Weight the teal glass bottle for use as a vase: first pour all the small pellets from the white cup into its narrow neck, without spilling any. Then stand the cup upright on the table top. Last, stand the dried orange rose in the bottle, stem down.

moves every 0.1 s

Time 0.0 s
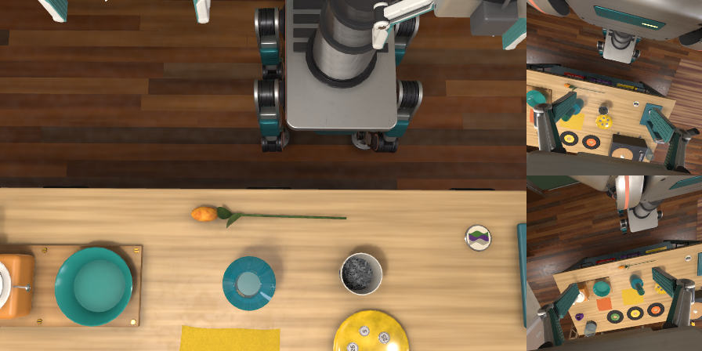C581 R464645319500600500600500500144e437625385 L555658318500600500600500500144e629628339

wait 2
R498500500500499500500
R496501501500497499500
R493503502499495498500
R490504502499492497500
R487506502498490497500e487508507
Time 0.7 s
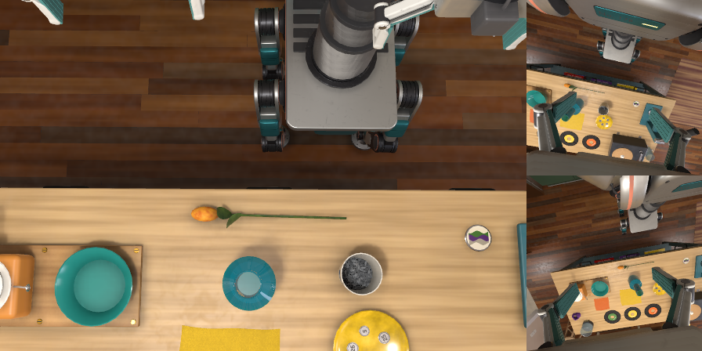C581 R462645320502600499600498505144e434626385 L555658318500600500600500500144e629628339

R485507503498488496500e486509509
R483509503497485496500e482512511
R481511503496483494500e479515511
R480514503495480494500e476518512
R480516502494478493500e474521512
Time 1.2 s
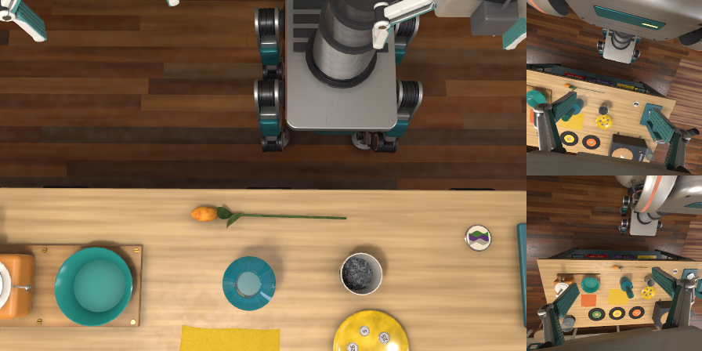C581 R455650321510599496596492528144e426632390 L555659318500600500600500500144e629628338

R481518501493476492500e473524512
R482520500491473491500e472528512
R484523499489471490500e471531512
R487524497487469490500e470535511
R491525496485468489500e469538509
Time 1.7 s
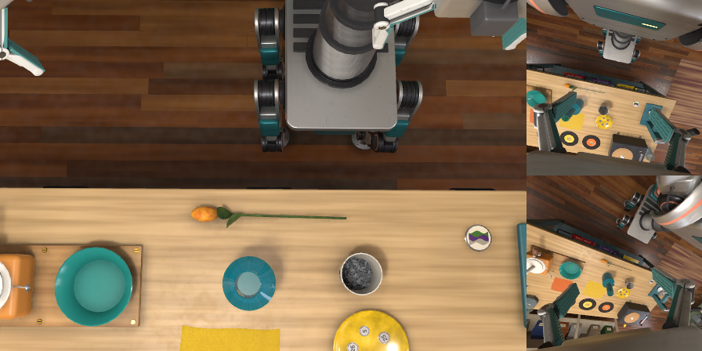C581 R447659321526596489575487565144e414644395 L555658318500600500600500500144e629628339

R497526494482466488500e469542506
R502526492480465487500e470546504
R509526490477464486500e471549501
R516523489474464485500e473552497
R523520487471463483500e475555493
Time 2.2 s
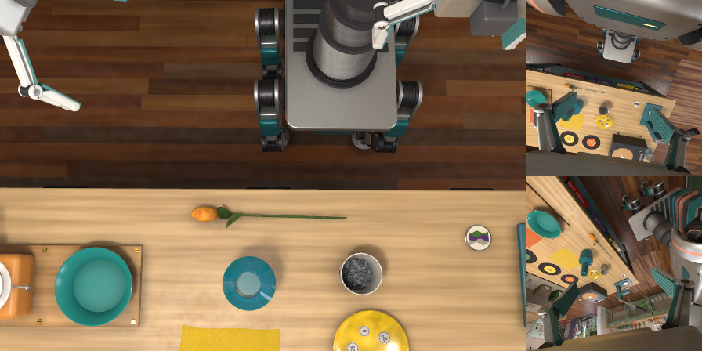C581 R449670317552583482529502596144e401664396 L555658318500600500600500500144e629628339

R530515485466462482500e477558489
R536509481461463481500e481557486
R539501477457467480500e485554484
R540494474455472479500e490546482
R538487471455478479500e493541480
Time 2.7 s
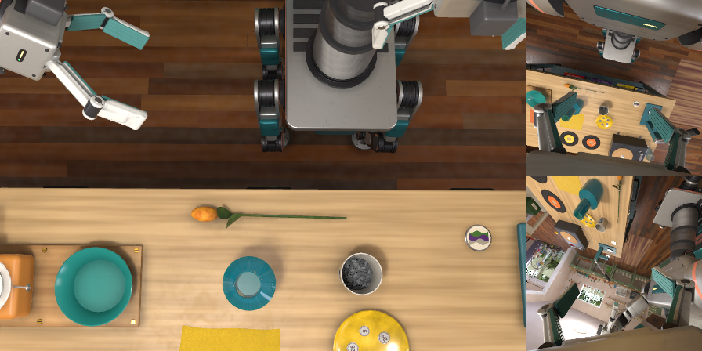C581 R464673309583552479486555582144e393687390 L555658318500600500600500500144e629628339

R536481469455483479500e495537480
R535476468456489479500e497533476
R534473467457493479500e499532476
R533470466459498479500e501527474 Le501499498
R532470465462502479500e502522471
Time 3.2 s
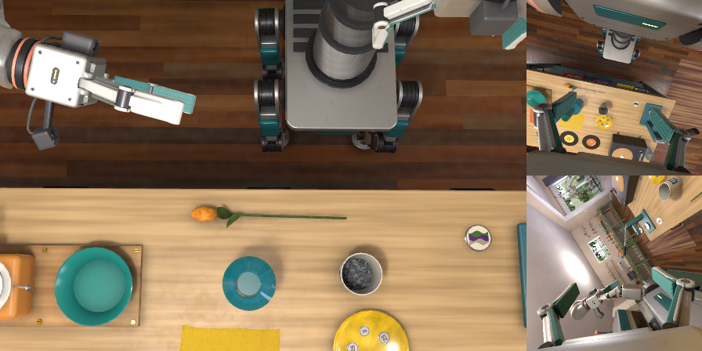C581 R479664296597508476499596529144e392702380 L555658318500600500600500500144e629627338

R532472464465506481500e504519471
R532476463468509483500e505516470
R531480463472513485500e507513469
R532486463476515488500e508511468
R534492462480517492500e510507466
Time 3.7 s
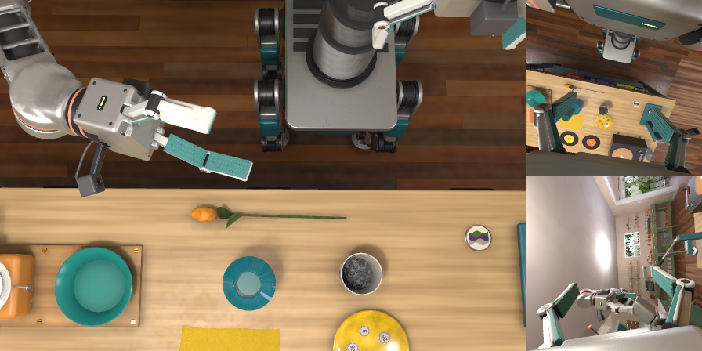C581 R492654283592474471522596484144e395709365 L555658318500600500600500500144e629628338

R537500462483519497500e511504466
R539507463486520501500e513500465
R541516465489520505500e513498467
R543524468491519510500e514495467
R544531471492519514500e514491469
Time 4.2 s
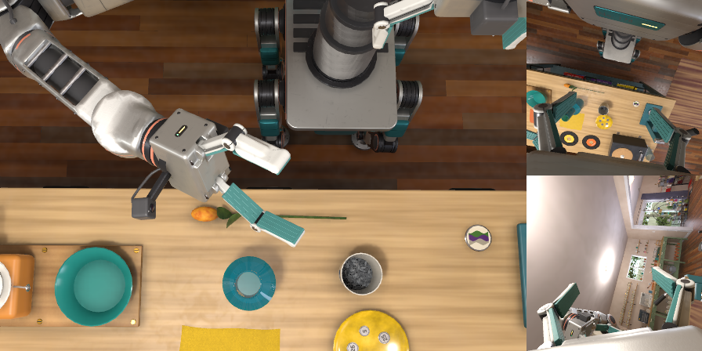C581 R511657266581464454513588455144e401710350 L555658318500600500600500500144e629628339

R544537475493517518500e515489470
R543542480494516522500e515487472
R541549484495514526500e517483473
R540555489495513530500e516481475
R535556493495511531500e516479477
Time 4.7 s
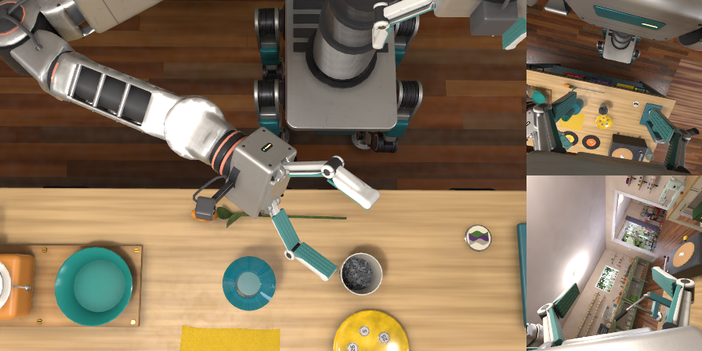C581 R530675258578484439474581447144e408705337 L555659318500600500600500500144e629628338

R530556497495509532500e515479479
R524556500495507532500e515480481
R519554502495505532500e514480483
R514552504496503532500e513481485
R509549506496502531500
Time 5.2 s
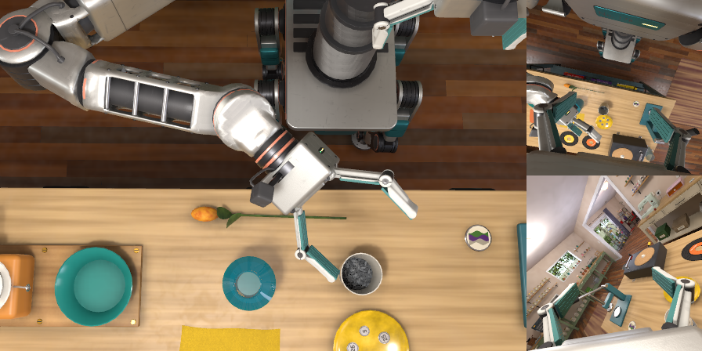C581 R541698257571514431436554445144e414698329 L555659318500600500600500500144e629628338

R505546507496501530500
R501542508496500528500
R498537507496499526500
R497532507497499524500
R496527506498499521500
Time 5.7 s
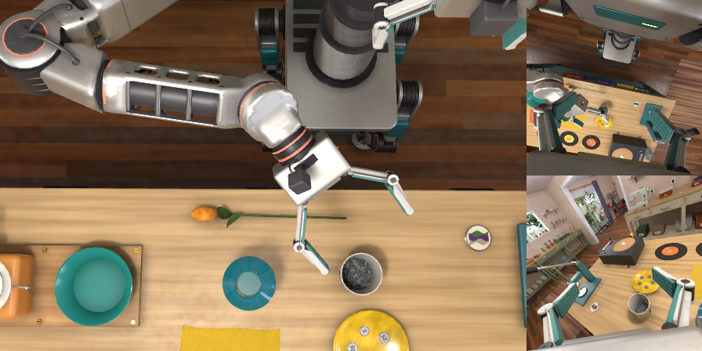C581 R541716260561536429421520443144e419690325 L555659318500600500600500500144e629628338

R495523505498499518500
R495519504499499514500
R495514503499499511500
R497510503499499508500
hold
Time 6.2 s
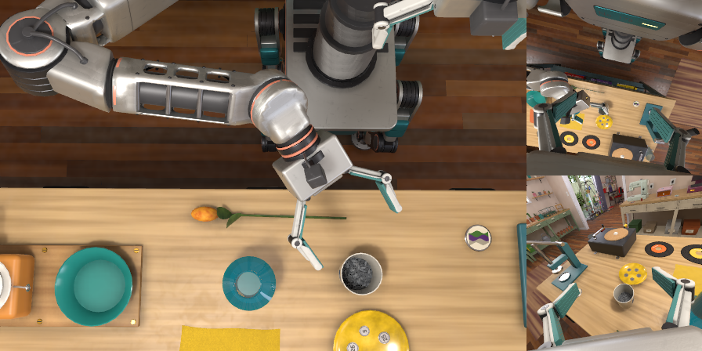C581 R539724262553546429419502441144e422686323 L555659318500600500600500500144e629628338

hold
hold
R499508500501500500460
R499518500500500500460
R498532499500500500460
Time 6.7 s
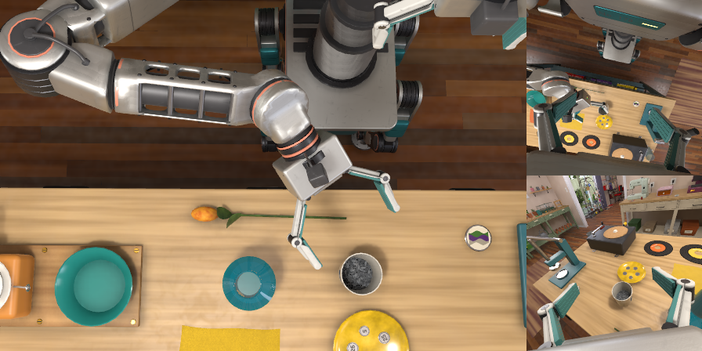C581 R539727262552547429419500441141e422687323 L555658318500600500600500500144e629628338

R498543499500500500461
R498553499
R498560498500499500500
R500562496
R502562492500499500500
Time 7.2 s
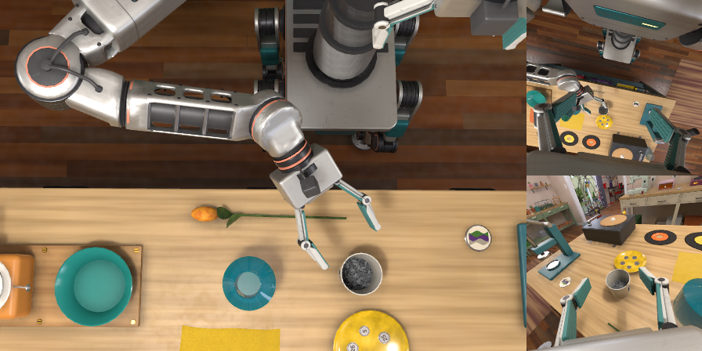C581 R539749261553547429420500440103e422703321 L555658318500600500600500500144e629628338

R508558486
R513553481
R517547477
R518541475
R518533476
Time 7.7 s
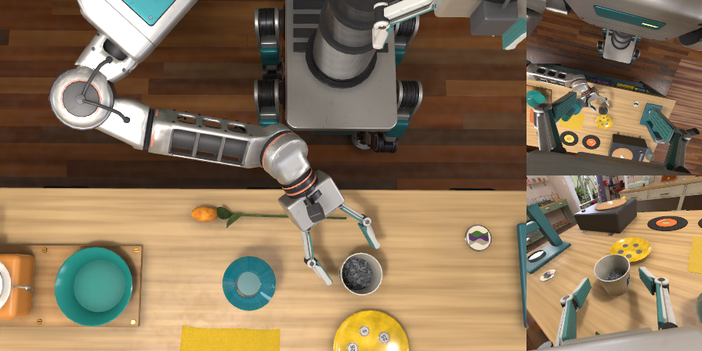C581 R544772253553547430420500440103e430718317 L555658318500600500600500500144e629628338

R516525479
R513518482
R510513486
R506508491
hold
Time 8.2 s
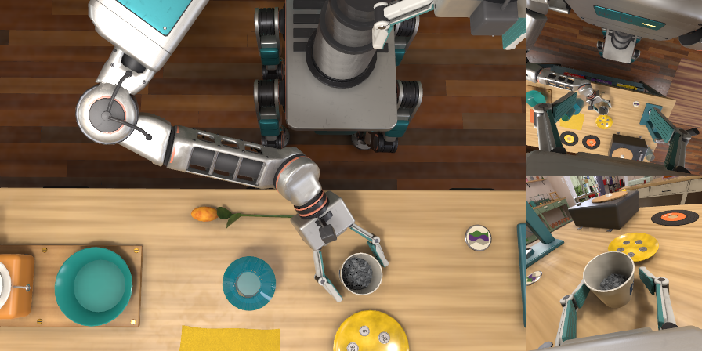C581 R550780246553547430420500440103e437724313 L555658318500600500600500500144e629628338

hold
hold
R500500500500500500464
hold
hold
hold
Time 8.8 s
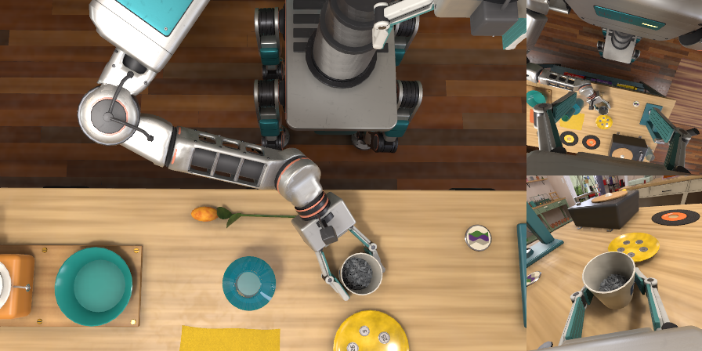C581 R550780246553547429420500440077e437724313 L555659318500600500600500500144e629628338

hold
hold
R500498500
R499490500502503499500
R498479500504506497500
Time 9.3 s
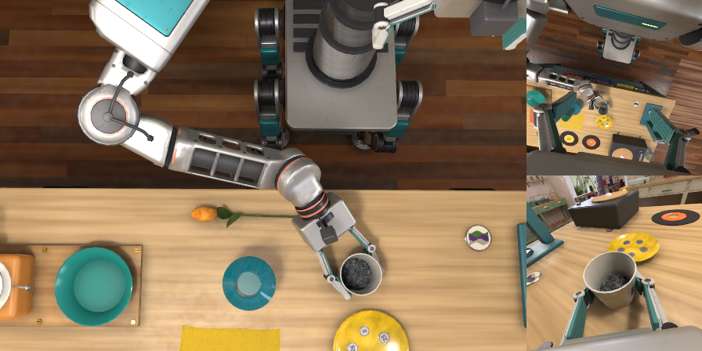C581 R550780246553547430420500440070e437723313 L555659318500600500600500500144e629628338

R496463499506511494500
R494450499508516492500
R493438499510520490500
R492431498512523489500
R490429498513525488500
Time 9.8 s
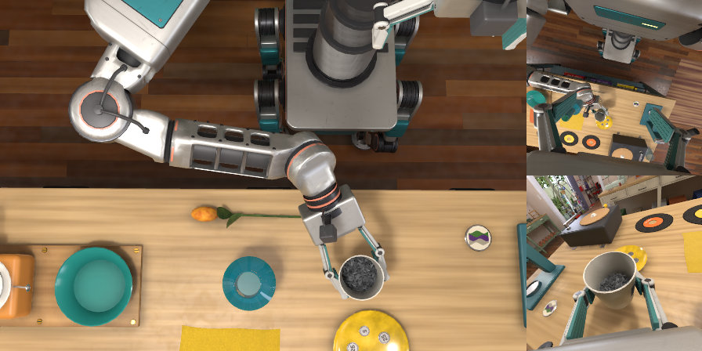C581 R547758245541551424409518462070e438714310 L555658318500600500600500500144e629628338

R488432498514526487500
R485440498514527487500
R482449498514527486500
R479460498514528486500e509462497
R477470497514528486500e507466499
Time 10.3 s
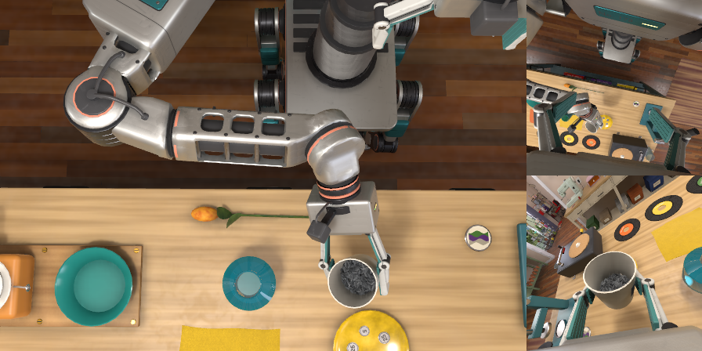C581 R541735244524559423407538500070e442698308 L555659318500600500600500500144e629628338

R475480496515528486500
R473488496515527486500
R471494496514527487500
R470498497514527487500
R471501497514526487500
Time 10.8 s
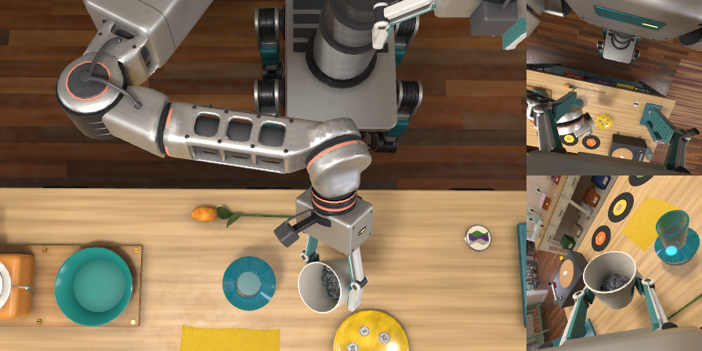C581 R528728243507574433429551549070e443688308 L555659318500600500600500500144e629628338

R471502498513525488500
R472504498512523489500
R473504499510520490500
R478504500508516492500
R484504500506511494500
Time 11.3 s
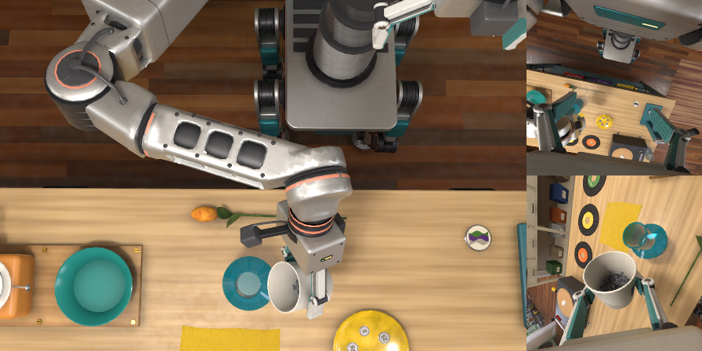C581 R517730242500584445459550576070e440685311 L555658318500600500600500500144e629628338

R491502500504507497500
hold
hold
hold
hold
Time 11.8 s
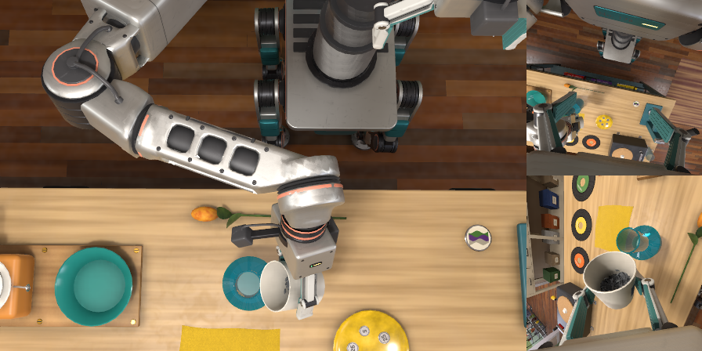C581 R514730242499586448465548580070e440684311 L555658318500600500600500500144e629628338

R500500500
hold
hold
hold
hold
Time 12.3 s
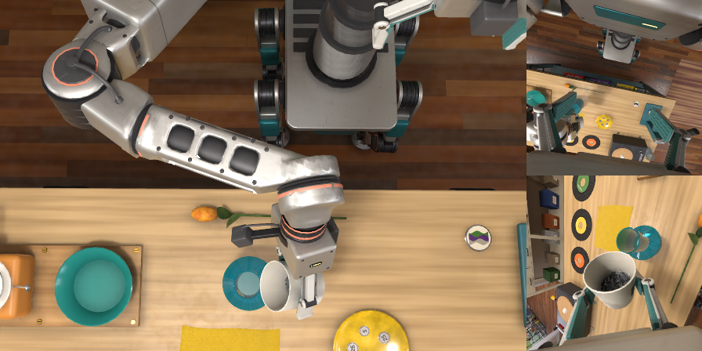C581 R515730242499586448465548580070e440684311 L555658318500600500600500500144e629628338

R498499500500500493500
R496497501500500486500
R493496501500500480500
R492495501500500478500
R493495500500500478500
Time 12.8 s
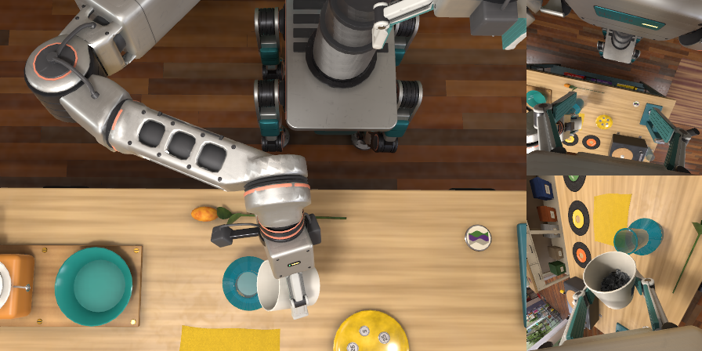C581 R513729242512585448473553581070e430690316 L555658318500600500600500500144e629628338

R496496500500500479500
R505497500500500482500
R510498500500500486500
R494497500500500490500
R476496500499500494500
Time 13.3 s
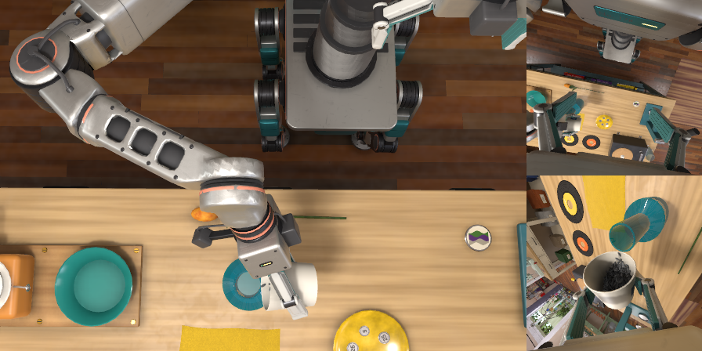C581 R513728242535578449489558581070e422698321 L555659318500600500600500500144e629628338

R487497500500500496500
R512499501500500496500
R509501500500500497500
R488500499500500497500
R490498500500500497500
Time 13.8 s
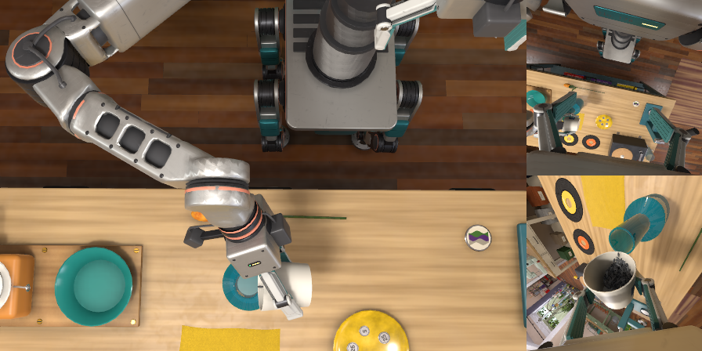C581 R511727242540576449492559581070e419700324 L555659317500600500600500500144e629628338

R510498501500500496500
R508499500500500497500
R489500499500500498500
R490498500500500497500
R509498501500500496500
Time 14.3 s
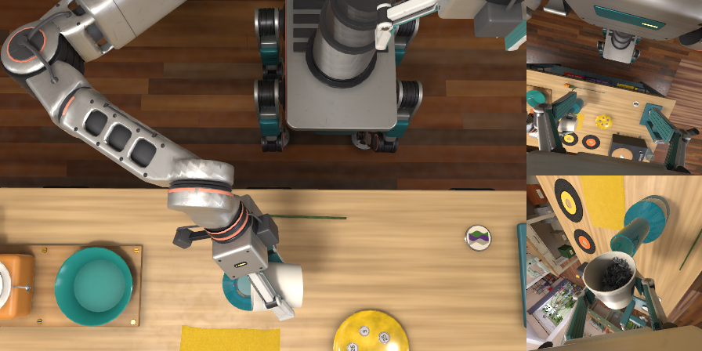C581 R508727242543574449495559581070e416702326 L555658318500600500600500500144e629628338

R507499501500500496500
R489500499500500497500
R491499500500500497500
R510498501500500496500
R507499500
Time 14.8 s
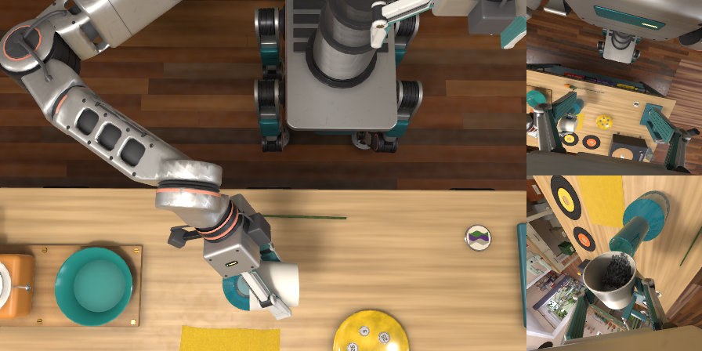C581 R509726242548571449498559581070e416703327 L554658318500600500600500500144e629628338

R489501499e491499510
R491499500
R510498501
R508499500
R490502499500500500500
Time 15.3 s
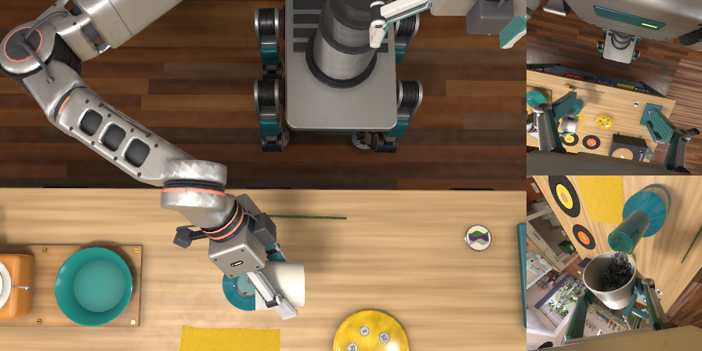C581 R510726242548571449499559581070e417703326 L554658318500600500600500500144e629628338

R492500500
R510498502
R507499500500500499500
R489501499
R492500500500500499500
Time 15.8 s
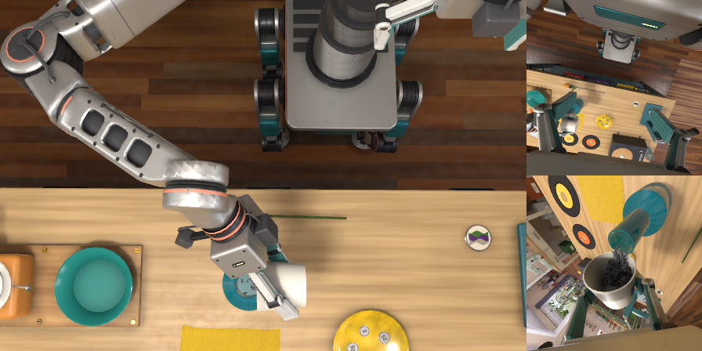C581 R510726242548571449499559581070e415703328 L556659317500600500600500500144e629628338

R511498501
R508499500
R489501499
R492500500
R511498501500500498500
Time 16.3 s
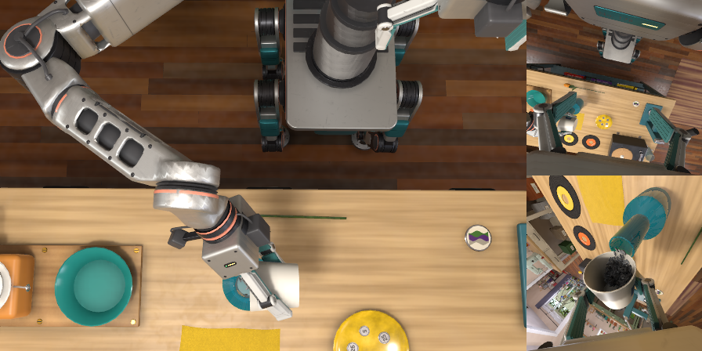C581 R508726242549571449499559581070e414704329 L556659318500600500600500500144e629628338

R508499500
R489502499
R492500500e495498506
R511498502
R508499501
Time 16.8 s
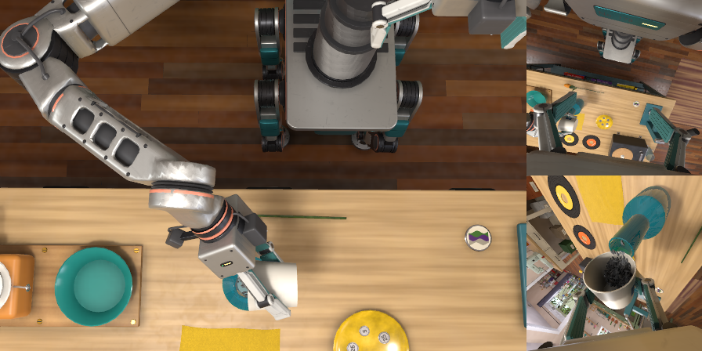C581 R509726242551569449501559581070e415704328 L554658318500600500600500500144e629627338

R489502499500500500500
R491501499
R510498501
R508499501
R490501500500500500500
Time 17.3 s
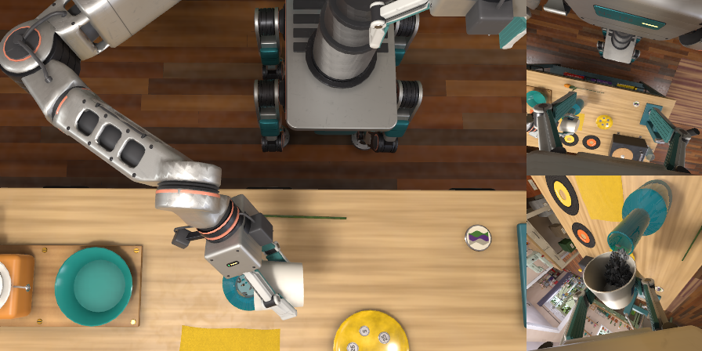C581 R511726242551569449501559581070e416704327 L554659318500600500600500500144e629627338

R492500500
R510498501
R508499500
R489501499500500500500
R492500500
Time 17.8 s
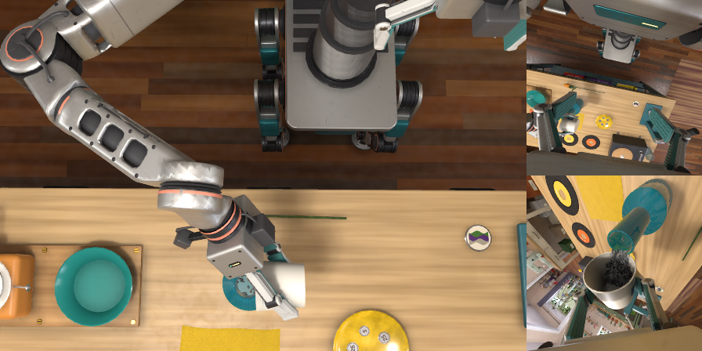C581 R510726242551569449501559581070e415705329 L556659317500600500600500500144e629627338

R510498501
R508499500500500499500
R489501499
R492500500e494498506
R511498501
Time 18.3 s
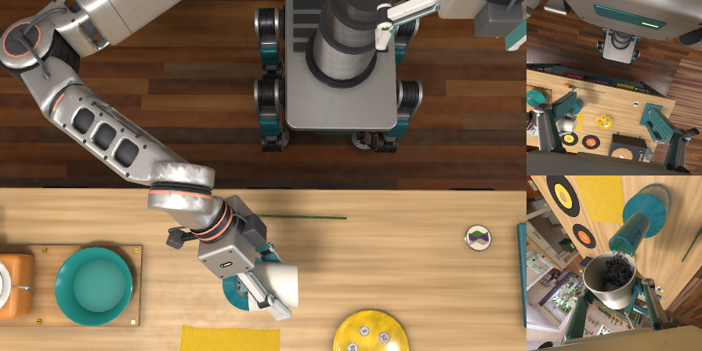C581 R508726242552569449501559581070e413705330 L556659318500600500600500500144e629628338

R508499500
R489501499500500500500
R491500500
R510497501
R508499500500500499500
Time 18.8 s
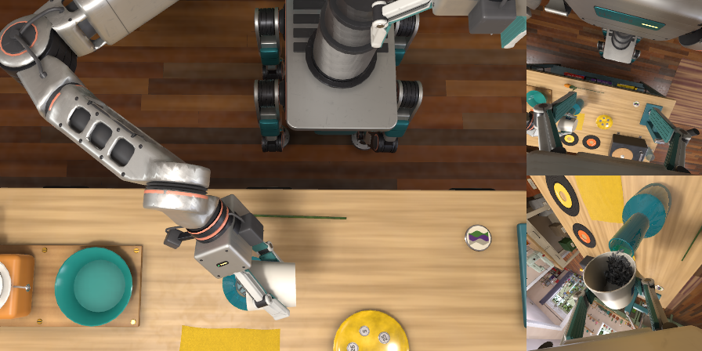C581 R508726242553568449502559581070e414705329 L554658318500600500600500500144e629628339

R490502499
R492501500
R510497502
R508499501
R488502499500500500500
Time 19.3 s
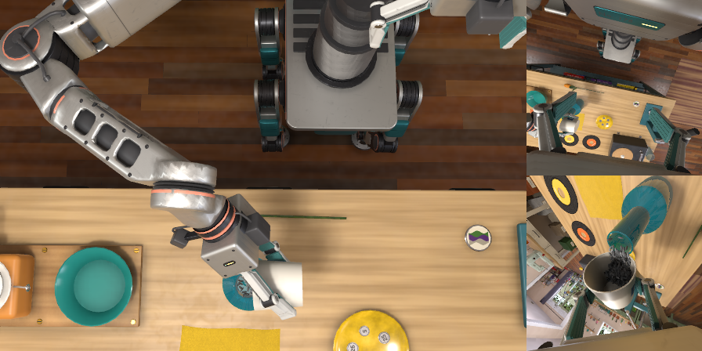C581 R511725242553568449502559581070e415705328 L554659318500600500600500500144e628628339

R482502500
R495500501
R510498500
hold
hold
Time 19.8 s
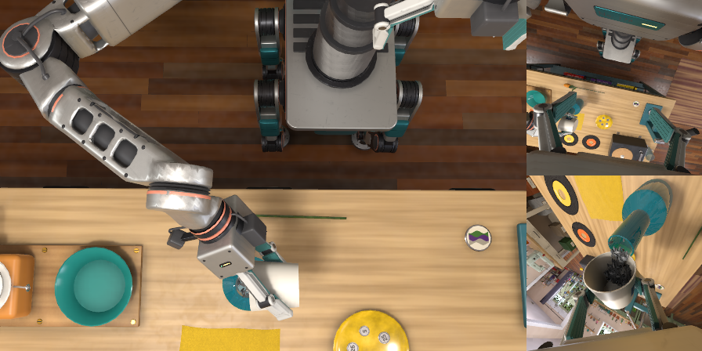C581 R509726242553568449503559581070e414706330 L555659318500600500600500500144e629628339

hold
R499500500500500499500
R501500500
hold
hold
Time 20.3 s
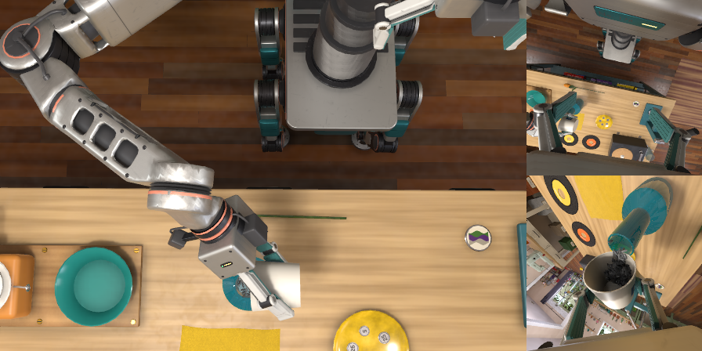C581 R509726242554567449503559581070e414706330 L555658318500600500600500500144e629628339

hold
hold
hold
hold
R500500500
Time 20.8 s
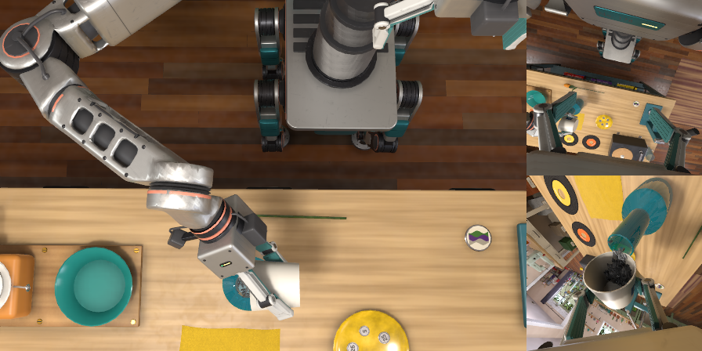C581 R509726242554567449503559581070e414706330 L555658318500600500600500500144e629628339

R503500500
R512498500
R513498500
R492501500
R477503500e488498514
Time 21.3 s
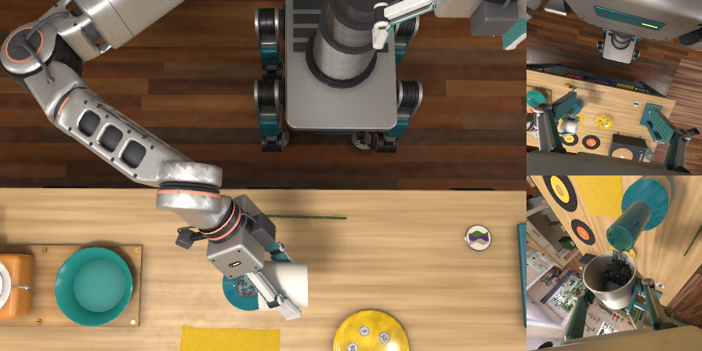C581 R511725242554567449503559581070e415705328 L555659318500600500600500500144e629628339

R493500500e496497505
R514497500500500499500
R505499500
R486503500
R494500500
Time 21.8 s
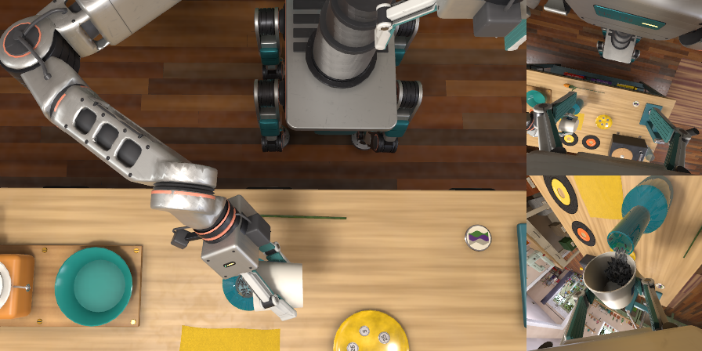C581 R509726242554567449503559581070e413705330 L555659318500600500600500500144e629628338

R512497501500500499500
R505499500
R488502500
R495500500
R512497501
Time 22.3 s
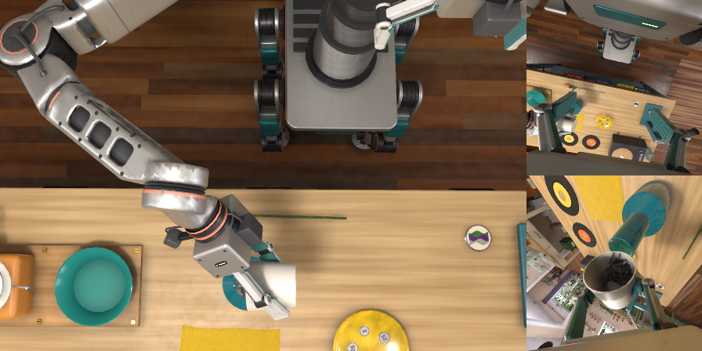C581 R507726242554567449504559581070e413706331 L555658318500600500600500500144e629628338

R504500500500500499500
R488502499
R495500500
R512497501
R504499500
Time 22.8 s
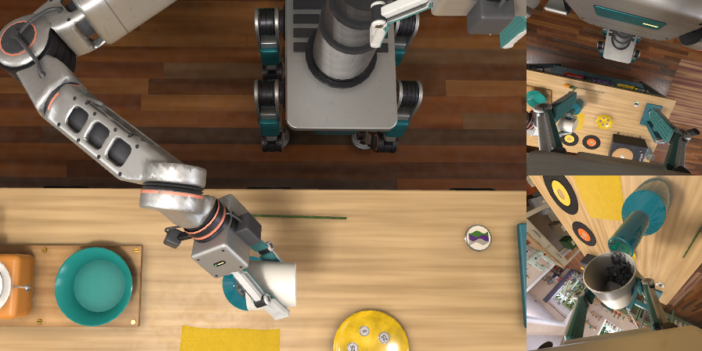C581 R509725242555566449505559581070e414706330 L554658318500600500600500500144e629627338

R488502499
R496500500
R512497501
R504499500501500499500
R488502499e492499509
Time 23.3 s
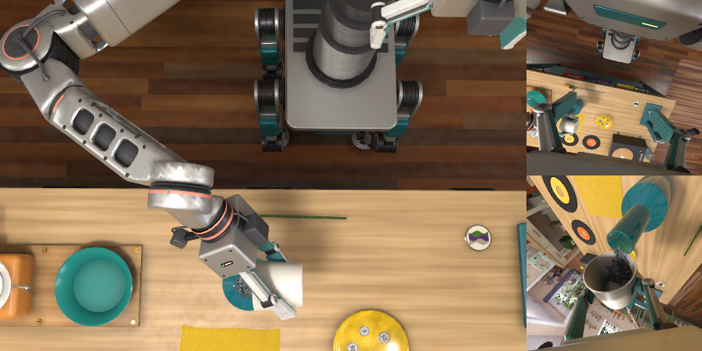C581 R511725242555566449504559581070e414706329 L555659318500600500600500500144e629627338

R496500500500500499500e497497503
R512497501
R504499500
R488502500
R495500500
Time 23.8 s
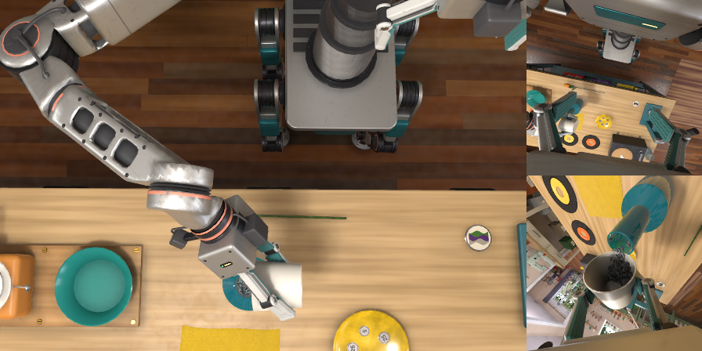C581 R509725242555566449505559581070e413705331 L556658318500600500600500500144e629628338

R512497501500500499500
R504500500
R488503500500500500500
R495500500
R512497501
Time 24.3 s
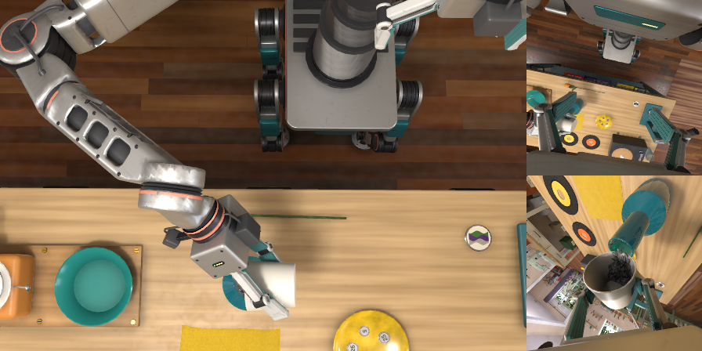C581 R507726242556565449505559581070e412706332 L555658318500600500600500500144e629628338

R504499500500500499500
R488502499
R496500500
R512497501
R504500500
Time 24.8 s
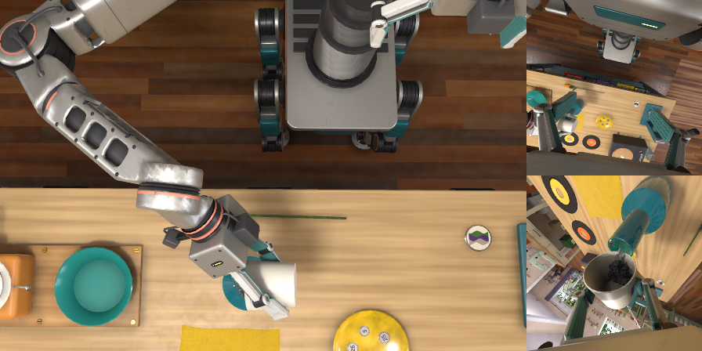C581 R507725242557564449506559581070e413706330 L554658318500600500600500500144e629628338

R488503499
R496500500
R512496501500500499500
R504499500e500497500
R487503499500500500500
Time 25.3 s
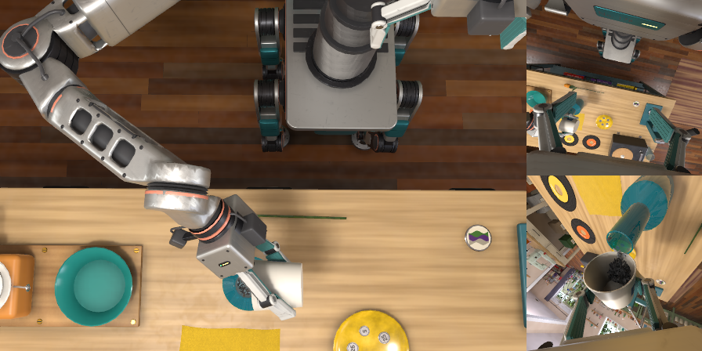C581 R510725242557565449506558581070e413706330 L554659318500600500600500500144e629628338

R495500500500500499500
R512497501
R504499500
R488502500
R495500501
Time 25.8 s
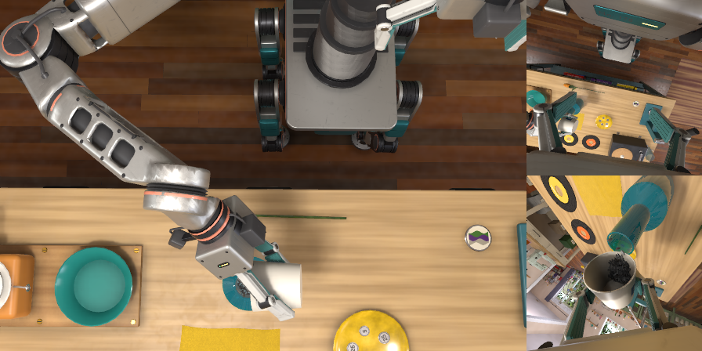C581 R508725242557565449506558581070e412706332 L556659317500600500600500500144e629628338

R512496501
R504500499500500499500
R488503499
R496500500
R512496501
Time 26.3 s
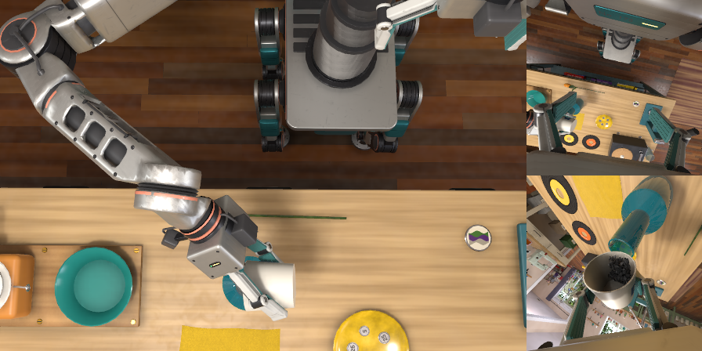C581 R506725242558564449507558581070e411707332 L555658318500600500600500500144e629628338

R504500500
R488504499
R495500501e497498503
R512496501e505495493
R504499500
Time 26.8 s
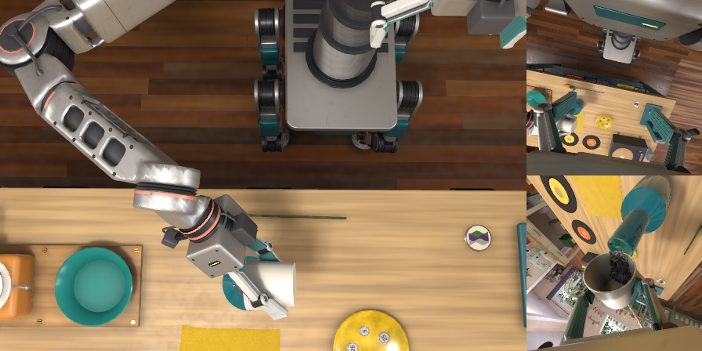C581 R507725242558563449507558581070e412707331 L554658318500600500600500500144e629628338

R488503499500500500500
R495500500
R512496501500500498500
R504499500
R489503500
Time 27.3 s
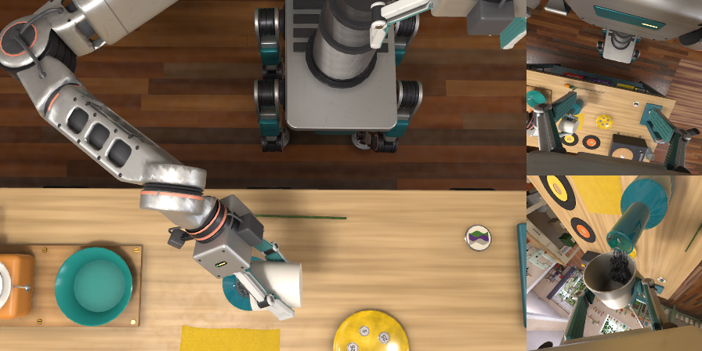C581 R510725242558563449508558581070e413707331 L555659318500600500600500500144e629628338

R496500500
R512496501
R503500499
R488504499500500500500
R495500500
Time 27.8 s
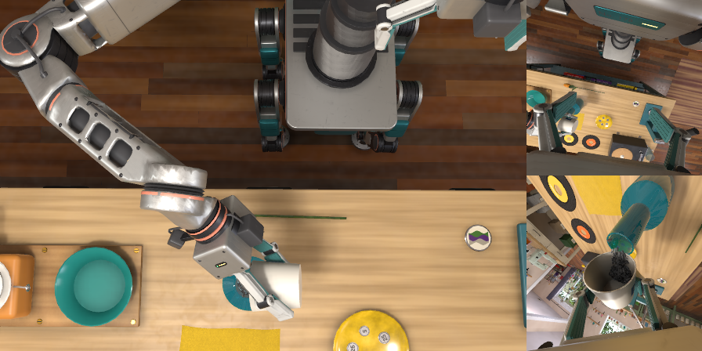C581 R509725242558563449508558581070e412707332 L555659318500600500600500500144e629628338

R515495502
R516496500
R501500500500500500500
R488502500
hold
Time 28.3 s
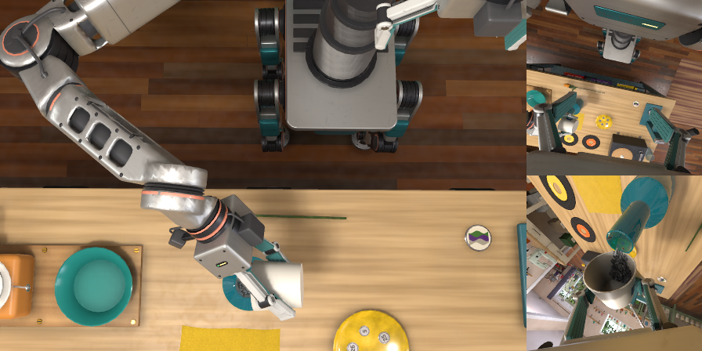C581 R509724242559563449508558581070e412707332 L555658318500600500600500500144e629628338

hold
hold
R501500500
hold
hold
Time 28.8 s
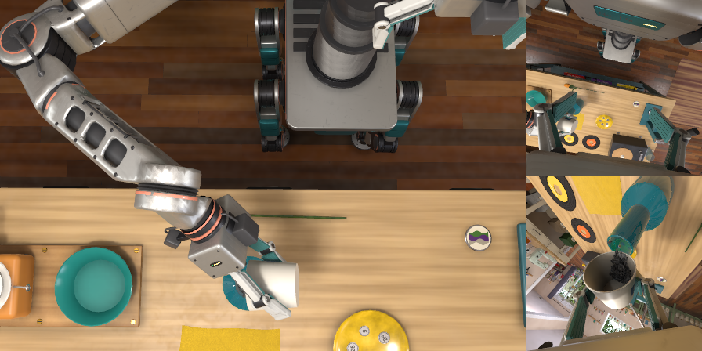C581 R508725242559562449508558581070e412708332 L555658318500600500600500500144e629628338

hold
hold
hold
R501499500
R510498500e504495495
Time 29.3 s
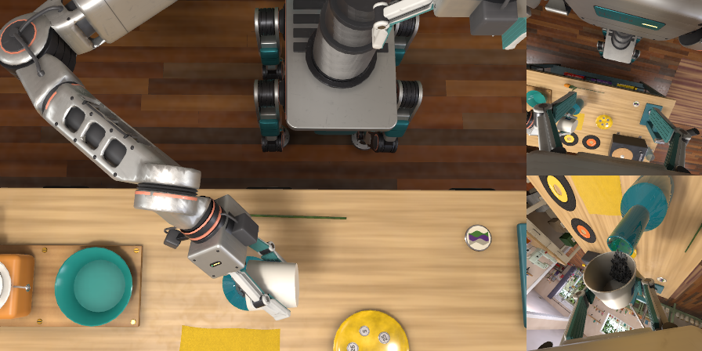C581 R508725242559562449508558581070e412708332 L555658318500600500600500500144e629628338

R515496500
R497501500
R477506500
R487503500
R513496500
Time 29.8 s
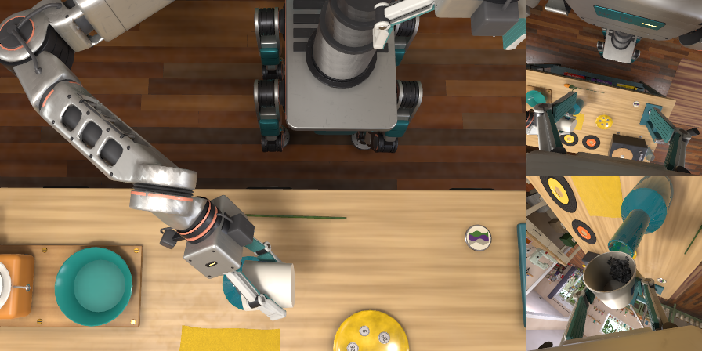C581 R506725242559562449509558581070e411707334 L554659318500600500600500500144e629628338

R509498500
R488503499
R490502500
R511496501
R509498500
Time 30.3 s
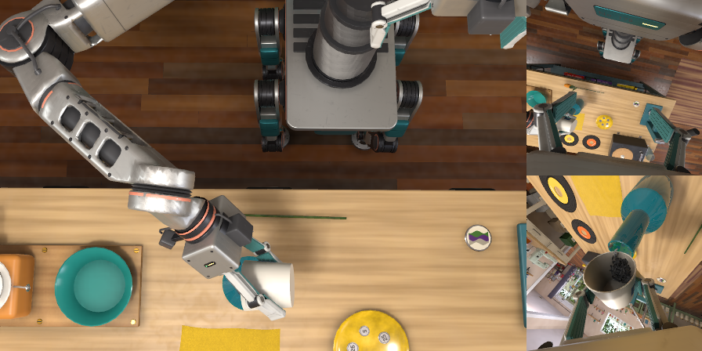C581 R506725242560562449509558581070e412708332 L554658318500600500600500500144e629628338

R489503500500500500500
R491502500
R510496501
R509497500e503496496
R490503499
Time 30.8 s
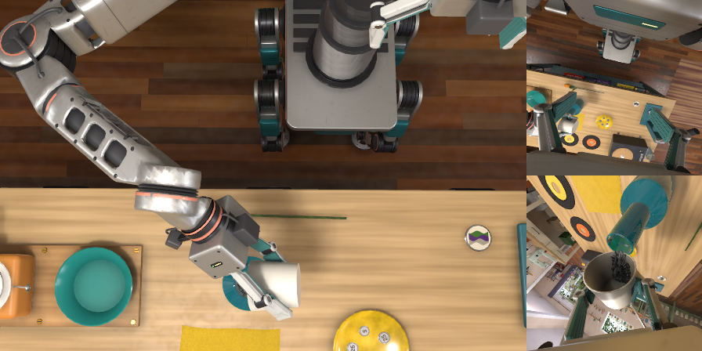C581 R510724242560562449509558581070e412707331 L554659318500600500600500500144e629627338

R492501500
R510497501500500499500
R508498500
R489503499
R492502500
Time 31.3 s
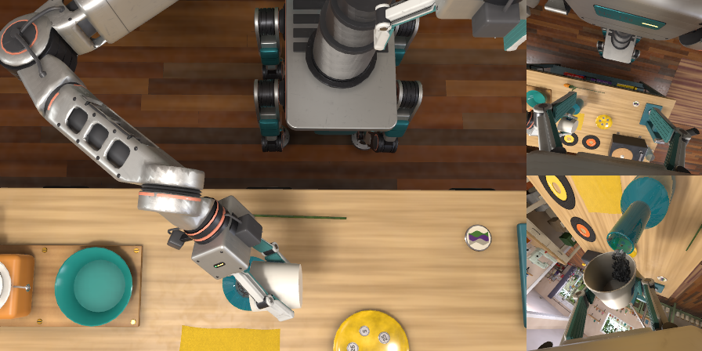C581 R508725242559562449509558581070e411707333 L556659317500600500600500500144e629627338

R510496501500500499500
R508498500
R489503499
R492502500500500499500
R511496501
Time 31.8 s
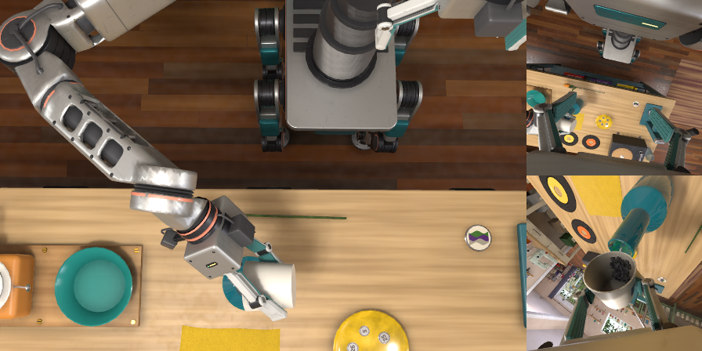C581 R506725242560562449509558581070e410708334 L555658318500600500600500500144e629627338

R508498500
R489503500e493498509
R492501500
R511496501
R508498500
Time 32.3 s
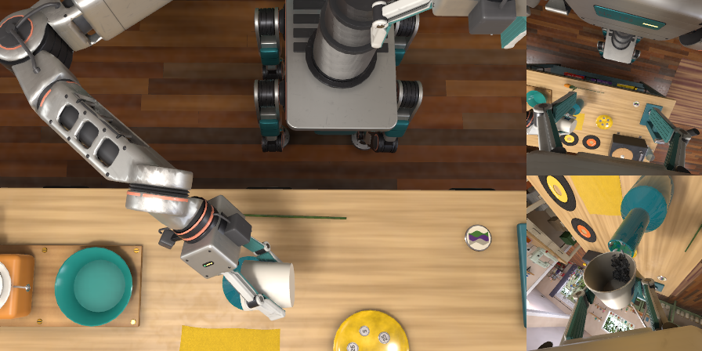C581 R507725242561561449510558581070e411707333 L554658318500600500600500500144e629627338

R489504499
R491502500
R510496501500500499500
R508498501
R489503499
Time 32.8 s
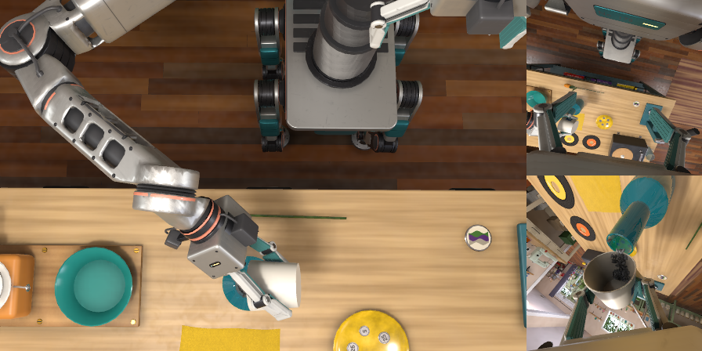C581 R509724242561561449510558581070e412707332 L554659318500600500600500500144e629627338

R492502500
R511496501
R508498501500500499500
R489503499
R492501500
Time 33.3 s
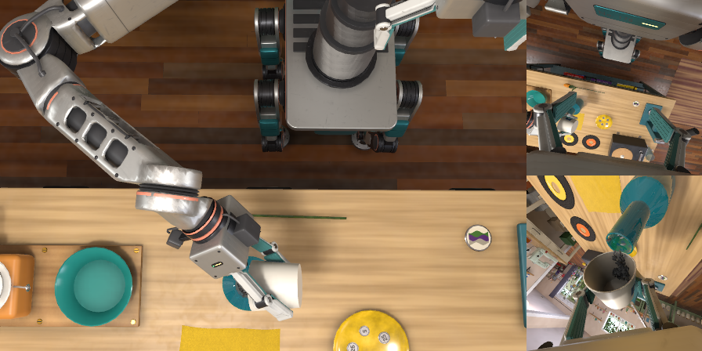C581 R508725242560561449510558581070e411708333 L556659317500600500600500500144e629627338

R511496501e505495493
R508498500
R489503499
R491501500
R510497501
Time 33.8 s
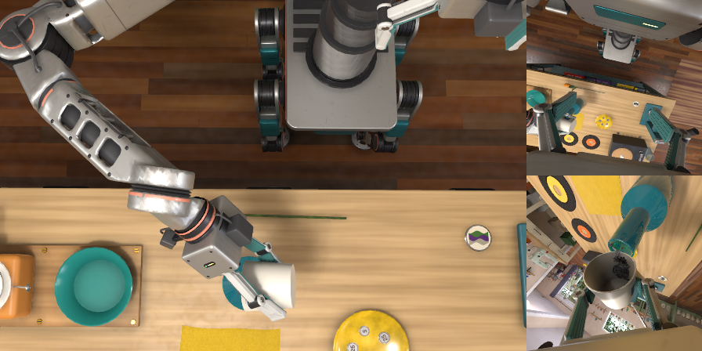C581 R506725242561561449510558581070e410708334 L555658318500600500600500500144e629628338

R508498500
R490504499500500500500
R492502500
R510497501
R508497500
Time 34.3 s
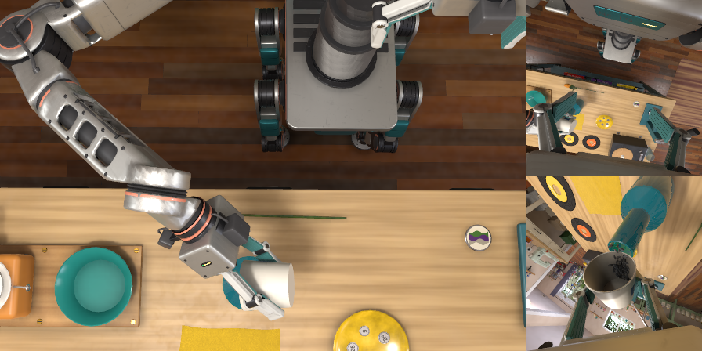C581 R507725242562560449511558581070e411708333 L554658318500600500600500500144e629628338

R489503499
R492501500
R510496501500500499500
R508498501
R489504499
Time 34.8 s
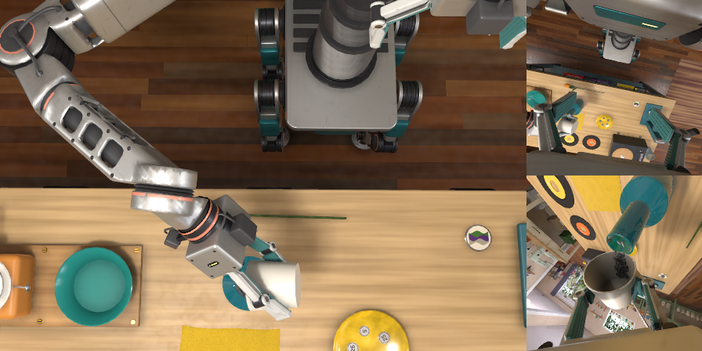C581 R509724242562560449511558581070e412708332 L554659318500600500600500500144e629627338

R492502500500500499500e495498506
R511496501
R508498500
R489503499
R491502500
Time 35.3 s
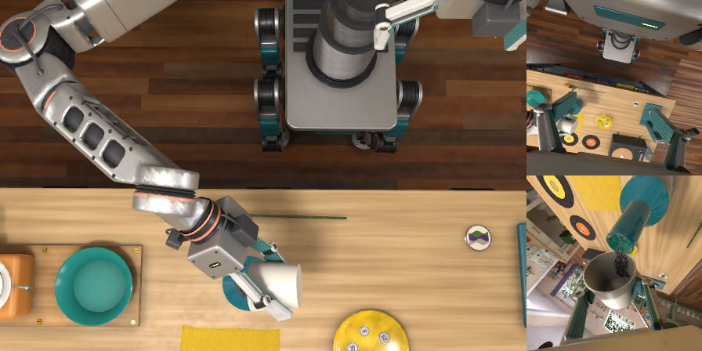C581 R508724242562560449511558581070e410708334 L556659317500600500600500500144e629628339

R511496501
R508498500
R490503499
R492502500
R511496501
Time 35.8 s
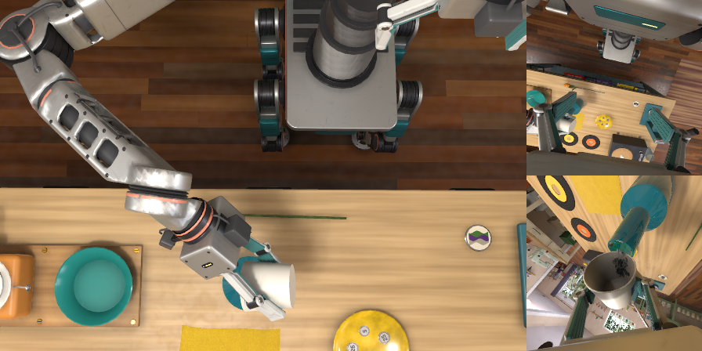C581 R506725242562560449511557581070e410708335 L555658318500600500600500500144e629628339

R508498500
R489503499500500500500
R491501500
R512496501
R518496501
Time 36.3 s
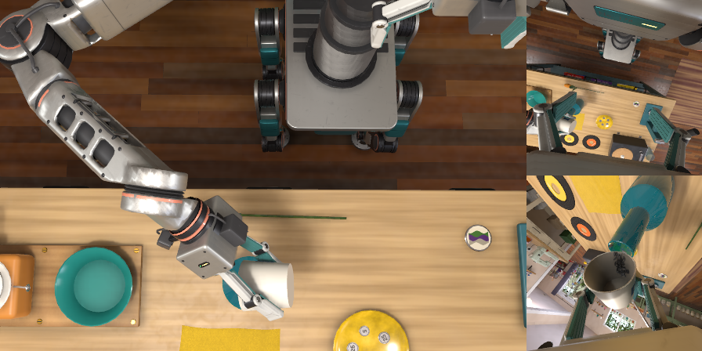C581 R507724242563559449512557581070e410709334 L554658318500600500600500500144e629628339

R505500500
R489501500
hold
R495501500500500499500
hold
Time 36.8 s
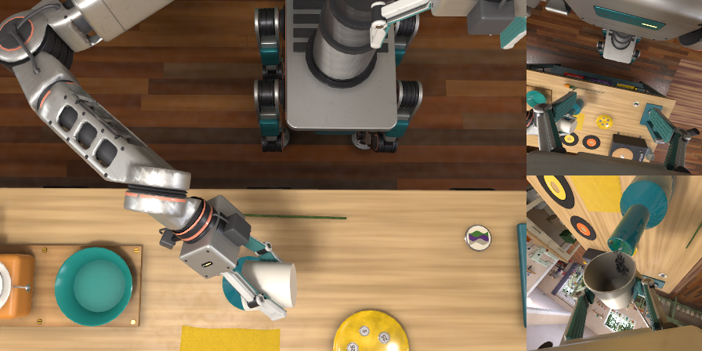C581 R507724242563559449512558581070e410709334 L554658318500600500600500500144e629628339

hold
hold
hold
hold
hold
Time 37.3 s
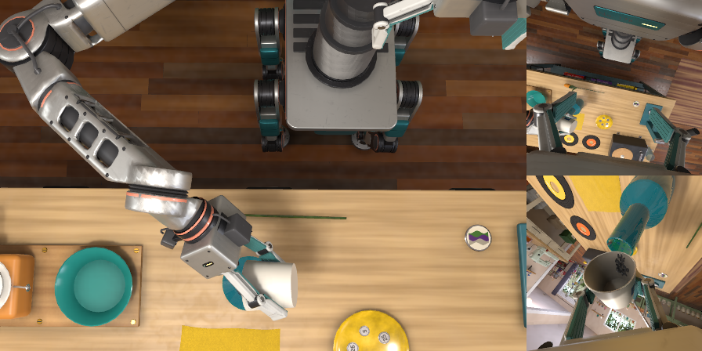C581 R507724242563559449512557581070e410709334 L555659318500600500600500500144e629628339

hold
hold
R510497500e504495495
R516496500e506494492
R499500500
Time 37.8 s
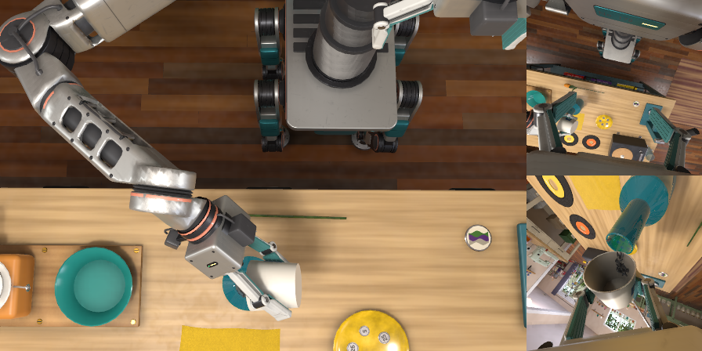C581 R510724242563559449512557581070e411708333 L555658318500600500600500500144e629627338

R477506500500500499500
R487503500
R511496500
R509497500500500499500
R488502500
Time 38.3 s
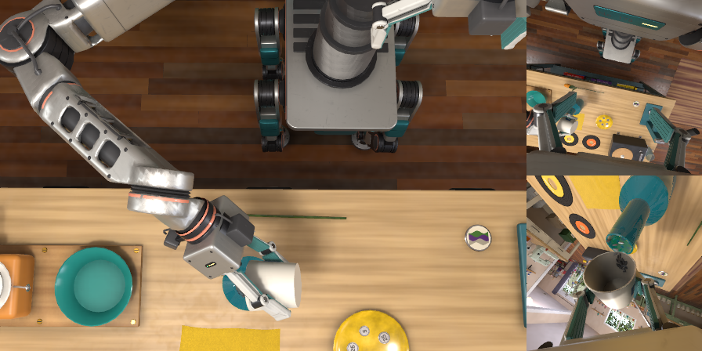C581 R509724242564558449512557581070e411708333 L555659318500600500600500500144e629627338

R490502500
R511496501500500498500
R509498500
R489503499
R491501500500500499500
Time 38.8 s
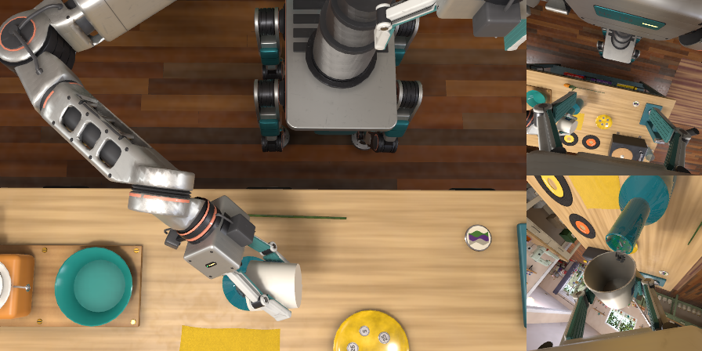C581 R509724242564558449513557581070e410709335 L555659318500600500600500500144e629628338

R510496501e504496494
R508498500
R489503499500500500500
R492501500
R510496501500500498500
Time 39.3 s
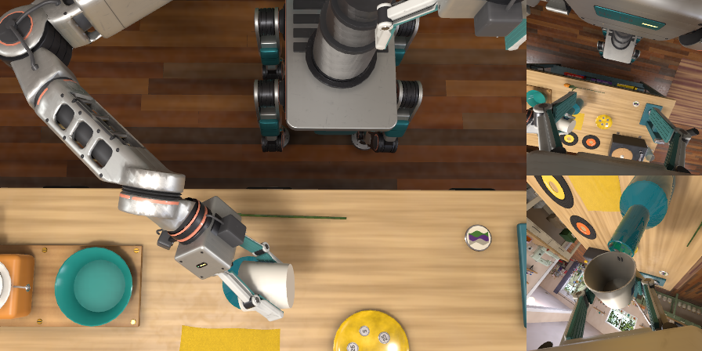C581 R505724242565557449514557581070e409709336 L555658318500600500600500500144e629628338

R508498500
R489503499
R492501500500500499500
R510496501500500498500
R507498500
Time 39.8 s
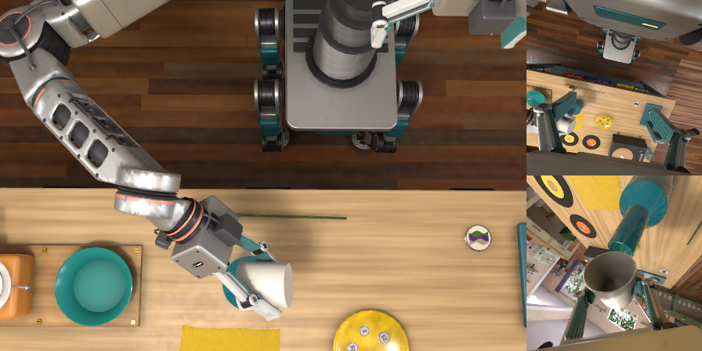C581 R506724242566555449515556581070e409710335 L554658318500600500600500500144e629628338

R489503499
R492501500500500499500
R511496502
R508498501
R488503499500500499500e493499510
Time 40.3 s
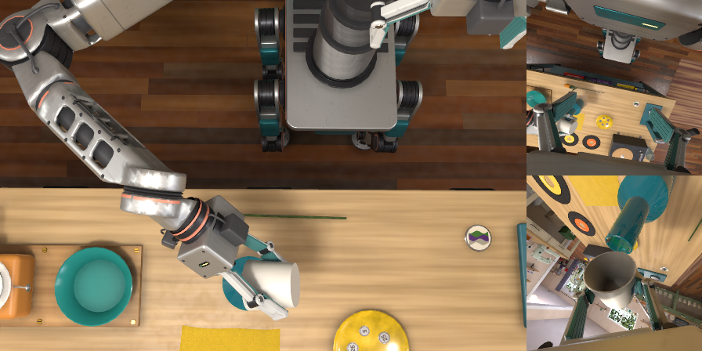C581 R508723242567555449516556581070e410710335 L554659318500600500600500500144e629628339

R491502500
R510496501
R508498500500500499500
R489503499
R491501500
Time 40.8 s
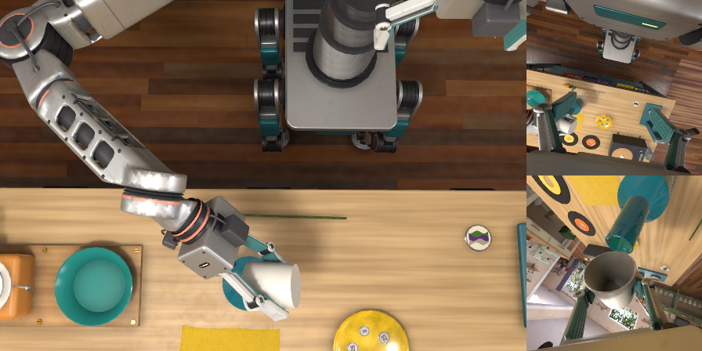C581 R508723242567554449516556581070e408710337 L555659318500600500600500500144e629628338

R510496501500500498500
R508497500500500498500
R489502499500500498500
R491501500500500497500
R509496501500500496500
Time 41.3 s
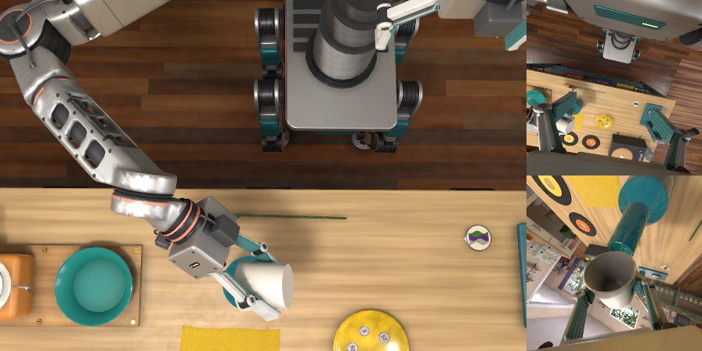C581 R504723242569552449518555581070e407711338 L555658318500600500600500500144e629628338

R507498500500500497500
R488502499500500498500
R491500500500500497500e495500507
R511495501500500496500e503498495
R516495500500500497500
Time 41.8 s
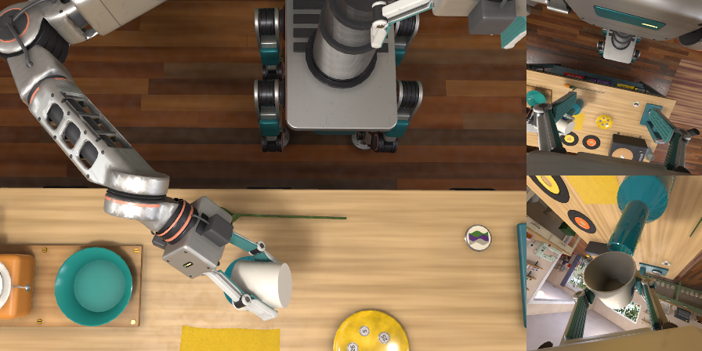C581 R505723242572548449521554581070e407712338 L554658318500600500600500500144e629628339

R502499499500500497500
R488502500
hold
hold
hold
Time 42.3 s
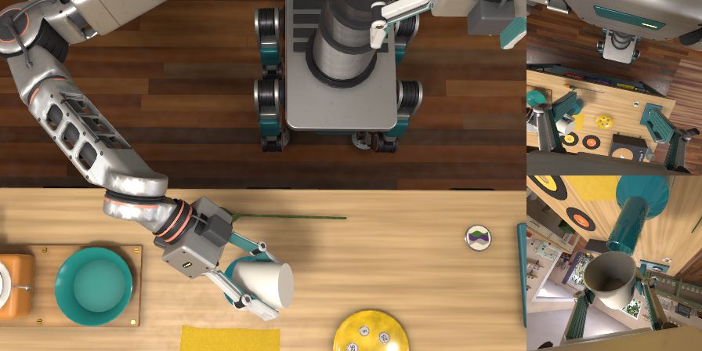C581 R505723242573546450522554581070e407713339 L554659318500600500600500500144e629628339

hold
R499494501
R499490500
R499489497
R497494494
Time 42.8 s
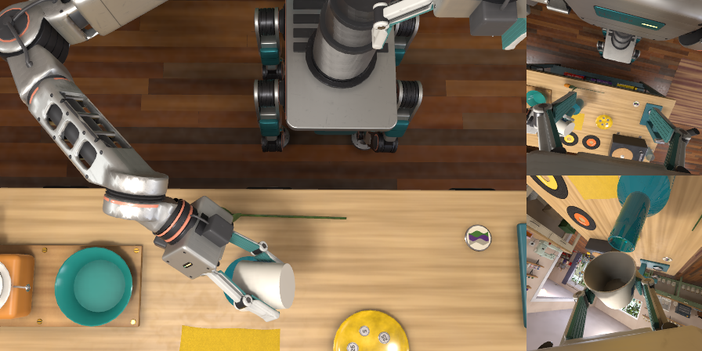C581 R505720242573546450522554581070e407712339 L555659318500600500600500500144e629628339

R492498487
R488500482
R488500479
R489501480
R492503486
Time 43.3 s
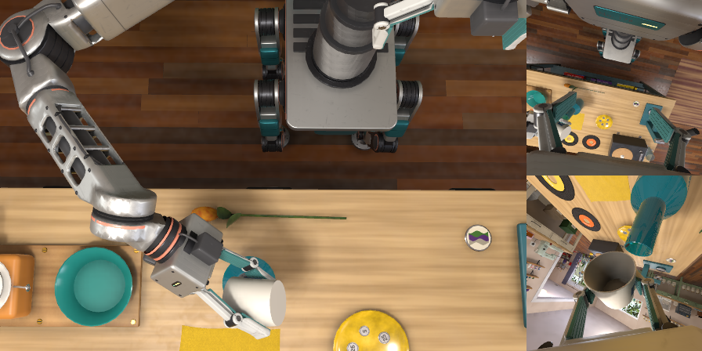C581 R501720235573546450522553582070e409713336 L555659318500600500600500500144e629628339

R495505493
R498506498
R500505499
R500504500
R500503500
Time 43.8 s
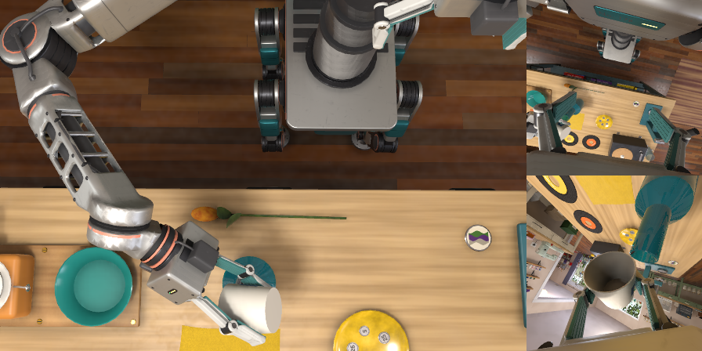C581 R500722233573546449522554581070e410714335 L555658318500600500600500500144e629628339

R500502502
R501500503
R502500504
R502499504
R502500504
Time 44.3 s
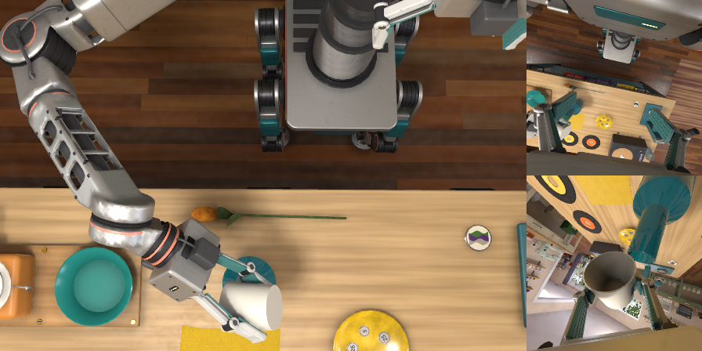C581 R500722234573546449522554581070e409714336 L555658318500600500600500500144e629628339

R501500504
R501500504
R501500504
R501500504
R501500504
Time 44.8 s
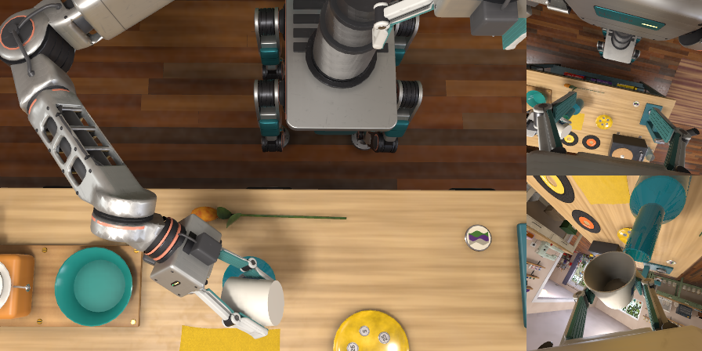C581 R501722235573546449522554581070e409714337 L555658318500600500600500500144e629628339

R501500504
R502500504
R502500504
R502500504
R502500504
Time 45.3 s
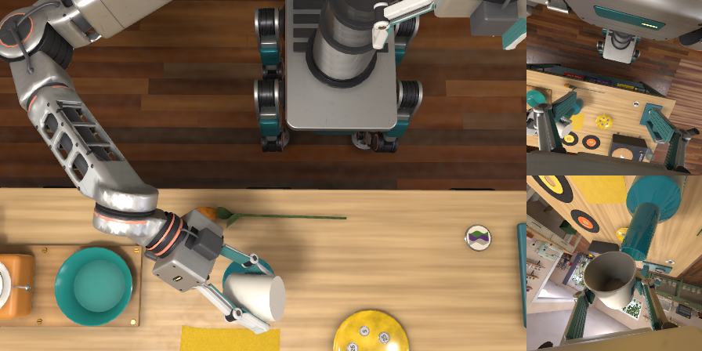C581 R501722237573546449522554581070e408714338 L555658318500600500600500500144e629628339

R502500504
R501500504
R501500504
hold
hold
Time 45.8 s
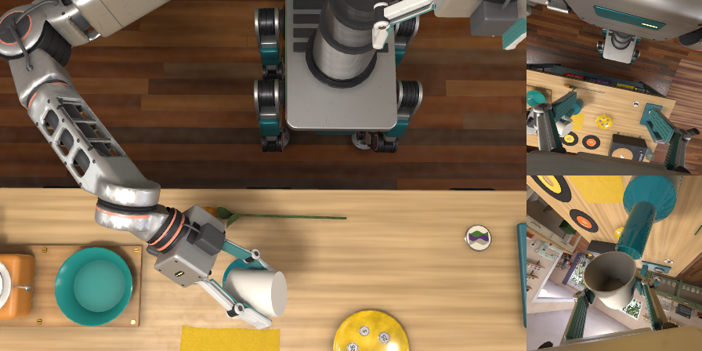C581 R502722239573546449522554581070e407713339 L555658318500600500600500500144e629628339

hold
hold
R500496500500500504500
R501494501500500509500
R507496502500500517500e509478484
R514502504500500523500e514475478
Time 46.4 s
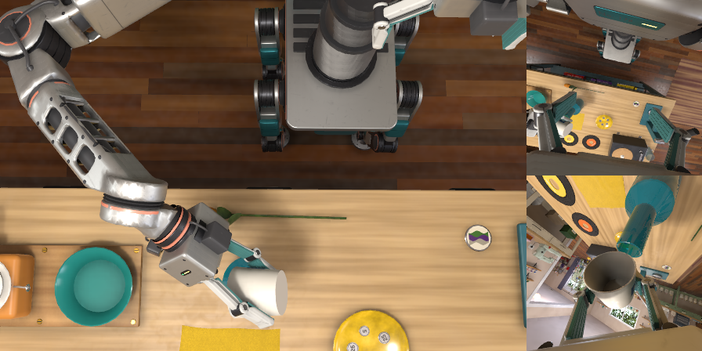C581 R503721239567555450516556581070e408710337 L555658318500600500600500500144e629628339

R521507504500500529500e522470470
R523509505499500532500e528469466
R524510505499499534500e536466462
R524510505498499534500e540464463
R523508503496497533500e543467465
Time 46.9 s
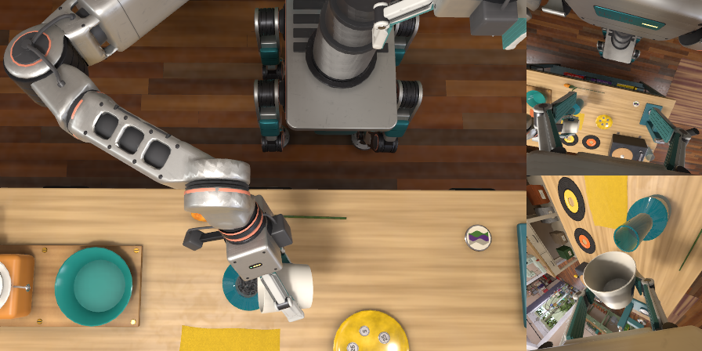C581 R513725241535578449487558580070e421697323 L555658318500600500600500500144e629627339

R522508502494495533500e543468469
R521506501492492532500e543474473
R521505501491489531500
R522504501489486528500
R524503502488482525500
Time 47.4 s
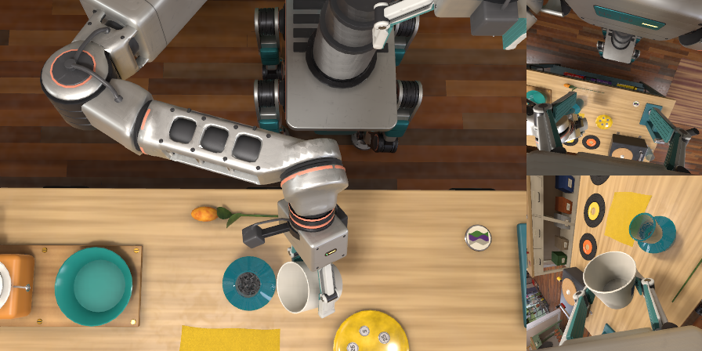C581 R523728242506580440450554567070e439686311 L555658318500600500600500500144e629627338

R526502502486479521500
R528501503486476517500
R528501503486474515500
R529502504486473514500
R528506504486472514500
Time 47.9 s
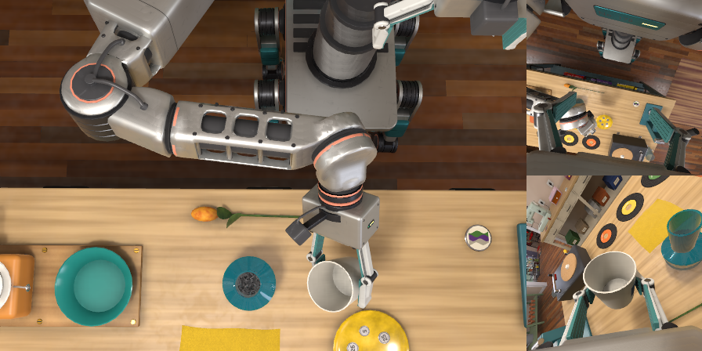C581 R535728243512568427418547531070e444689308 L555658318500600500600500500144e629628338

R527512504485472513500
R524522503485472513500
R521531502485472513500
R518543502486473514500
R516552502486473513500
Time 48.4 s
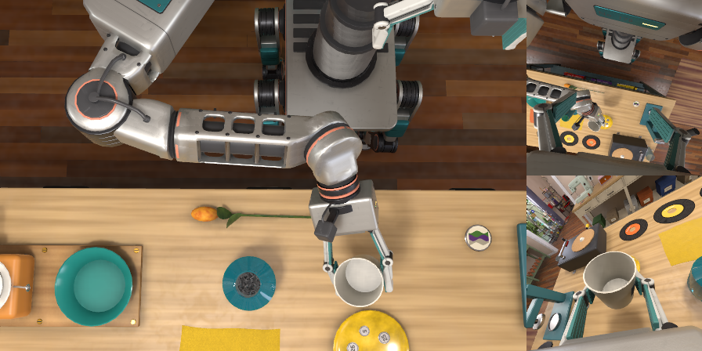C581 R544741244530556422406530485070e442701308 L555658318500600500600500500144e629628338

R513562502486473513500
R511568503486473513500
R509570503486474513500
R508567502488476511500
R506556502491481509500
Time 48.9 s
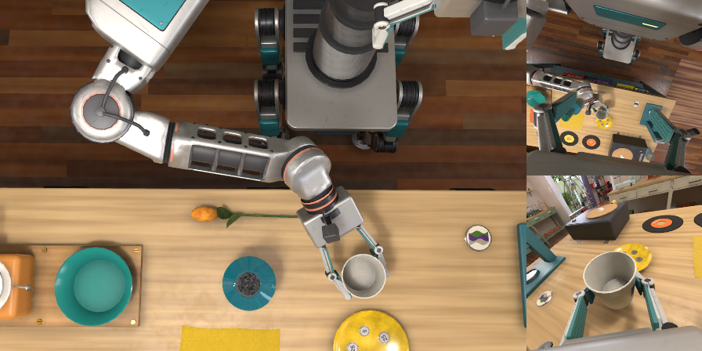C581 R549769245549548427416506447070e437718312 L555658318500600500600500500144e629628338

R503544501494487506500e499517504
R501530500
R500521500
R500512500
R500505500500500500500
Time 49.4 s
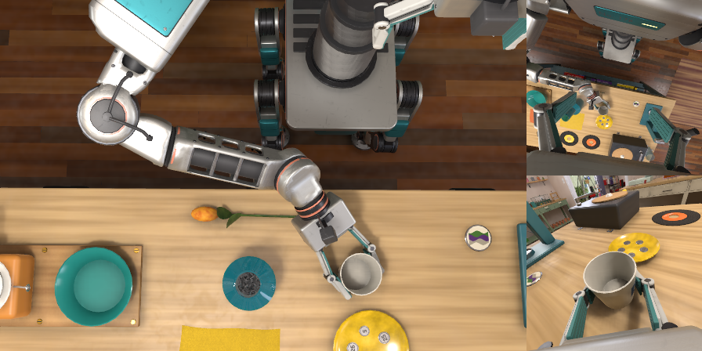C581 R550780246553547430420501440070e437724313 L555658318500600500600500500144e629628339

hold
hold
R500500500500500500532
hold
hold
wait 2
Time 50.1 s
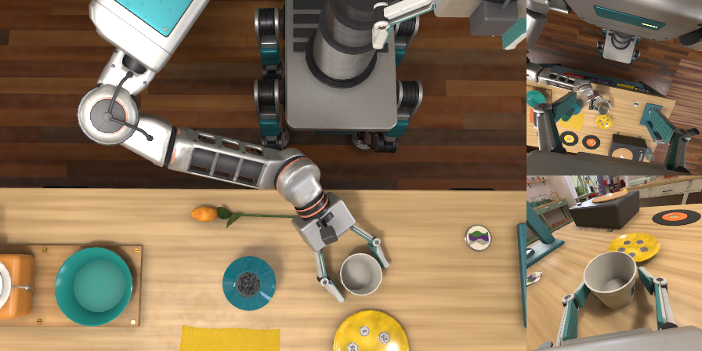C581 R550780246554547430420501440102e437725313 L555658318500600500600500500144e629628339

hold
R499499500
R497492503
R494483507
R490470513
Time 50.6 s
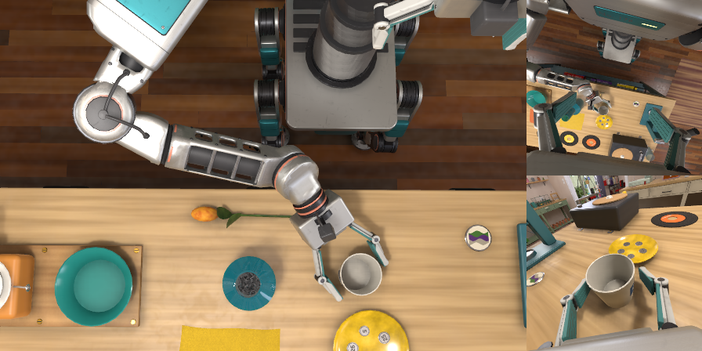C581 R549777247553547430420501440102e436723313 L555659318500600500600500500144e629628339

R487459518
R484449520502503499500
R483443519505508498500
R483438515511515495500
R482436511515521493500
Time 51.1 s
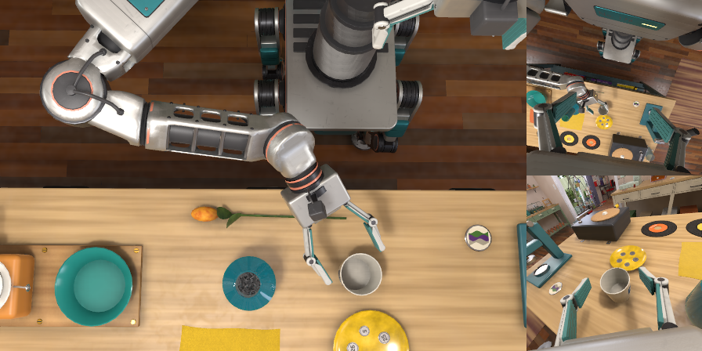C581 R541754254547550428414508449102e428710316 L555658318500600500600500500144e629628339

R482437509518525491500
R481442509520527491500e508443497
R479451510520528490500
R476460511520528490500
R471473513521528490500
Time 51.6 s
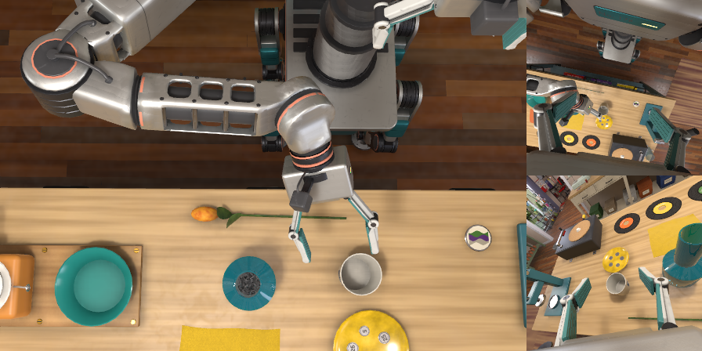C581 R532732259527565429405530491102e430688316 L555659318500600500600500500144e629628339

R468483513521528490500
R465492515521528490500
R463497515520529491500
R461500517520529491500
R461500517520528491500
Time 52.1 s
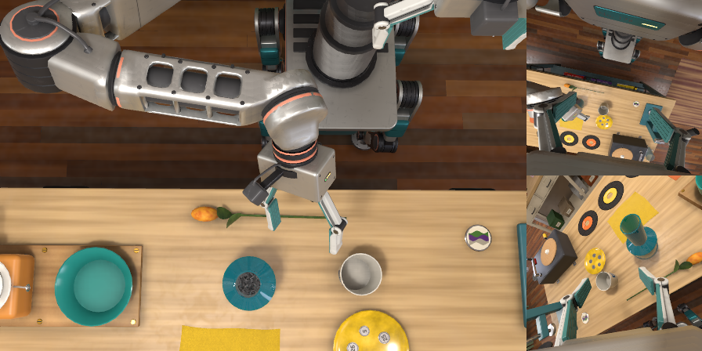C581 R516729265511582444417539540102e428677322 L555659318500600500600500500144e629628339

R460501518521528490500
R460502518521528490500
R462507517520528490500
R465515516520527491500
R470526514520527491500
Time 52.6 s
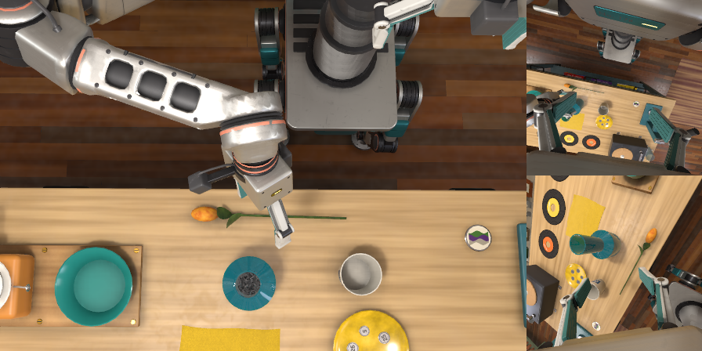C581 R500732273506594467448531579102e420674330 L555658318500600500600500500144e629628339

R475537512520528491500
R481549510520528490500
R485557508520527490500
R489558507518524491500e494525497
R491553505515521493500e496521497
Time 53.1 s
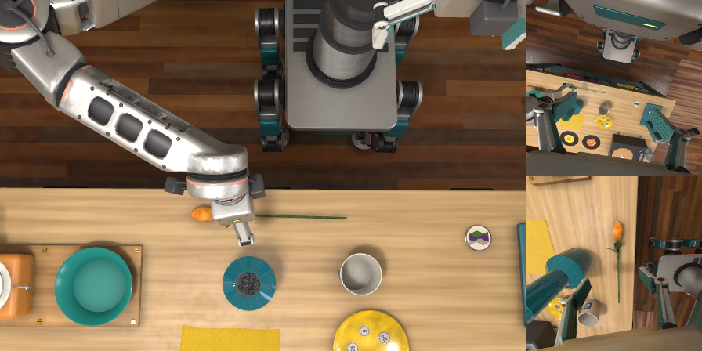C581 R493752276511599491484511598102e416682330 L555658318500600500600500500144e629628339

R494541503511516494500
R496529502508512496500
R498517501
R499507501502503499500
hold
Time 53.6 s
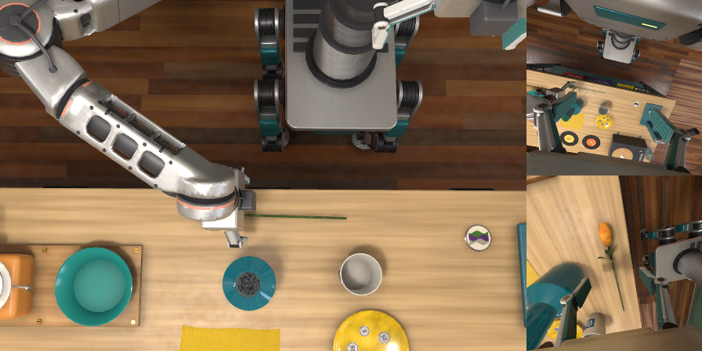C581 R491764277516599500501500600102e415687330 L555658318500600500600500500144e629628339

hold
hold
R501508500500500500460
R503518500500500500460
R504530500500500500460
R505537500500500500460
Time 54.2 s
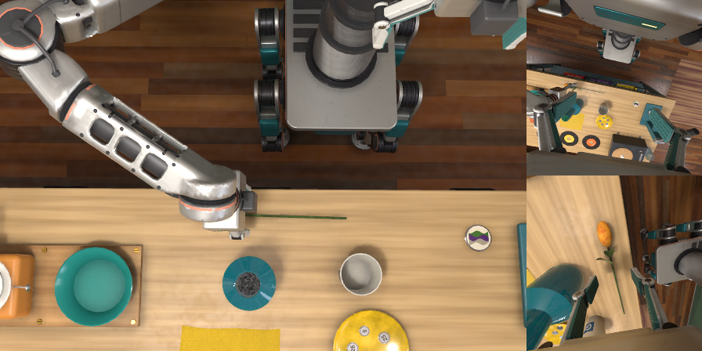C581 R492767277516599500501500600071e416690329 L555658318500600500600500500144e629628339

R505535500499500500470
R504530500
R503522500
R502517500
R501510500
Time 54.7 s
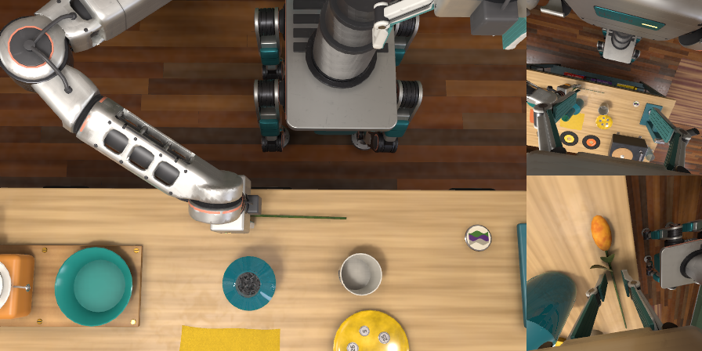C581 R493781277516599500501500600032e417696326 L555658318500600500600500500144e629628339

hold
hold
hold
R500500500500500500468
hold
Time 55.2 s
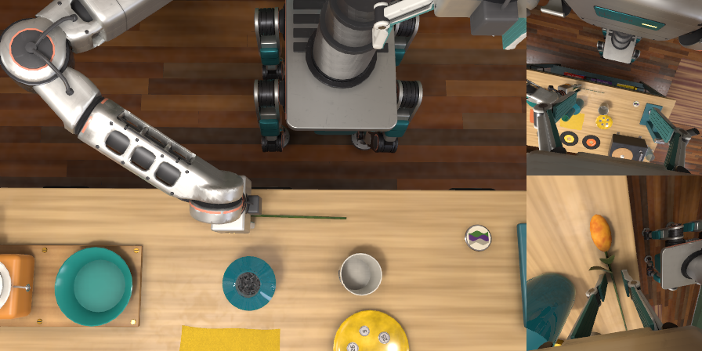C581 R494782277517599499501500600028e417697326 L555658318500600500600500500144e629628339

hold
hold
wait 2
R500499500
R500491500
R500480500500500501500
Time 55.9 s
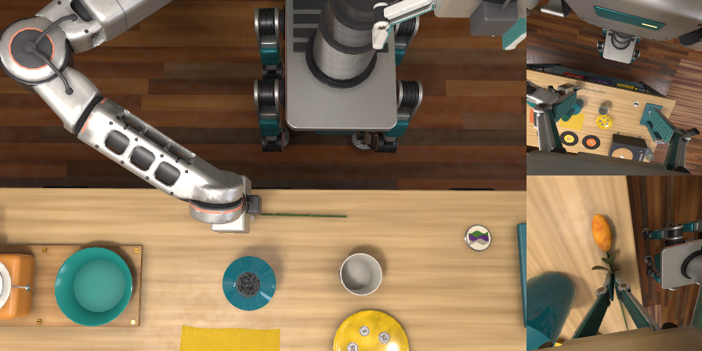C581 R494781277517599499501501600003e417696326 L555659318500600500600500500144e629628339

R500465499499499503500e503478500
R500452499498497506500e506468500
R500440498496495510500e513458497
R500433497494493514500
R499428496493491518500
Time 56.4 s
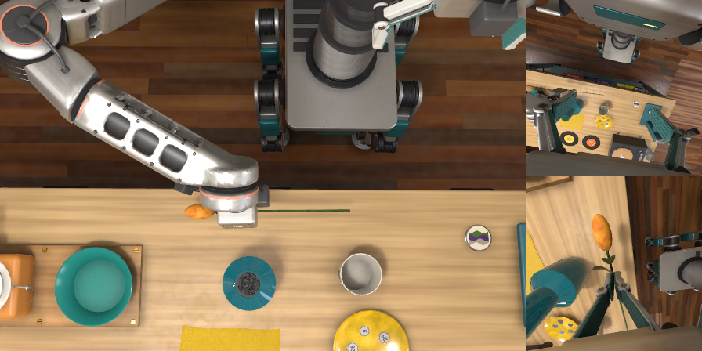C581 R493758276504600494495506600003e420683326 L555659318500600500600500500144e629628339

R499425496492491520500
R499424495492490521500
R499424495491490521500
R499424495491490521500
R499424495491490521500
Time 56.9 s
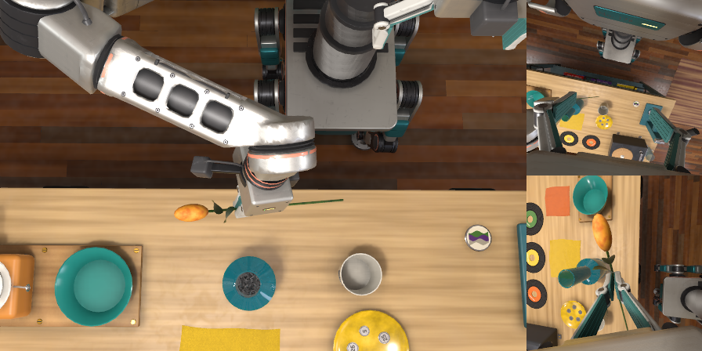C581 R493725274477595479477515596003e432659327 L555659318500600500600500500144e629628339

R499425494491490522500
R500426492490489523500
R500430488489489524500
R501434484489488525500
R502443479488488526500
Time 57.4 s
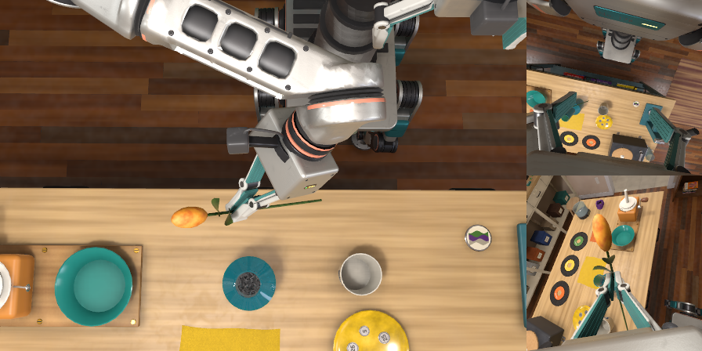C581 R493694270452578460455518588003e448640334 L555658318500600500600500500144e629628339

R502451475488487526500
R503462472488487526500
R503470469488487526500
R504479467488488526500
R505485465488488525500
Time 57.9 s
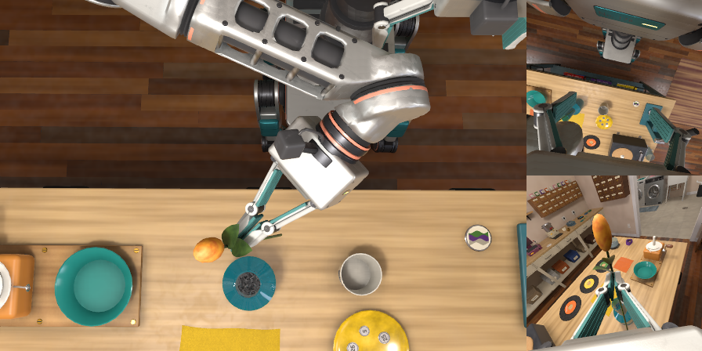C581 R494680257437547438435510575003e459636332 L555658318500600500600500500144e629628339

R505492466489488523500
R505496468491489520500
R504500474493492516500
R503500481495494512500
R502501490
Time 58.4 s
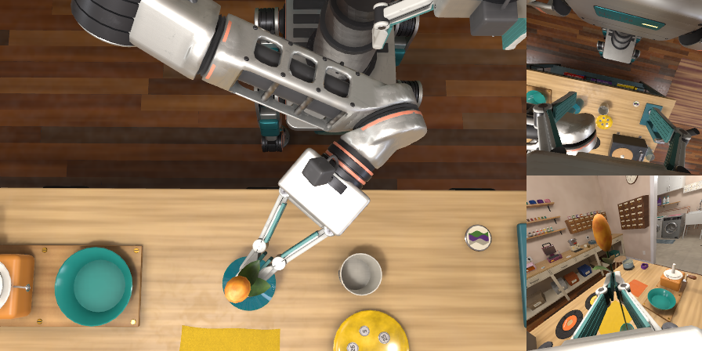C581 R496678245436522426424500565003e462643324 L555659318500600500600500500144e629628339

R501501496498498503500
hold
R500500500
hold
R500501500
R500508500e499505496
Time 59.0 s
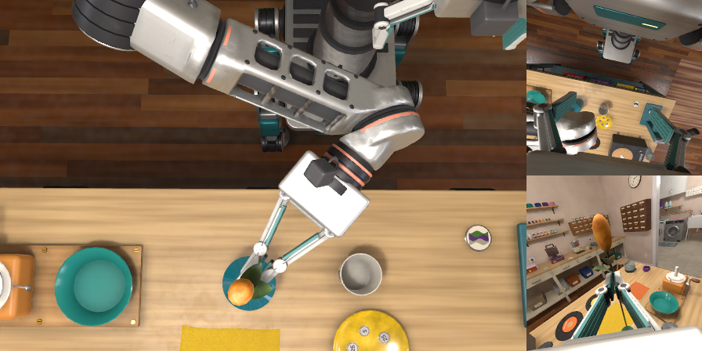C581 R496678245437520425423500564003e462644323 L555658318500600500600500500144e629628339

R500517500
R501529500
R501539500
R501550501
R500558500
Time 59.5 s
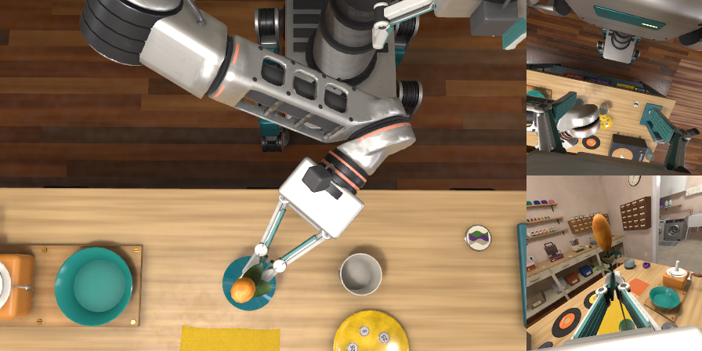C581 R497691245437520425423500564003e464647320 L555658318500600500600500500144e629628339

R499564500e512523480
R499566499e512527478
R500563500e513529478
R500558500
R500547501
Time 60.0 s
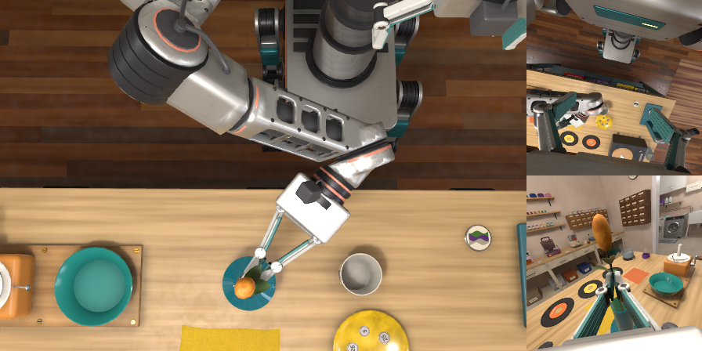C581 R497718245437520425423500564003e470658311 L555658318500600500600500500144e629628339

R500537500
R500526500
R500519500
R500511500
hold
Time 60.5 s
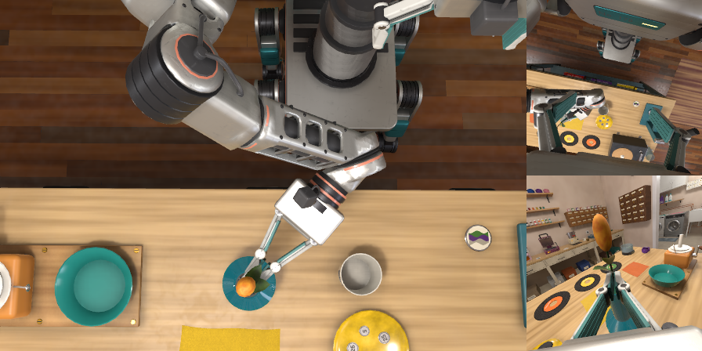C581 R497730245437520425423500564003e474664307 L555658318500600500600500500144e629628338

hold
hold
R500500500500500500540
R500500500500500500540
R500500500500500500540
R500500500500500500540
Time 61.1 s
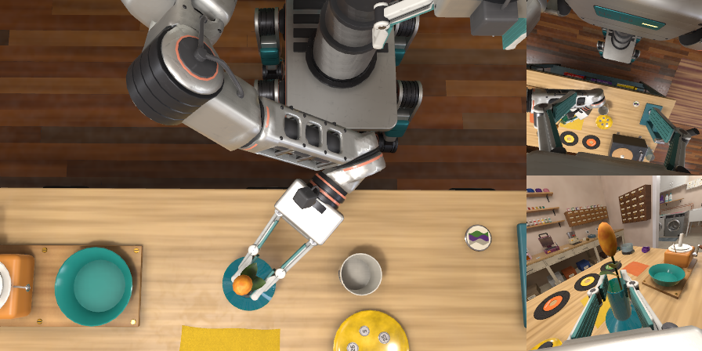C581 R497730245437520425423500564042e474664307 L555658318500600500600500500144e629628338

R500500500500500500539
hold
hold
hold
R501500501
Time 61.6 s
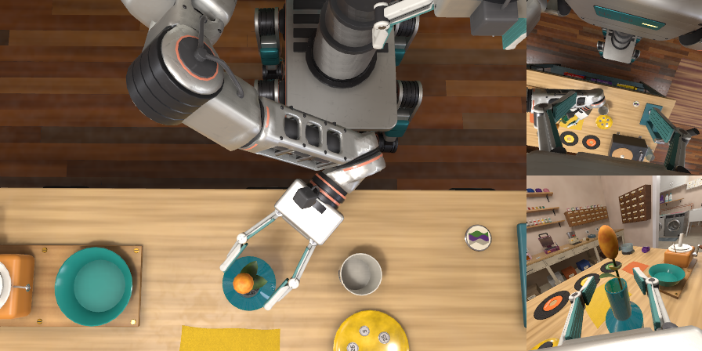C581 R497730245437520425423500564081e474664307 L555658318500600500600500500144e629628338

R505500506
R511499513
R519498522500499500500
R526496530500498500500
R530492533500492500500e523481510
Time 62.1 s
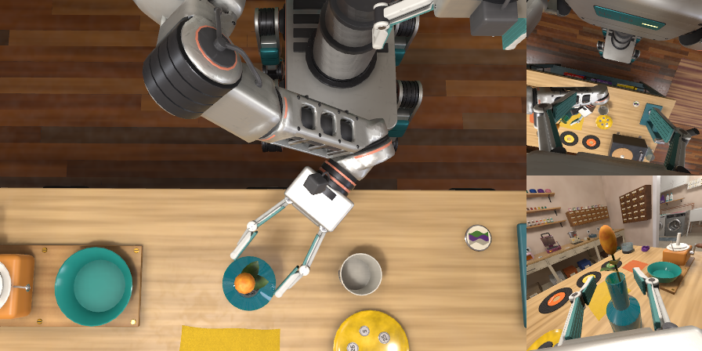C581 R501730250438520424423500564081e481660309 L555658318500600500600500500144e629628338

R530489533500487500500
R525488529500484500500
R520488523500485500500
R515491516500488500500
R511493510500491500500
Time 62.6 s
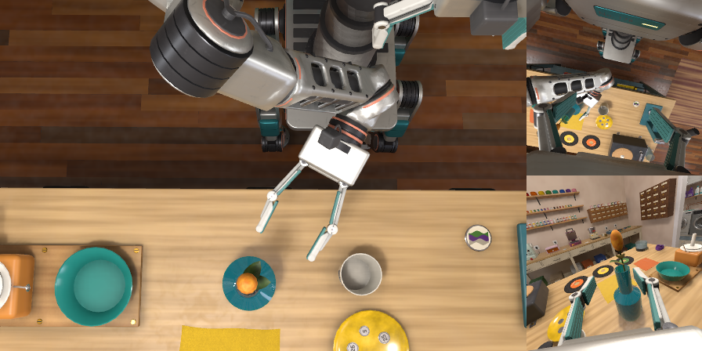C581 R513725263455520413411500546081e483653313 L555658318500600500600500500144e629628338

R506496505
hold
hold
hold
hold
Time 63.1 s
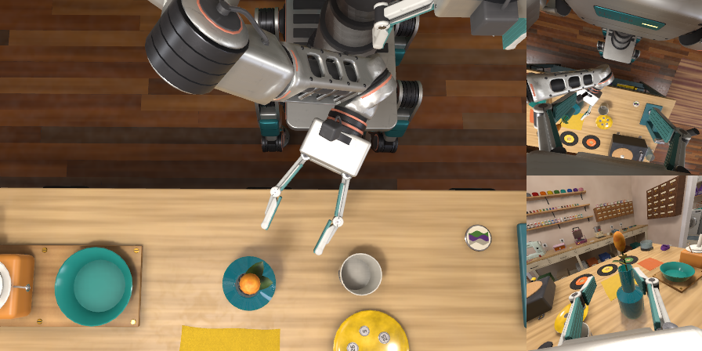C581 R514724264458520411409500542081e482652314 L555658318500600500600500500144e629628338

hold
hold
hold
hold
hold
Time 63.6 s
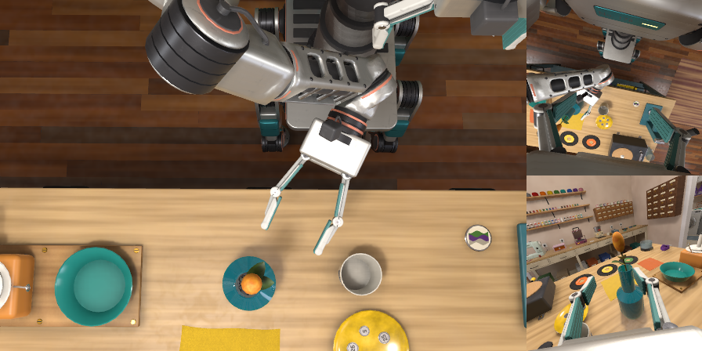C581 R514724264458520411409500543081e482652314 L555658318500600500600500500144e629628338

hold
hold
hold
hold
hold
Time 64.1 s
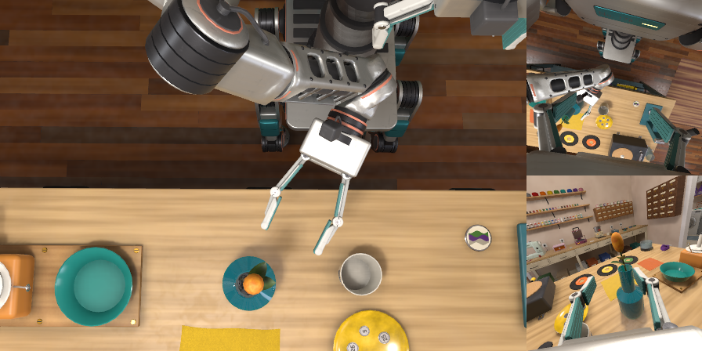C581 R514724264458520411409500543081e482652314 L555658318500600500600500500144e629628338

hold
hold
hold
hold
hold
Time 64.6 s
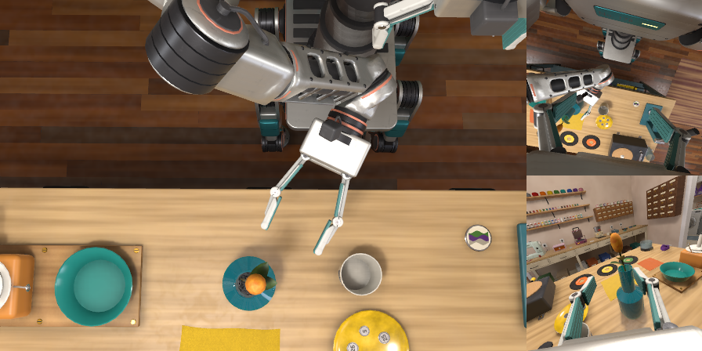C581 R514724264458520411409500543081e482652314 L555658318500600500600500500144e629628338

hold
hold
hold
hold
hold
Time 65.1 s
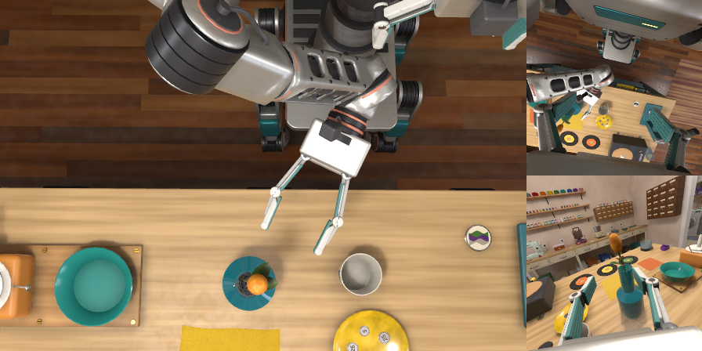C581 R514724264458520411409500543081e482652314 L555658318500600500600500500144e629628338

done
